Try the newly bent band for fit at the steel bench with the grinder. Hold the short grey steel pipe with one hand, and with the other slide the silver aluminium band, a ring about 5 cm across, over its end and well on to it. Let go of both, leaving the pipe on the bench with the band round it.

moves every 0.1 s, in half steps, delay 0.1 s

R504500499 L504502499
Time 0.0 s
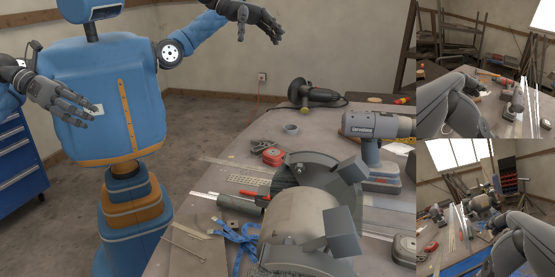C526 R418559434569564533546496411096t517487622i529606624m506607625r482607621e319585433 L534532475521567429405497469096t517513622i529394624m506393625r482393621e525516572

hold
Lr501511502
Lr504542495
Lr505563468
Lr504552450
Lr501525456
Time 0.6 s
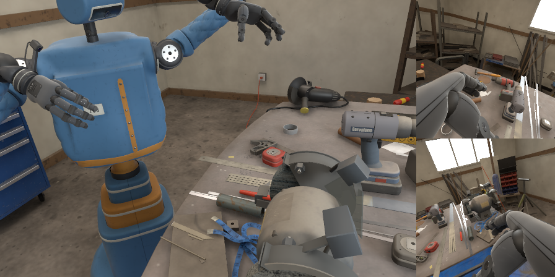C526 R418559434569564533546496411096t517487622i529606624m506607625r482607621e319585433 L534532475521567429405497469096t517513622i529394624m506393625r487449604e525516572

Lr500505478
Lr500501493
Lr500499495
hold
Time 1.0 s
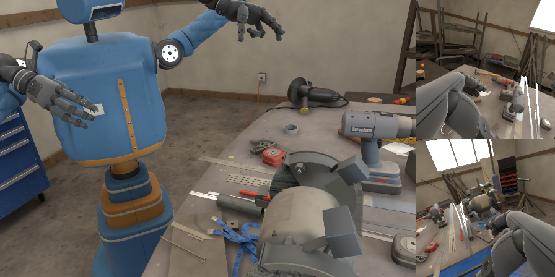C526 R418559434569564533546496411096t517487622i529606624m506607625r482607621e319585433 L534532475521567429405497469096t517513622i529394624m506393625r487461570e525516572

Rr501490501
Rr504458495
Rr505437468
Rr504448448
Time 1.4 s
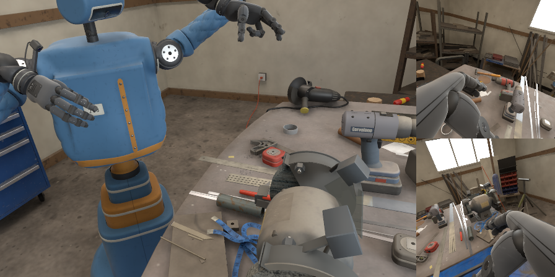C526 R418559434569564533546496411096t517487622i529606624m506607625r486564614e319585433 L534532475521567429405497469096t517513622i529394624m506393625r487460567e525516572

Rr501476454
Rr500496476
Rr500500492
Lt500499500
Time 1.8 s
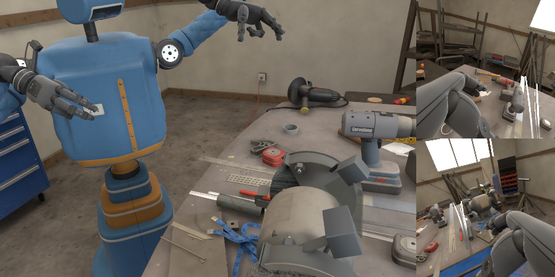C526 R418559434569564533546496411096t517487622i529606624m506607625r487540569e319585433 L534532475521567429405497469096t517513622i529394624m506393625r487460567e525516572

R509502494504502499500t500506502i499494501m500494500 L507506504501502501500t500494502i499506501m500506500
R518504490511504497500t500511502i499489501m500488500 L514514511503504500500t500489502i499511501m500512500
R531506483518504496500t500512502i499489501m500488500 L521520518506504500500t500486502i499511501m500512500
R540508478524506493500t500511500m500489500 L525526523506506500500t500489500m500511500
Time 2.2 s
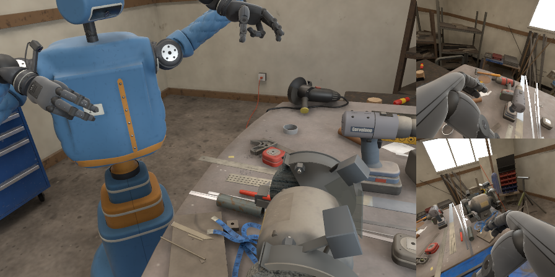C526 R420560433571561535544500410086t517495624i528597625m506599625r487540567e322587433 L535534477519569430404497471086t517505624i528403625m506402625r487460567e527522574

R538510476524508493500t500502500i500495500m500495500 L525528523506508500500t500498499i500505500m500505500
R535510476524508493500t500502500m500496500 L524528524507506501500t500498499m500504500
R534510475523508492500t500502500i500499500 L523528523508506500500t500497500i500502500m500502500e508548514
R534512475524508493500t500498500i500500499m500499500 L523532523508508500500t500499500m500501500e486512540
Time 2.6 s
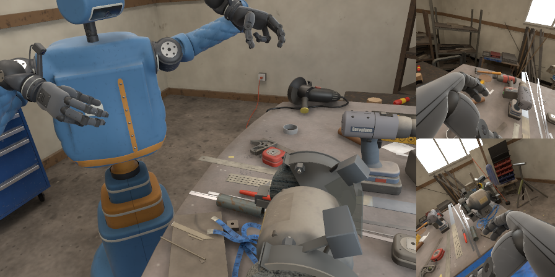C526 R428561428576550542540515409074t517501624i528591625m506591625r487540567e328590433 L540539482515572432403498476072t517498623i528409625m506409625r487460567e532537576

R535512473525508492500t500502500i500499500 L525538528510508499500t500499500i500501500e466484562
R538512473525510492500t500508500i500495500m500495499r500500499 L528542534510508499500
R543516469528510492500t500498499i500499500m500499500 L530548533510510501500
R545518466533510490500t500500499m500501500r500501500 L531552534510512501500
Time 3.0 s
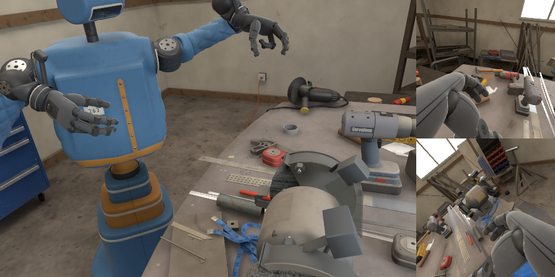C526 R435563422582536545535530411066t517505624i527589625m506588624r487540566e334594434 L544547488512576436402501483070t517496623i528410625m506410625r487460567e523534590

R545520466533510490500r500500501 L531554534511512500500
R547518468533510490500t500501500 L530552533511510500500
R547518468533512490500 L530552530511510500500
R548518469533512490500 L530554530511510500500
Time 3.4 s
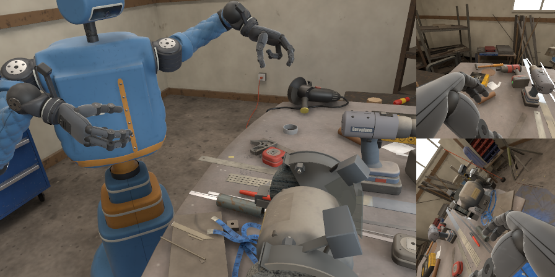C526 R445566415587518546533549419070t517503623i527590624m506590624r487540567e343597436 L550559496506581442400501491070t517496623i528410625m506410625r487460567e515533599

R548518469533510490500 L527556530511512500500
R550514470533510490500 L527556530511512500500
R551512472533512490500e530504507 L527556527511510500500
R552510476533512490500e524496502 L527558524511510500500
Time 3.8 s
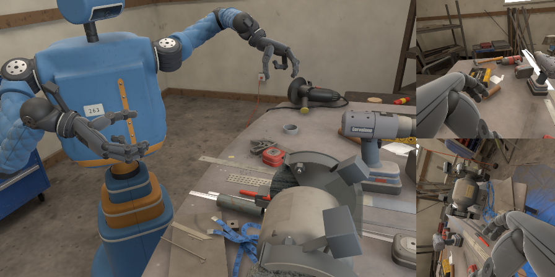C526 R457569408591498540531567433070t517503624i528590624m506590624r487540567e351598438 L556572504501586450400502502070t517496623i528410625m506410625r487460567e511533604

R552510476533512490500e520490497 L525560523511512500500
R554508478533510490500e518486496 L525560523511512500500
R555504482533510490500e521484496 L525560520511510500500
R555502485533512490500e524484496 L523560517510510501500
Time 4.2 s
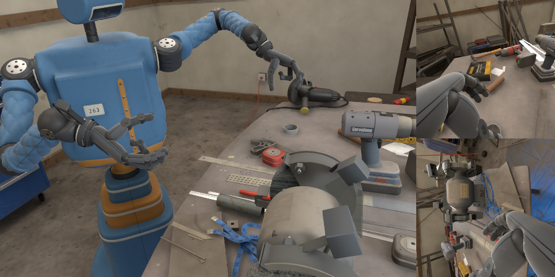C526 R467570404593483532532578447070t517503624i527590624m506590624r487540567e358595437 L560584509497590456400502510070t517496623i528410625m506410625r487460567e511533604

R555500485533512490500e525482497 L521558513508510500500
R554500486533510490500e528484500 L518552510508510500500
R551498489528508492500 L514546506508508500500
R544498493524508493500 L514540503507506499500
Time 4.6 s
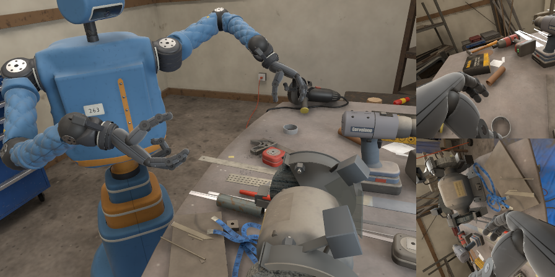C526 R478569401593470519535587465070t517503624i528590624m506590624r487540567e366591438 L564596512494593463402500517070t517496623i528410625m506410625r487460567e513534602

R535494493520508494500 L511534500506506500500
R525498494514506497500 L508526500504504501500
R514500497507502499500 L504514499
hold
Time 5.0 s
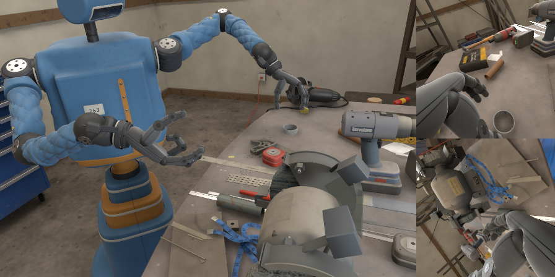C526 R485568399593464511537589475070t517503624i528590624m506590624r487540567e371590439 L566602512492594466402500521070t517496623i528410625m506410625r487460567e515534601

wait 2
R504502499
hold
R506502497 L506502497
R507502496 L508504497
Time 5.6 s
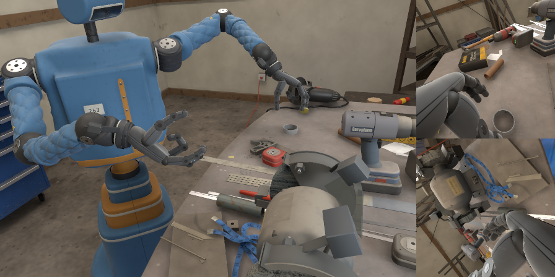C526 R485568399593464511537589475070t517503624i528590624m506590624r487540567e371590439 L566602512493594466402500521070t517496623i528410625m506410625r487460567e515535601

R507502496
hold
hold
L501516493
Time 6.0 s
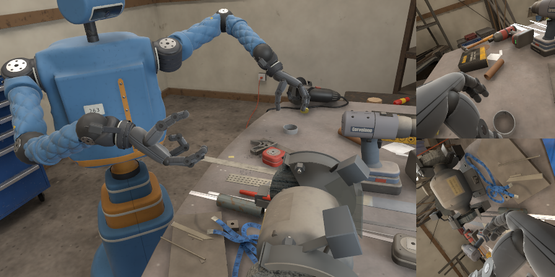C526 R485568399593464511537589475070t517503624i528590624m506590624r487540567e371589439 L566602512492594466402500521070t517496623i528410625m506410625r487460567e515535600

L501532487
L503540483
L503544483501500499500t500498500i500502500m500503500
L501542484t500496500i500501500m500502500
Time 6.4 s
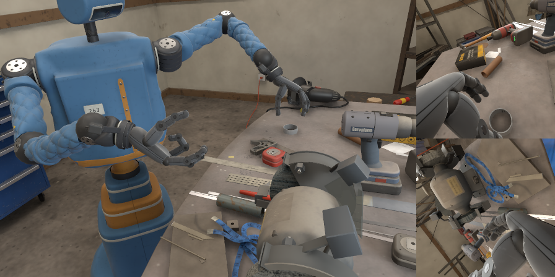C526 R485568399593464511537589475070t517503624i528590624m506590624r487540567e371589439 L566609509493594466402500521070t517496623i528410625m506410625r487460567e519538597

L503538486t500490500i500504500m500505499r500500498
L501532487t500497500i500504500m500503500r500500499
L501528490t500492500i500505500m500505500r500500499
L501522493t500499500i500501500m500502501r500500501
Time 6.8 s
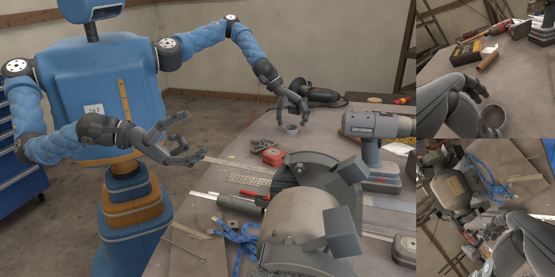C526 R485568399593464511537589475070t517503624i528590624m506590624r487540567e371589439 L566616507493594467402500521059t517490624i527414625m506415624r487460566e522541595

L503516494t500496500i500505500m500505500
L501510496t500497500m500505500
Lt500496500i500505500m500505500
L501504499i500505500m500505500
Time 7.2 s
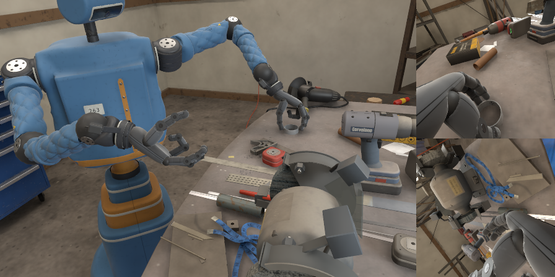C526 R485568399593464511537589475070t517503624i528590624m506590624r487540567e371589439 L566619506493594467402501521050t517485624i527419625m506419624r487460567e523542594

Lt500497500i500505500
Lt500487498i500506499m500506498r500500499
Lt502473494i499511498m500511497r500500497
Lt503468491i499514497m500514496
Lt503473493i499513498m500512497r500500497
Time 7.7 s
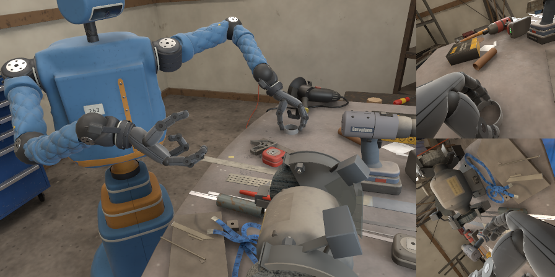C526 R485568399593464511537589475070t517503624i528590624m506590624r487540567e371589439 L566619506493594467402500521044t517482623i526422624m506422624r487460565e523542594

L503500500t502476495r500500497
L503486497t502480496i499512499m500511498r500500497
L501470496t502483497i499510499m500509499r500500497
L500452492t501486498i499508499m500508499r500500497
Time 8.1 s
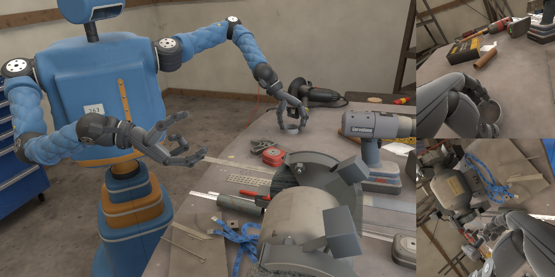C526 R485568399593464511537589475070t517503624i528590624m506590624r487540567e371589439 L566617506493594467402500521044t517482623i526422625m506422624r487460561e522541594

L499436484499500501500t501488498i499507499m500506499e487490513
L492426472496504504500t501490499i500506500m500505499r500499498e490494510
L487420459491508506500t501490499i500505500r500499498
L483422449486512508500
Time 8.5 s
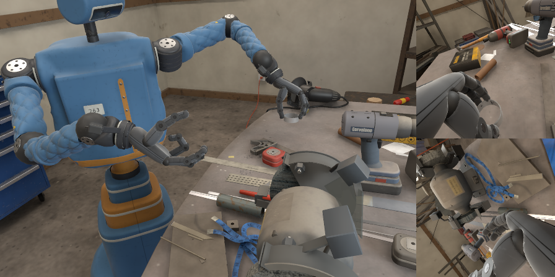C526 R485568399593464511537589475070t517503624i528590624m506590624r487540567e371589439 L564602501491593465403499523045t517484624i526422625m506422625r487459558e521540595

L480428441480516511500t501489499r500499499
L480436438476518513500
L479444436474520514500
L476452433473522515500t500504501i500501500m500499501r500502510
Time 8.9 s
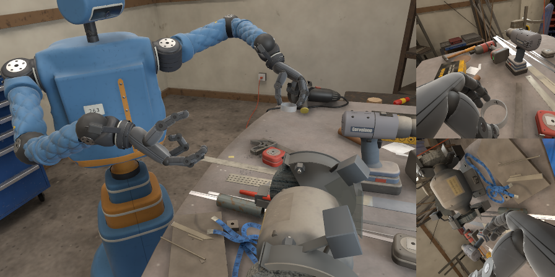C526 R485568399593464511537589475070t517503624i528590624m506590624r487540567e371589439 L558586488479586453406496535033t518476623i526425625m506427624r487458557e523541593

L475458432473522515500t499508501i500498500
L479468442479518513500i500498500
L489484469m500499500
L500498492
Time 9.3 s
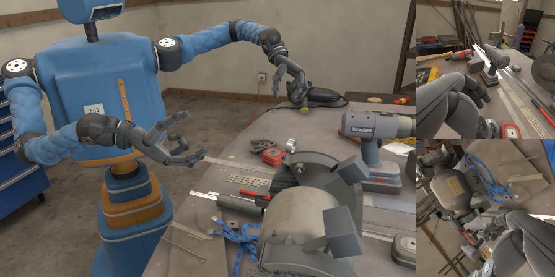C526 R485568399593464511537589475070t517503624i528590624m506590624r487540567e371589439 L552577475463574444413494549041t517482624i526424625m506425625r487460567e527545588

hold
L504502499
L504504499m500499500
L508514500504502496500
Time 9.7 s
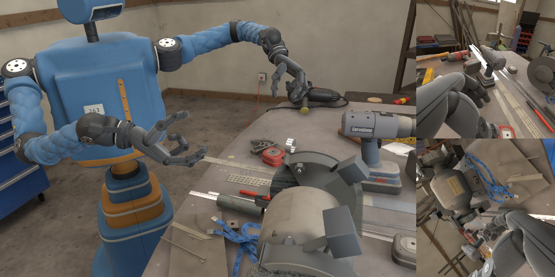C526 R485568399593464511537589475070t517503624i528590624m506590624r487540567e371589439 L552576475463574444413494549041t517482624i526424625m506425625r487460567e527545588

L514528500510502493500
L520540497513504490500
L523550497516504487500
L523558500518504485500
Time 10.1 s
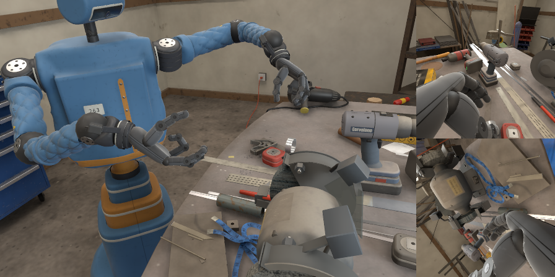C526 R485568399593464511537589475070t517503624i528590624m506590624r487540567e371589439 L555583475467580450414496551042t517482624i526424625m506424625r487460567e529545585

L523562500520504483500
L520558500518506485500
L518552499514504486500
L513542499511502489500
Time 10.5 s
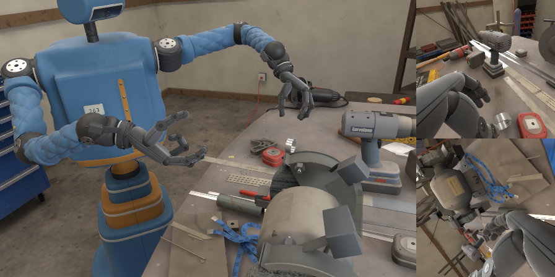C526 R485568399593464511537589475070t517503624i528590624m506590624r487540567e371589439 L559596475475590463415499553042t517482624i526424625m506424625r487460567e531546581

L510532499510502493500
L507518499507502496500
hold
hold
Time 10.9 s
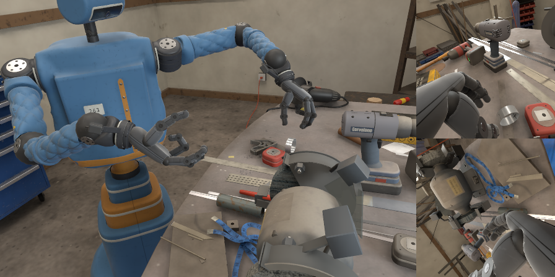C526 R485568399593464511537589475070t517503624i527590624m506590624r487540567e371589439 L561601476479593469416500554042t517482624i526424625m506424625r487460567e532547579

hold
L499510484m500501500
L496518470
L493524467
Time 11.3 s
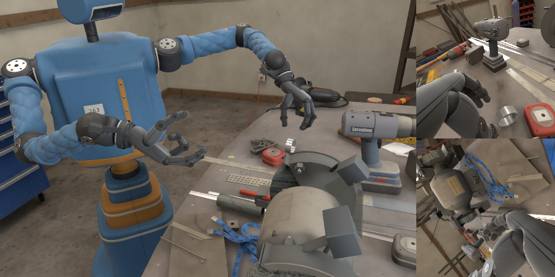C526 R485568399593464511537589475070t517503624i528590624m506590624r487540567e371589439 L560603473479593469416500554042t517482624i526424625m506424625r487460567e533549576

L494526475499500499500t500497500i500503500m500503500
L494528480t500496500i500502500m500502500
L496526484t500492499i500504500m500504499r500499498
L499522490t500498500i500501500m500501500r500499500
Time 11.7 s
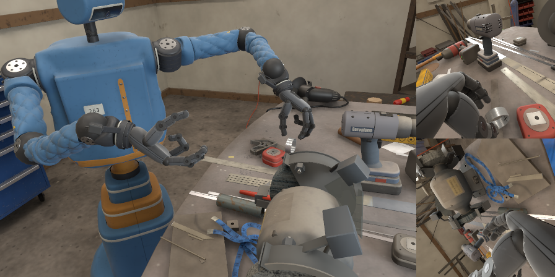C526 R485568399593464511537589475070t517503624i527590624m506590624r487540567e371589439 L558608468480593468416500555035t517478624i526427625m506427625r487460566e535551572

L500516494t500501500
L501510496r500500501
hold
hold
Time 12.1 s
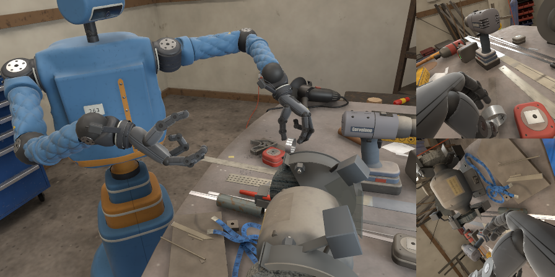C526 R485568399593464511537589475070t517503624i528590624m506590624r487540567e371589439 L557610467480593468416501554035t517479624i526427625m506427625r487459567e535552572

Lt500497500i500503500m500503500
Lt500494500i500505500m500505500
Li500505500m500505500
Lt500495500i500505500m500505500
Lt500496500i500505500m500505500
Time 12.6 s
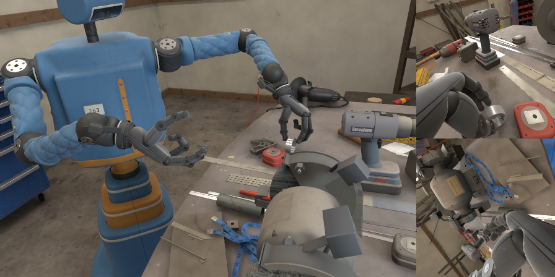C526 R485568399593464511537589475070t517503624i528590624m506590624r487540567e371589439 L557610467480593468416501554024t517473624i525433625m506433625r487459567e535552572

Lt500496500i500505500m500505500
Lt500496500i499505500m500505500
Lt500495500i499505500m500505500
Lt500500499i499506500m500506500
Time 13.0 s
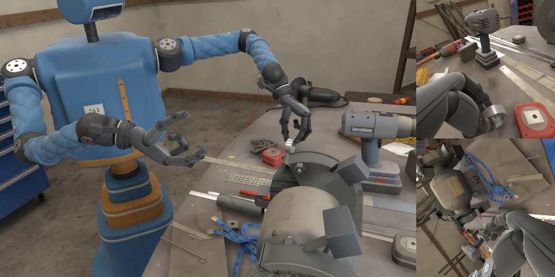C526 R485568399593464511537589475070t517503624i528590624m506590624r487540567e371589439 L557610467480593468416501554014t517469624i525438625m506439625r487459567e535552572

Lt500498499i500502499m500501499
Lt501492498i500504498m500503498r500500498
Lt501487497i500505498m500505498r500500497
Lt501487497m500506498
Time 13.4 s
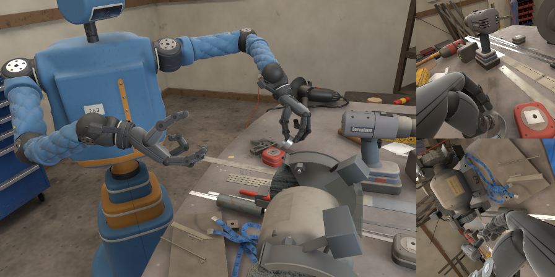C526 R485568399593464511537589475070t517503624i527590624m506590624r487540567e371589439 L557610467480593468416501554002t517462622i524444623m506443623r487459565e535552572

Lr500500497
Li500504499r500500497
Li500505499m500503499
Lt500495498r500500497
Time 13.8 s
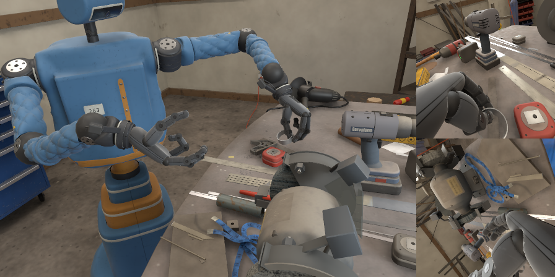C526 R485568399593464511537589475070t517503624i528590624m506590624r487540567e371589439 L557610467480593468416501554000t518459621i524445624m506445623r487459562e535552572

L503500500
L501486499t500494498i500505498m500503499r500500497
R504504499503500500500 L501468496r500499497
R504506501 L499452490t501494498
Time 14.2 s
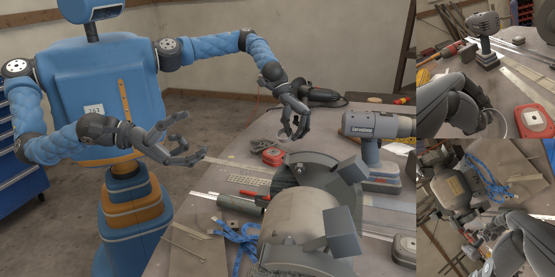C526 R485568399593464510537589475070t517503624i528590624m506590624r487540567e371589439 L557607467480593468416501554000t517458621i524446624m506447623r487459558e535551572

R504506501503498500500e489500494 L496440484500502503500
R504506501503498500500e486496491 L487428473494508508500m500502499r500499499
R504506499503498500500e486496491 L482426465487512513500
R506506500503498500500 L480436463482516518500
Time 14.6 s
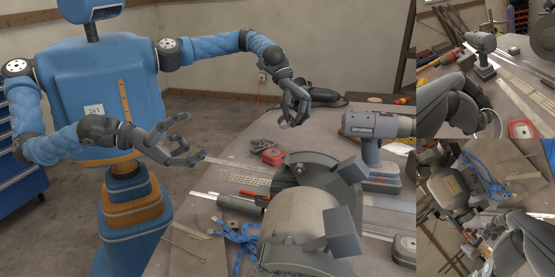C526 R486568400592463511538590478070t517503624i528590624m506590624r487540567e370589438 L554591462474590465419499558000t517458621i524446623m506448623r486458556e536552570

R504508501504498499500 L480448463479518521500
R506508503504498499500 L483458463477518523500
R504508501506498500500 L482462462477520523500
R506508503506498500500 L479468462479520521500
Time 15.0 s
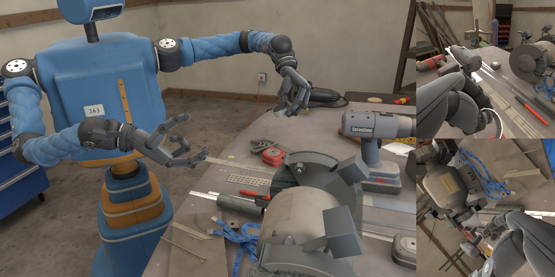C526 R486570401592462511539590481070t517503624i528590624m506590624r487540567e371589438 L548580454454578457429497570000t517458621i524446623m506448622r486457556e537553567

R506508503506498500500 L478472460480518523500
R506508503506498500500 L478474457479518524500
R506510503506498500500 L476476456477518523500
R507510504507498499500 L473480456479518521500i500505498
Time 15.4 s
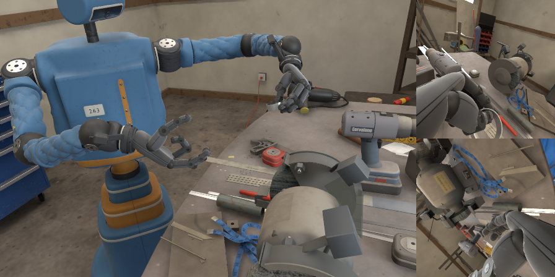C526 R487571402592462511539591486070t517503624i528590624m506590624r487540567e371590439 L542573445436561453440498580000t517458621i524446623m506448622r486457556e538556560

R506510506507498499500 L472482457479520521500
R506510506507498499500 L472484455477520523500
R506512503507496499500e492502497 L470486453477518523500e502518456
R506512503507496499500e489498494 L468488453480518523500
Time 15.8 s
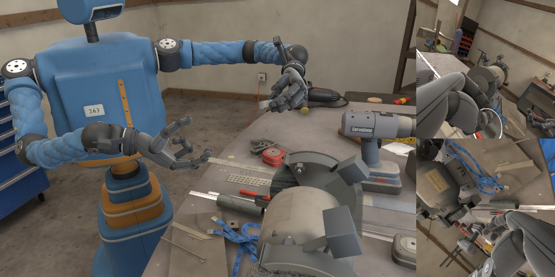C526 R487573403591460510541591492070t517503624i527590624m506590624r487540567e371591440 L534568435421541456453503588000t517458621i524446623m506448622r486457556e539561551

R506510503506498500500e490500496 L466490455480518523500
R506510506506498500500e493504499 L465496453479520521500e492546443
R506510503506498500500 L465498453479520521500e485560439
R506510503506498500500 L463500455479518524500e479568433
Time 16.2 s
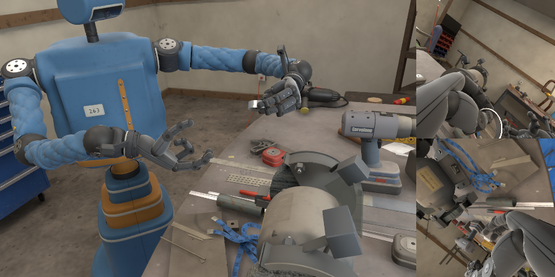C526 R488575404591459510541591496070t517503624i528590624m506590624r487540567e371591439 L525565425409521464465511593000t517458621i524446623m506448622r486457556e538571537

R504508504506498497500 L462502453479518524500e469568429
R506508503504498499500 L461506455479518521500e461568423
R506506503504498499500 L459508456479518521500e452564421
R506506503506498500500 L458512457479520521500e444560418
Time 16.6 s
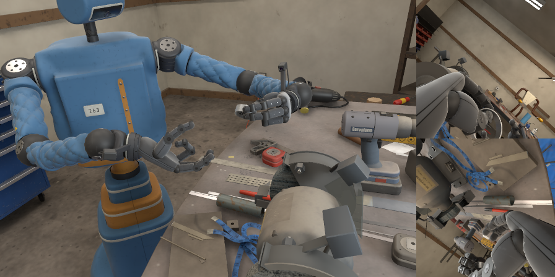C526 R488576405590457510543590500070t517503624i527590624m506590624r487540567e371592441 L515565416403500475476521595000t517458621i524446623m506448622r486457556e529585520

R504508501e490500493 L458514457479518521500e438550418
R503506500503498500500e489496491 L461516463482516521500t502495498e438536426
R504504501503498500500e489496494 L466516472484516518500t502495499e444522435
R504506501503498500500e492500497 L473516479487512513500e455512449
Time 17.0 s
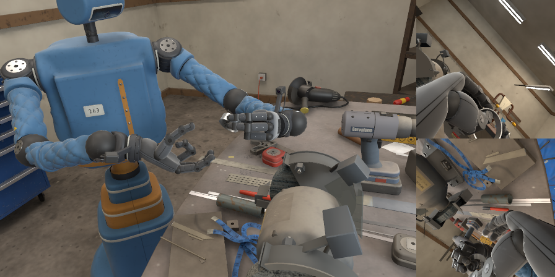C526 R488577406590457510543590503070t517503624i527590624m506590624r487540567e371591440 L506568409402483489484532594000t517458621i524446623m506448622r486457556e516593504

R506506500 L480514483490508510500e466506463
R504504499501500499500 L490510490i499506498
L500506494499502501500t502494498m500502499
hold
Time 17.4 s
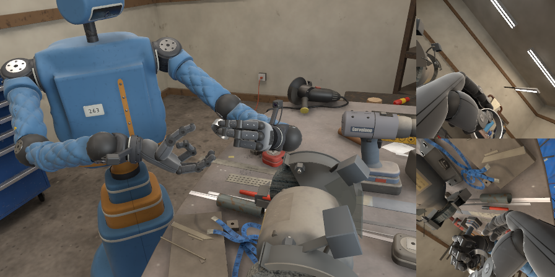C526 R488577406589456509543590505070t517503624i527590624m506590624r487540567e371591440 L503569408403478494487535593000t517458622i524446624m506448622r486457556e511594499

hold
R506502500499492501500t500502500i500498500m500498500 L497502500501502501500
R507500501497484500500t500505500i500497500r500500499e506486494 L490502501503504503500
R507496504496482496500t500502500i500498500e506480492 L484504501504506501500e489516500
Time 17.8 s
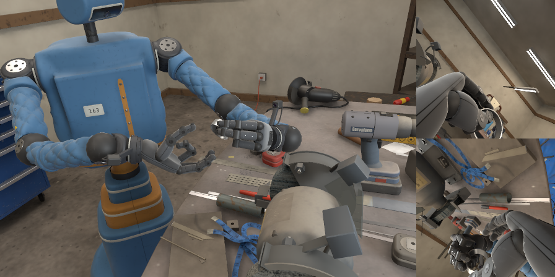C526 R489577407589456515543590506067t517505624i527588624m506589624r487540567e373589440 L501569408403477496488535593000t517458622i524446624m506448622r486457556e511595499

R504496507496482496500e503480492 L479504501504508501500e484518499
R501494510497482497500e501482493 L476504501503508503500
R500494511499486499500t500501500i500498500m500498500e499488493 L477506503504508504500
R503492514t500504500i500497500 L480504503504508504500
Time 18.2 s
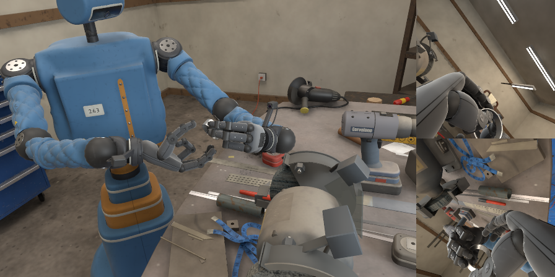C526 R489575410585454527545589510065t517506624i527587624m506588624r487540566e374585438 L496569409403476501493532595000t517458622i524446624m506448622r486457556e509598499

R503492517501500501500t500502500m500498500 L482504501503508503500
R504494513501504501500t500507500i499494500m500493500 L487502499501506501500
R506496509t500505500m500489500 L493502499
Ri499494500m500495500
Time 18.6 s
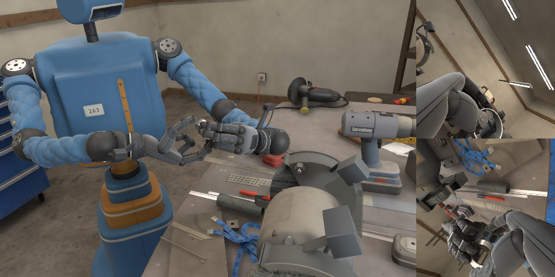C526 R489574413585455526544589510053t517512624i527581624m506581625r487540566e372586438 L492569409403474505496530595000t517458622i524446624m506448622r486457556e508599499

Rt500504500i499495500m500495500 Lt503494498
Rt500504500i500495500m500501500
Ri500501500 Li499507497
Rt500505500i500498500m500497500 Lt502494498
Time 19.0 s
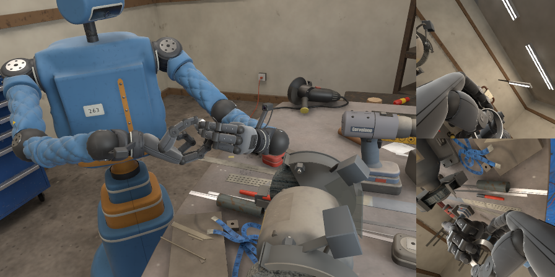C526 R489574413585455526544589510048t517515624i526579625m506579625r487540566e372586438 L492569410403474504496530595000t518458622i524446624m506448622r486457556e507599499

Rt501517497i499491499m500490498r500501498
Rt502528494i499484498m500485496r500500497
Rr500500497
Rt502522495i499486498m500487497r500500497 Lt501495499i500505499
Rt502519496i499489498m500489497r500500497 Lt500498500i500502500m500501500
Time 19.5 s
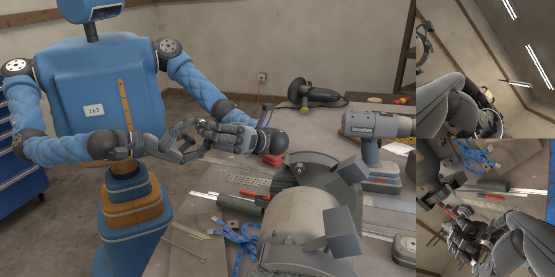C526 R489574413585455526544589510043t517517624i526577625m506576624r487540563e372586438 L492569410403474505496530595000t517458622i524446624m506448622r486457556e507599499

Rt501516497i499491499m500491498r500500497 Lt500501500i500499500m500499500
Rt501514498i499492499m500492499r500500497 Lm500499500
Rt501512498i499493499m500493499 Lt500502499i500498499m500498499
Rt501511499m500494499r500501497 Lt500503500i500498500m500497500
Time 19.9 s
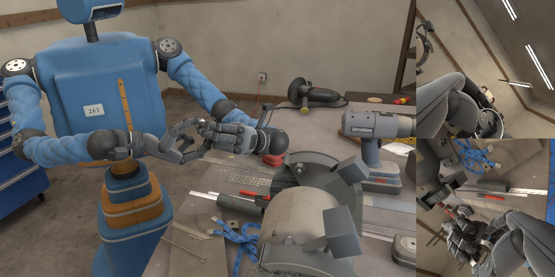C526 R489574413585455526544589510044t517516623i526577625m506577625r487540559e372586438 L492570410403474504496530595000t517460622i524444624m506447622r486457556e507599499

Lt500504500i500497500m500496500
Rt501510499 Lt500502500
Ri500494500m500495499r500501499 Lt500502500i500498500m500497500r500501502
Lt500503501i500498500m500497501r500501505
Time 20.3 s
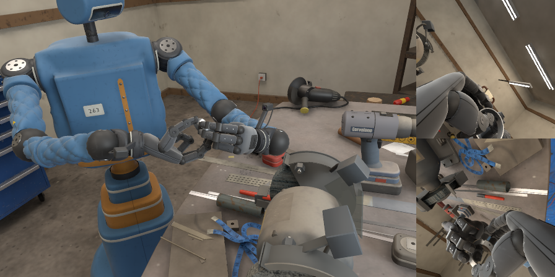C526 R489573413585455526544589510045t517516624i526577625m506576625r487542557e372586438 L492570410403474504496530595004t517463622i525442624m506443622r486458557e507599499

Rr500501499 Lt500506502i500495501m500495502r500502506
Rt502510499 Lt500507502i500495501m500494502r500502506
Rt502509499i500495499m500496499r500501500 Lr500501505
Lt500503500i500498500r500500504
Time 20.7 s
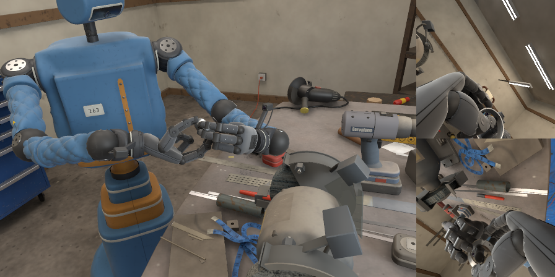C526 R489573413585455526544589510045t517515624i526577625m506576625r486543556e372586438 L492570410403474504496530595016t517469624i525437625m506437624r487460564e507599499

Rt501508499
Rt500509499 Li500499500
Rt500511499m500495499 Lt500502500i500498500m500498500
Ri500494500 Lt500504500i500497500m500497500
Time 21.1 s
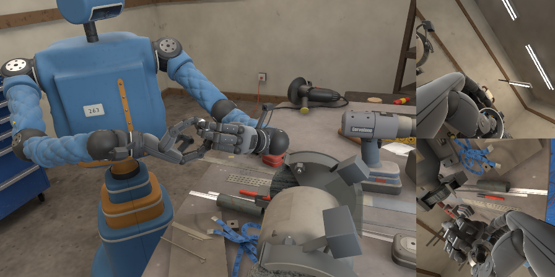C526 R489574413585455526544589510045t517515624i526577625m506576625r486543556e372586438 L492570410403474504496530595019t517471624i525435625m506436625r487460566e507599499

Rt501512499 Lt500503500m500497500
Ri500494499 Li500498500
Rt501510499 Lt500502500i500498500m500498500
Rt501509499i500495499m500496499 Lt500503500i500497500m500497500
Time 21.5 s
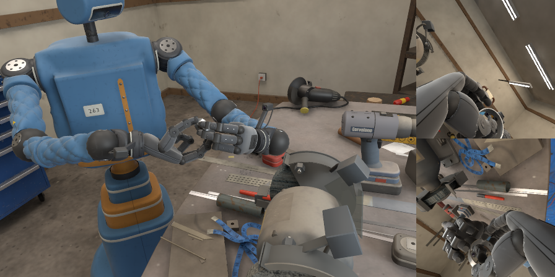C526 R489574413585455526544589510045t517516624i526577625m506576625r486543556e372586438 L492570410403474504496530595025t517474624i525432625m506432625r487460566e507599499

Rt501508499 Lt500503500i500497500m500497500
Rt501509499
L506502500t500502500i500498500m500498500
R499504496t501511499m500495499 L518496504t500507500i501493500m500493500
R496508493i500494500 L532492507t500512500i501488500m500488500
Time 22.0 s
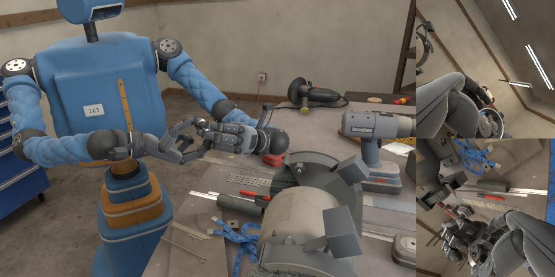C526 R489574413585455526544589510045t517515624i526577625m506576625r486543556e372586438 L493569410403474504496530595034t517478624i526428625m506428625r487460566e508598499

R492510489 L548490509500500494500t500517500i501484500m500484500
R490510487i500494499 L555492507500500489500t500514500i501487500m500487500
R487510484 L544502502496500479500t500509500m500492500
R486512483t501509499i500495499m500496499 L528516494496500470500
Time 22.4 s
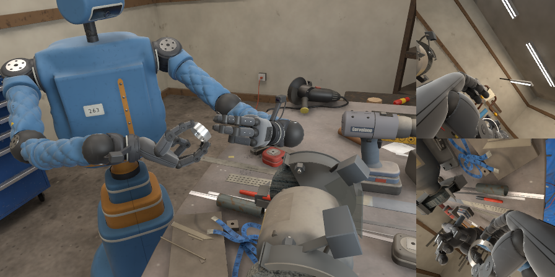C526 R486575411585455526544589510045t517515624i526577625m506576625r486543556e370587437 L503568412402483505499532595067t517495624i527411625m506411625r487460566e512590497

R485514482499502501500 L518520490494500466500
R485514482497504503500 L513518490493498465500
R487512484496506504500t501510499 L510516490494498463500
R489510489493508504500t501511499m500495499 L511516492496500465500
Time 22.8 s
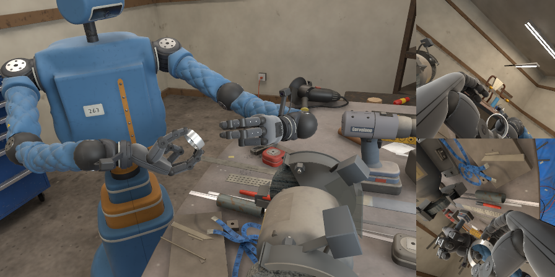C526 R482578407587457524543590507045t517515624i526577625m506576625r486543556e366588436 L505572410401510504507535593070t517496624i527411625m506410625r487460566e514580493

R492508489490510504500 L511516492494500466500
R493508490490510504500t501510499 L507518490493498465500
R493508490490510507500 L507518490494498463500
R493508490490510507500 L507516490494498463500
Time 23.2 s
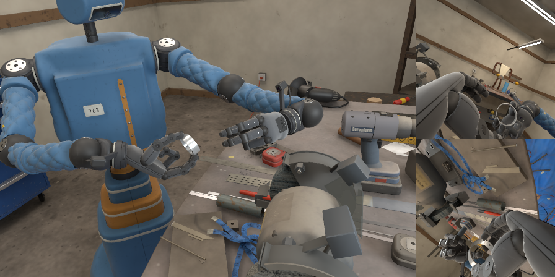C526 R480580405590462521540592496045t517515624i526577625m506576625r486543556e362588435 L506577409407536502516536592070t517496624i527411625m506410625r487460566e515574491

R493506490490510504500 L507516490493498465500
R494508491490510504500 L507518490494500466500
R493508490490512507500 L507516490494500466500
R493506490490512507500 L506516492494498466500
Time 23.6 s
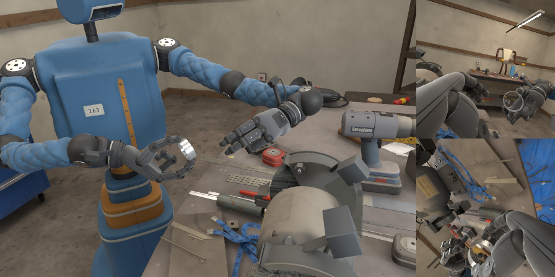C526 R478581403593467516535593486045t517515624i526577625m506576625r486543556e357587433 L508581407420560499525535590070t517496624i527411625m506410625r487460566e516572492

R494508491490510507500 L506518492494498463500e517504520
R494508491490510504500 L506520492494498463500e515500518
R493508490490510504500 L504518490494498466500e513500516
R493508490490510507500 L503518492494498466500
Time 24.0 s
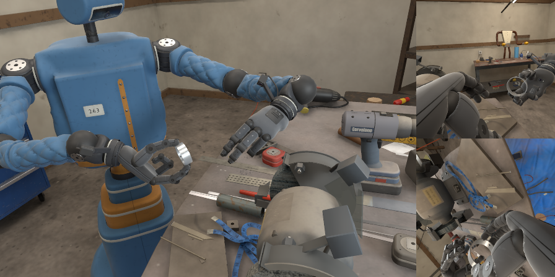C526 R476583401595472511530592476045t517515624i526577625m506576625r486543556e354585431 L508585406439579495533531589070t517496624i527411625m506410625r487460566e520572496

R494508489490510507500 L504520493494498466500
R496506490490510504500 L504520493494500466500
R493508490490512504500 L506520492493500465500
R494508491490510507500 L503518492493498465500
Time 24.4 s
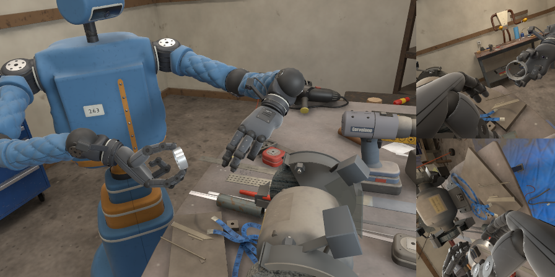C526 R474584399597476505524591467045t517515624i526577625m506576625r486543556e351585431 L510589404462592491540525588070t517496624i527411625m506410625r487460566e522573499

R494508491490510507500 L504520493494498466500
R496506490490510504500 L504520493494500466500
R496508490493510504500e487502499 L504522493494500466500
R496508493493508504500 L506520492494498466500
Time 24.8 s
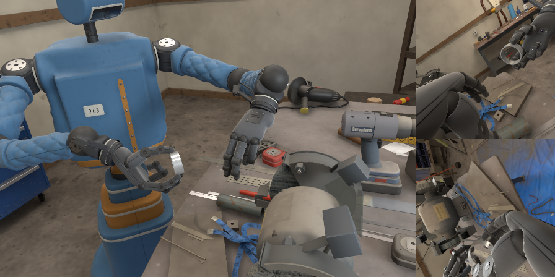C526 R472585397598480499518589459045t517515624i526577625m506576625r486543556e350585431 L511593403488598486545518588070t517496624i527411625m506410625r487460566e524573501

R497506492493508504500 L507520493494498466500
R499506493493508504500 L504520493494498466500
R499506496494506503500 L506520494494500469500
R499504496496504501500 L507518493494500472500
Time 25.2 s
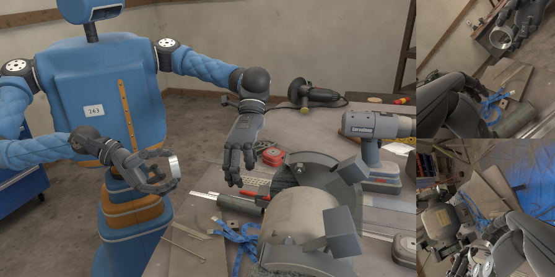C526 R471586396598483495513587453045t517515624i526577625m506576625r486543556e350586431 L512597401513597482547510587070t517496624i527411625m506410625r487460566e525574503

R499504493497504503500 L507516496497498477500
R500504494497504503500 L504512496497500483500
hold
R504502499499502501500 L504504499500500497500
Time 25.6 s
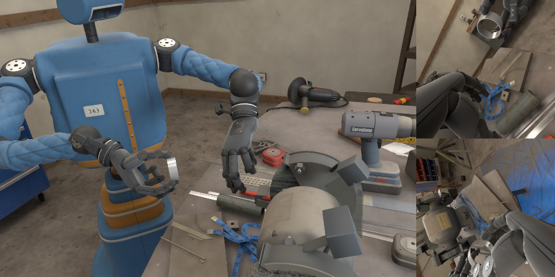C526 R470587395598484493510587451045t517515624i526577625m506576625r486543556e350587431 L513599401526594480548505587070t517496624i527411625m506410625r487460566e525574503

hold
R503502500500500500500
R501502499 L501504499t500497500i500502500m500503500
L497516497t500492500i499508500m500508500
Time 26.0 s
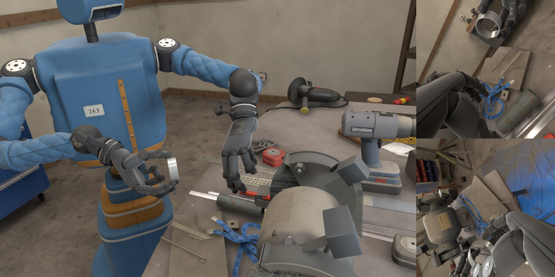C526 R470587395598484492510586451045t517515624i526577625m506576625r486543556e350587432 L514599401527594480548505588069t517496624i527411625m506411625r487460566e525574503

L493528499t500488500i499511500m500512500
L493536499t500496500i500502500m500502500
L496536496500498500500t501484498i500507499m500507498r500500498
L497536494t500499500i500503500m500503500r500500501e496508499
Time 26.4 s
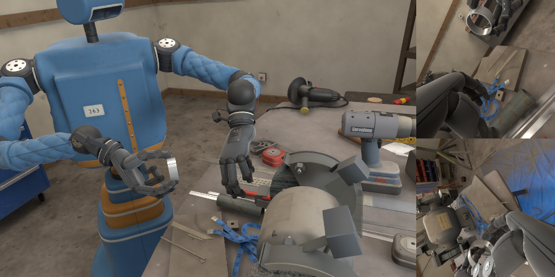C526 R470587395598484492510586451045t517515624i526577625m506576625r486543556e350587432 L512606400527594480548505588050t517486624i527419625m506419624r487460566e524577504

L500534494t500499500i500502500m500502500r500500501e497506500
L504532496i500501501m500500501
L504530496t500501500i500501500
L504526496
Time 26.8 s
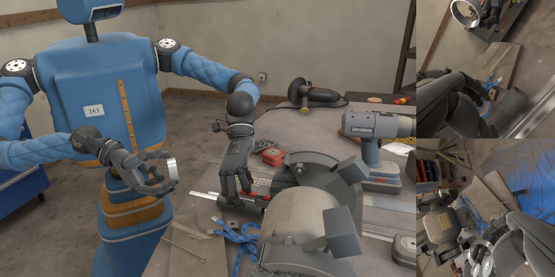C526 R470587395598484492510586451045t517515624i526577625m506576625r486543556e350587432 L511613400527594480547505588046t517484624i526422625m506422625r487460567e523579504

L504524496499500501500
L503522497
L503520497
L503516497
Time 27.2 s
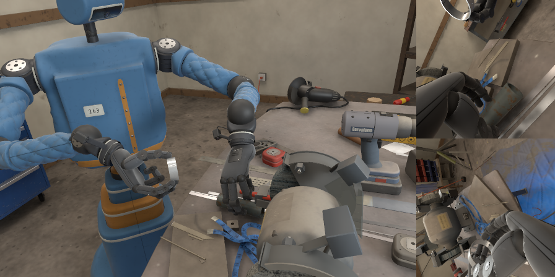C526 R470587395598484492510586451045t517515624i526577625m506576625r486543556e350587432 L512617399526594480547506588045t517484624i526423625m506422625r487460567e523581504

L503514500t500497500i500503500m500503500
L503512500t500495500i500505500m500505500
Lm500505500
L503506497t500496500i500505500m500505500
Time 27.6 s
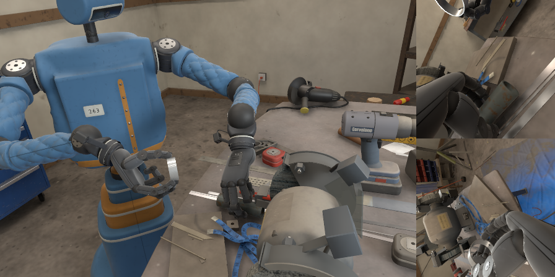C526 R470587395598484492510586451045t517515624i526577625m506576625r486543556e350587432 L512619399526594480547506588037t517480624i526427625m506426625r487460567e523582504

Lt500496500i500505500m500505500
Lt500496500i500505500m500505500
Lt500501500i500505500m500505500
Li500505500m500501500
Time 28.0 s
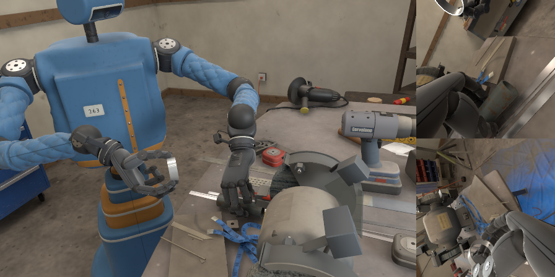C526 R470587395598484492510586451045t517515624i526577625m506576625r486543556e350587432 L512619399526594480547506588031t516479624i525432625m506431625r487460567e523582504

Lt501492498i500503499m500503498r500500499
Lt502476494i499508497m500509496r500500497
Lt504464488i499514495m500515494
Lt504463486i499517494m500517493r500500497
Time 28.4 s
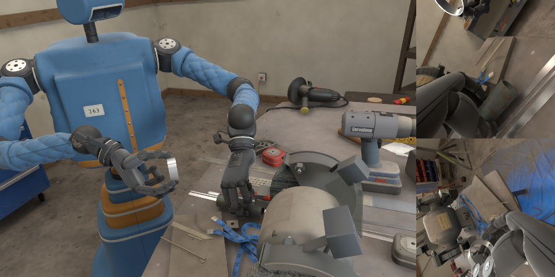C526 R470587395598484492510586451045t517515624i526577625m506576625r486543556e350587432 L512619399526594480547506588027t517476623i525433624m506432624r487460565e523582504

Li499518494m500518493r500500497
Lt503466487r500500497
R504502499 L503494500i499519494r500500497
R507500499 L501480501r500500497
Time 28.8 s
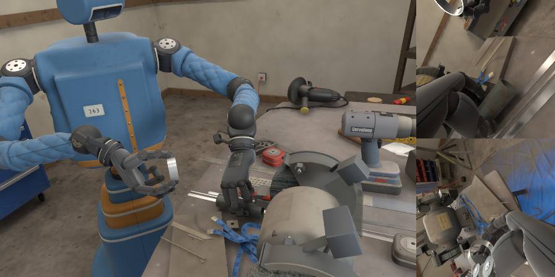C526 R470587395598484492510586451045t517515624i526577625m506576625r486543556e350587432 L512619399526594480547506588026t517475623i525434624m506432624r487460561e523582504

R508498500 L500462500499496501500
R510498501 L500450500494492503500r500499497
R513498501 L499448501489486503500
R516498501 L500456503484480504500
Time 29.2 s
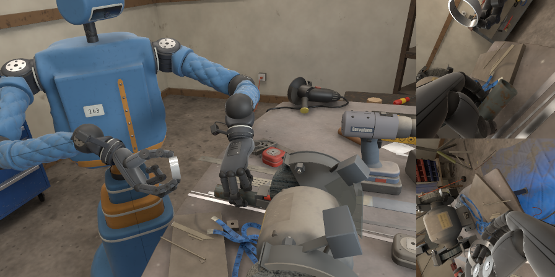C526 R472586395598484492510586451045t517515624i526577625m506576625r486543556e352587432 L511609400526594477542510590026t516475623i525434624m506432624r487459558e524579506

R516500501 L500462503482476507500r500499499
R516500501 L500464503479472507500
R517500503 L497464503477472506500
R520500503 L497466503477474506500
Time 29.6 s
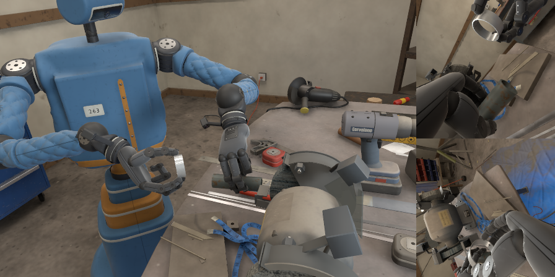C526 R475586396598484492510586451045t517515624i526577625m506576625r486543556e355586432 L510601400528591468522526594025t516475623i525434624m506432624r487458557e526581510

R520500503 L499464504479474507500
R520502503 L499466504480472506500
R520502503 L496466504480472506500e493510496
R518502501 L494466506479474507500
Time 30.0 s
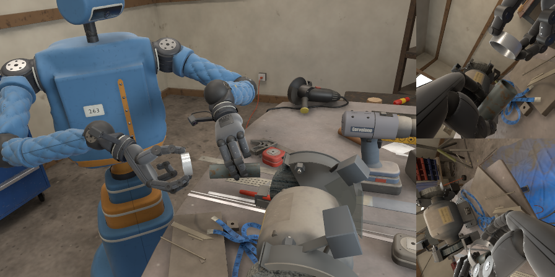C526 R479586397598484492510586451045t517515624i526577625m506576625r486543556e359586433 L509593401531586460501542591025t516475623i525434624m506432624r486458557e526584511

R517502503 L494468506479474507500
R516502501 L494472506482476504500
R514502500 L494476506484480504500
R513502501 L494486506489486503500
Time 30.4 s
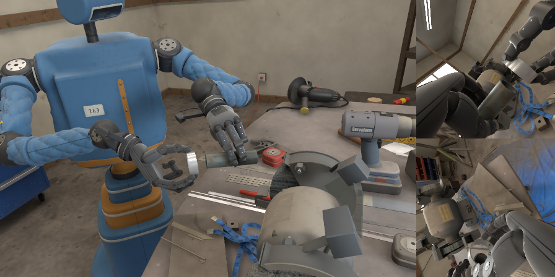C526 R481585397598484492510586451045t517515624i526577625m506576625r486543556e361586433 L508586403536581453484555582025t516475623i525434624m506432624r486458557e523588510

R510502501 L494494506493490501500
hold
hold
hold
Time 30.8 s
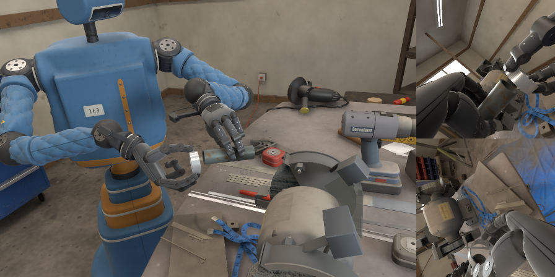C526 R482585398598484492510586451045t517515624i526577625m506576625r486543556e362586434 L507585403538579452480557580025t516475623i525434624m506432624r487458557e522589510

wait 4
R507498504499500501500
R511494509499500504500 Lt505466487r500499500
R518492510499500510500
R523492509499500516500
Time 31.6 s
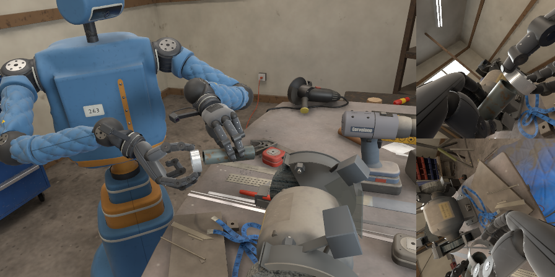C526 R484585399599486493508586450045t517515624i526577625m506576625r486543556e364584434 L507585403538580452480557580025t516475623i525434624m506432624r486457557e522589510

R528494509497502514500
R532500507497502511500
R535506504
R535508504
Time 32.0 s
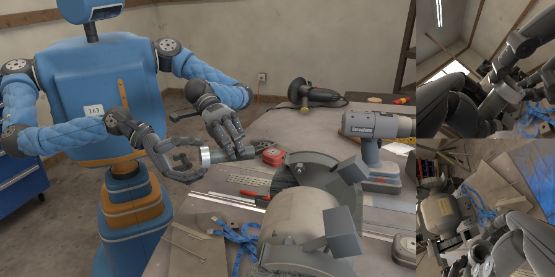C526 R489584401600495492500586448045t517515624i526577625m506576625r486543556e372579435 L507585403538579452480557580025t516475623i525434624m506432624r486457557e522589509

R533510504e518490504
R527508504e513486501
R523506503e510486501
R518504501e506488500
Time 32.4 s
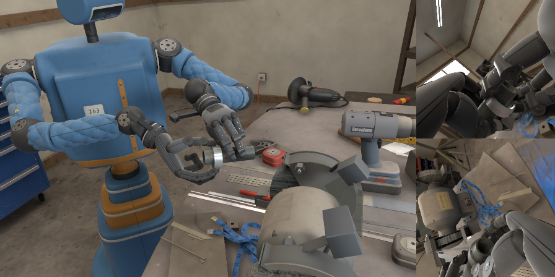C526 R495585402600495492500586448045t517515624i526577625m506576625r486543556e377577436 L507585403538579452480557580025t516475623i525434624m506432624r486457557e522589509

R511504500
hold
R503502497
hold
R504502499t500507499i500496499m500497499
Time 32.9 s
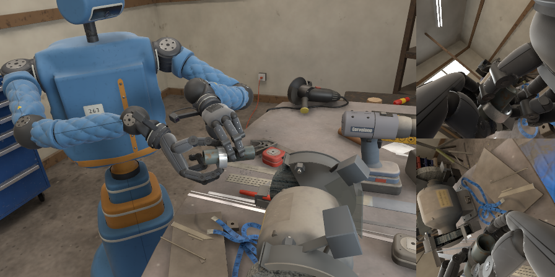C526 R497586402600495492500586449045t517515624i526577625m506576625r486543556e378576437 L507585403538580452480557580025t516475623i525434624m506432624r486457557e522589510

Rt500502500i500499500m500499500
Rt500499500i500501500m500501500
Rt500499500m500501500
Rt500498500i500502500m500502500
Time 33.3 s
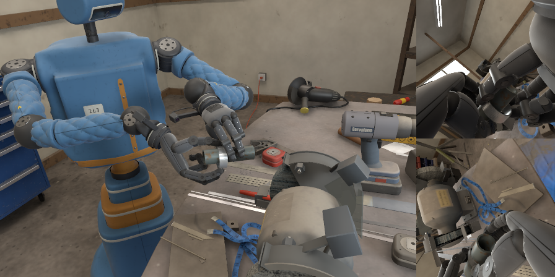C526 R497586402600496492500586449048t517514624i526578625m506578625r486543556e378576437 L507585403538580452480557580025t516475623i525434624m506432624r486457557e522589510

Rt500498500i500503500m500503500
Rt500495500i501506500m500506500r500499502
Rt500494500i501507500m500508500r500499505
Rr500499505
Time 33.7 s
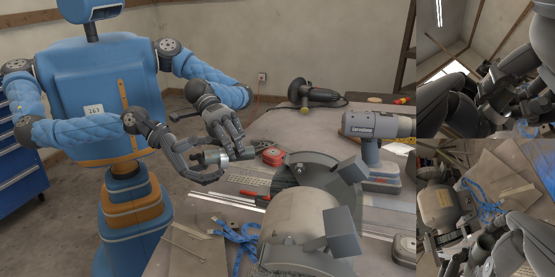C526 R497586402600496492500586449058t517510624i527584625m506583625r487542559e378576437 L507585403538580452480557580025t516475623i525434624m506432624r486457557e522589510

Rr500499505
R500502497t500498500i500502500m500502500r500499505
R487500496t500495500i500505500m500505500r500499504e473492484
R470498493r500499503e456486473
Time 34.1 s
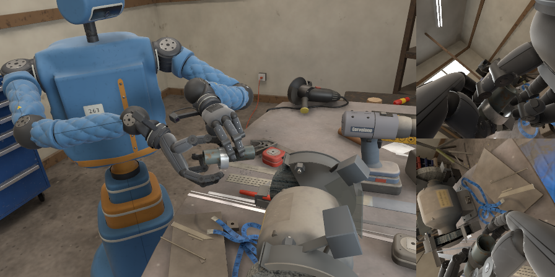C526 R496586402600496492499586449066t517506624i527588625m506588625r487541565e376575436 L507585403538580452480557580025t516475623i525434624m506432624r486457557e522589510

R455496489e442492470
R442496487
R432490486
R428488484
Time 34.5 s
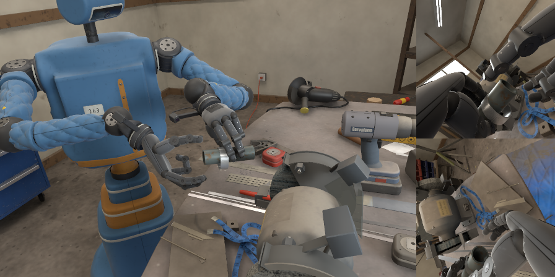C526 R483584400600496491499586448072t517503624i528591625m506591625r487540566e363574430 L507585403538580452480557580025t516475623i525434624m506432624r486457557e522589509

R434486484 L506504497501504501500
R446486486 L507508496506506500500
R462488490 L510510496507508499500
R473488493 L509510494507510499500
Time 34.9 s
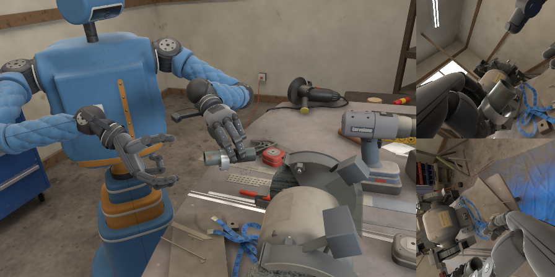C526 R470581397600496492499586449072t517502624i528591625m506591625r487540566e351574427 L508586403536581453484555582025t516475623i525434624m506432624r486457557e523588510

R487494496 L511514494510512499500
L511516494511514497500
L511520494513516499500
L509522494514518497500
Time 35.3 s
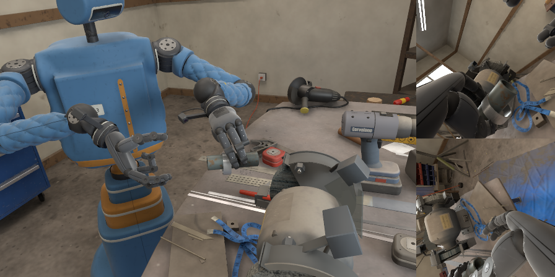C526 R468580397600496492500586449072t517502624i528591625m506591625r487540566e348573427 L509590402533584457493548588025t516475623i525434624m506432624r486457557e525586511

L509524494516520496500
L510526493517522497500
L510530493518524496500
L509532494518526496500
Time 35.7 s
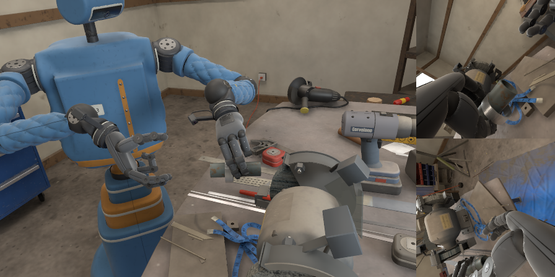C526 R468580397600496492500586449072t517502624i528591625m506591625r487540566e349573427 L511595401529588463510536593025t516475623i525434624m506432624r486457557e526582511

L507532496521526496500
L507530496521524496500
L506528494518524496500
L506528494517524497500
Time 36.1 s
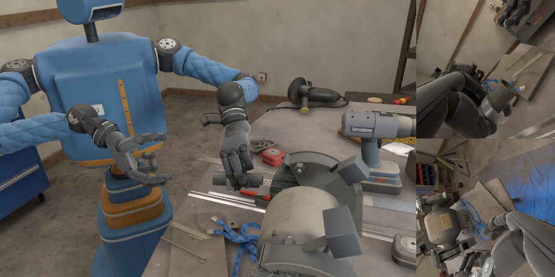C526 R468580397600496492500586449072t517502624i528591625m506591625r487540566e349573427 L512602400526592471529521593025t516475623i525434624m506432624r486457557e526579509

L504528496517520497500
L503526497514518497500
L503528497513518496500
L506530497511514497500
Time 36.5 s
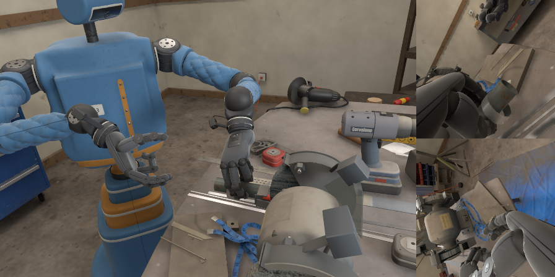C526 R468580397600496492500586449072t517502624i528591625m506591625r487540566e349573427 L512608400525594478543510590025t516475623i525434624m506432624r486457557e525578505

L504536496507508499500e493500487
L503538497503504500500
L503534500
L503528500
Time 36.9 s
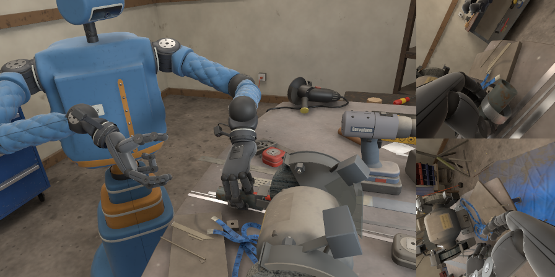C526 R468580397600496492500586449072t517502624i528591625m506591625r487540566e349573427 L512616400525595480547506588025t516475623i525434624m506432624r486457557e524580505

L504522499
L503516497
L501508499
hold
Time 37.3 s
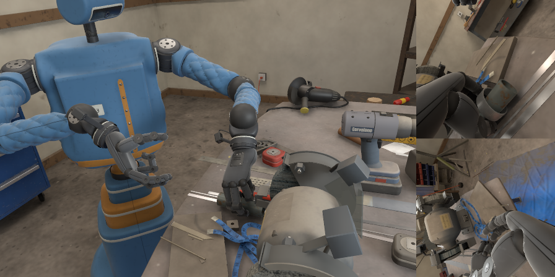C526 R468580397600496492500586449072t517502624i528591625m506591625r487540566e349573427 L512619399525595480547506588025t516475623i525434624m506432624r486457557e523581505

L503502500
hold
hold
hold
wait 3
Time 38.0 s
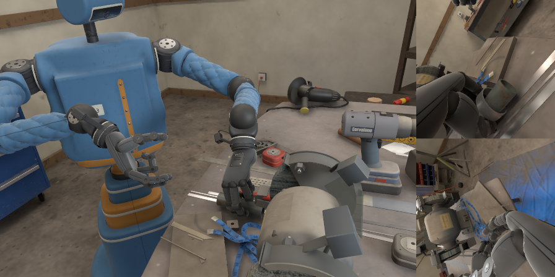C526 R468580397600496492500586449072t517502624i528591625m506591625r487540566e349573427 L512619400525595480547506588025t516475623i525434624m506432624r486457557e523581505

L503504500t503482495i499509497m500509497
Lt500501500i500501500m500501500
Li500499500m500499500
Lt500501500i500499500m500498500
Lt500501500i500498500m500498500
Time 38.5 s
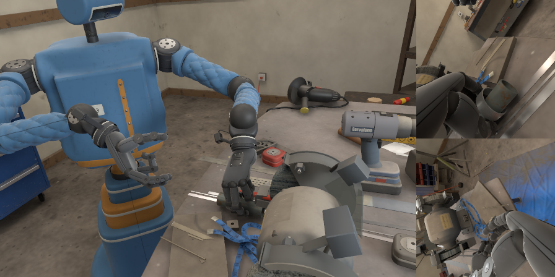C526 R468580397600496492500586449072t517502624i528591625m506591625r487540566e349573427 L512619400525595480547506588030t516478623i525432625m506430625r486457557e523581505

Lt500502500i500498500m500498500
Lt500508500i501491500m500492500r500502504
Lt500508500i501489500m500493500r500502506
Lt501508501i501489500m500496500r500502507
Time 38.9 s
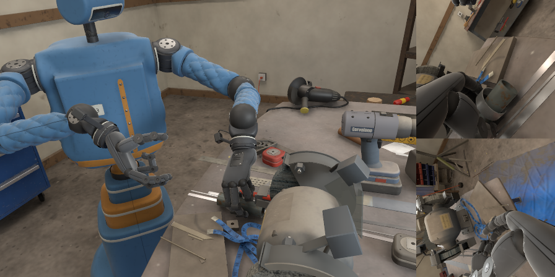C526 R468580397600496492500586449072t517502624i528591625m506591625r487540566e349573427 L512619400525595480547506588041t516482623i526424625m506424625r487459560e523581505

Lt501506501i500497500r500501505
L504498499t501506500m500499500r500501504
L504488499t501505500
L501470499500500500500t501507500i500496500m500494500
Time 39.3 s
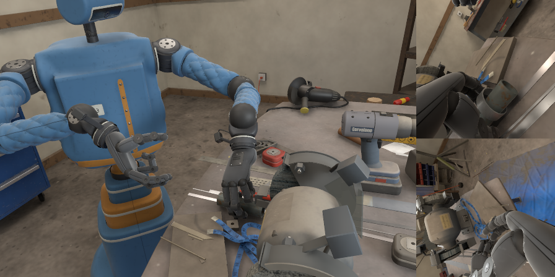C526 R468580397600496492500586449072t517502624i528591625m506591625r487540566e349573427 L512618400525595480547506588050t517488623i526421625m506422625r487460566e523581505

R501500499 L499454499t500507500i501491500m500490500r500500501
L497442503t500505500
L496430504
L493424507i500499500
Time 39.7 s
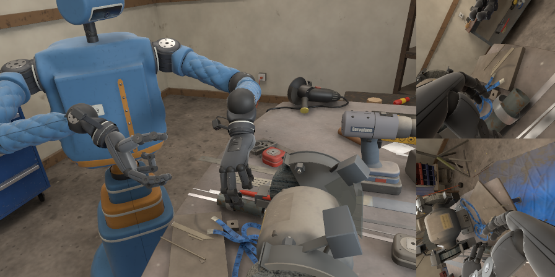C526 R468579397600495492500586449072t517502624i528591625m506591625r487540566e348573427 L511605401525595480547506588065t517494624i527413625m506413625r487460567e525576504

L487422510
L484428513
L484438513e504466496
L486452511t500499500
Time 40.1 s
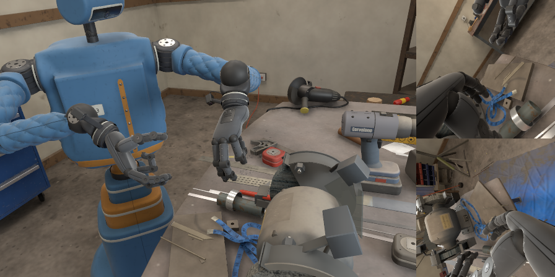C526 R468579397600495492500586449072t517502624i528591625m506591625r487540566e348573427 L507589403525595480547506588066t517495624i527413625m506412625r487460567e526569504

L490464510
L494480506
L499492501
hold
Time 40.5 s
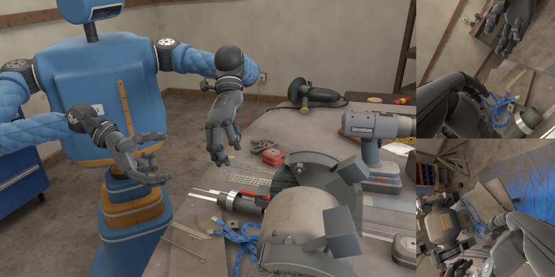C526 R468580397600496492500586449072t517502624i528591625m506591625r487540566e348573427 L505584405525595480547506588065t517494624i527413625m506412625r487460567e526567503

hold
hold
hold
hold
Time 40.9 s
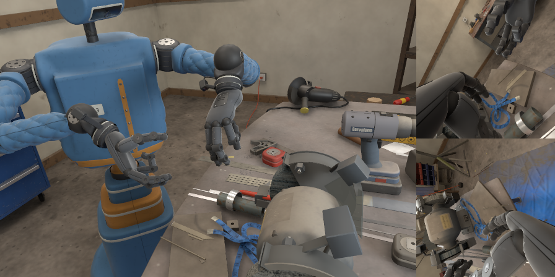C526 R468579397600496492500586449072t517502624i528591625m506591625r487540566e348573427 L505584405525595480547506588065t517494624i527413625m506412625r487460567e526567503

hold
hold
hold
hold
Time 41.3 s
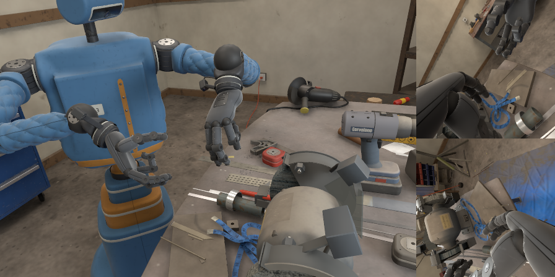C526 R468579397600496492500586449072t517502624i528591625m506591625r487540566e348573427 L505584405525595480547506588065t517494624i527413625m506412625r487460567e526567503

done
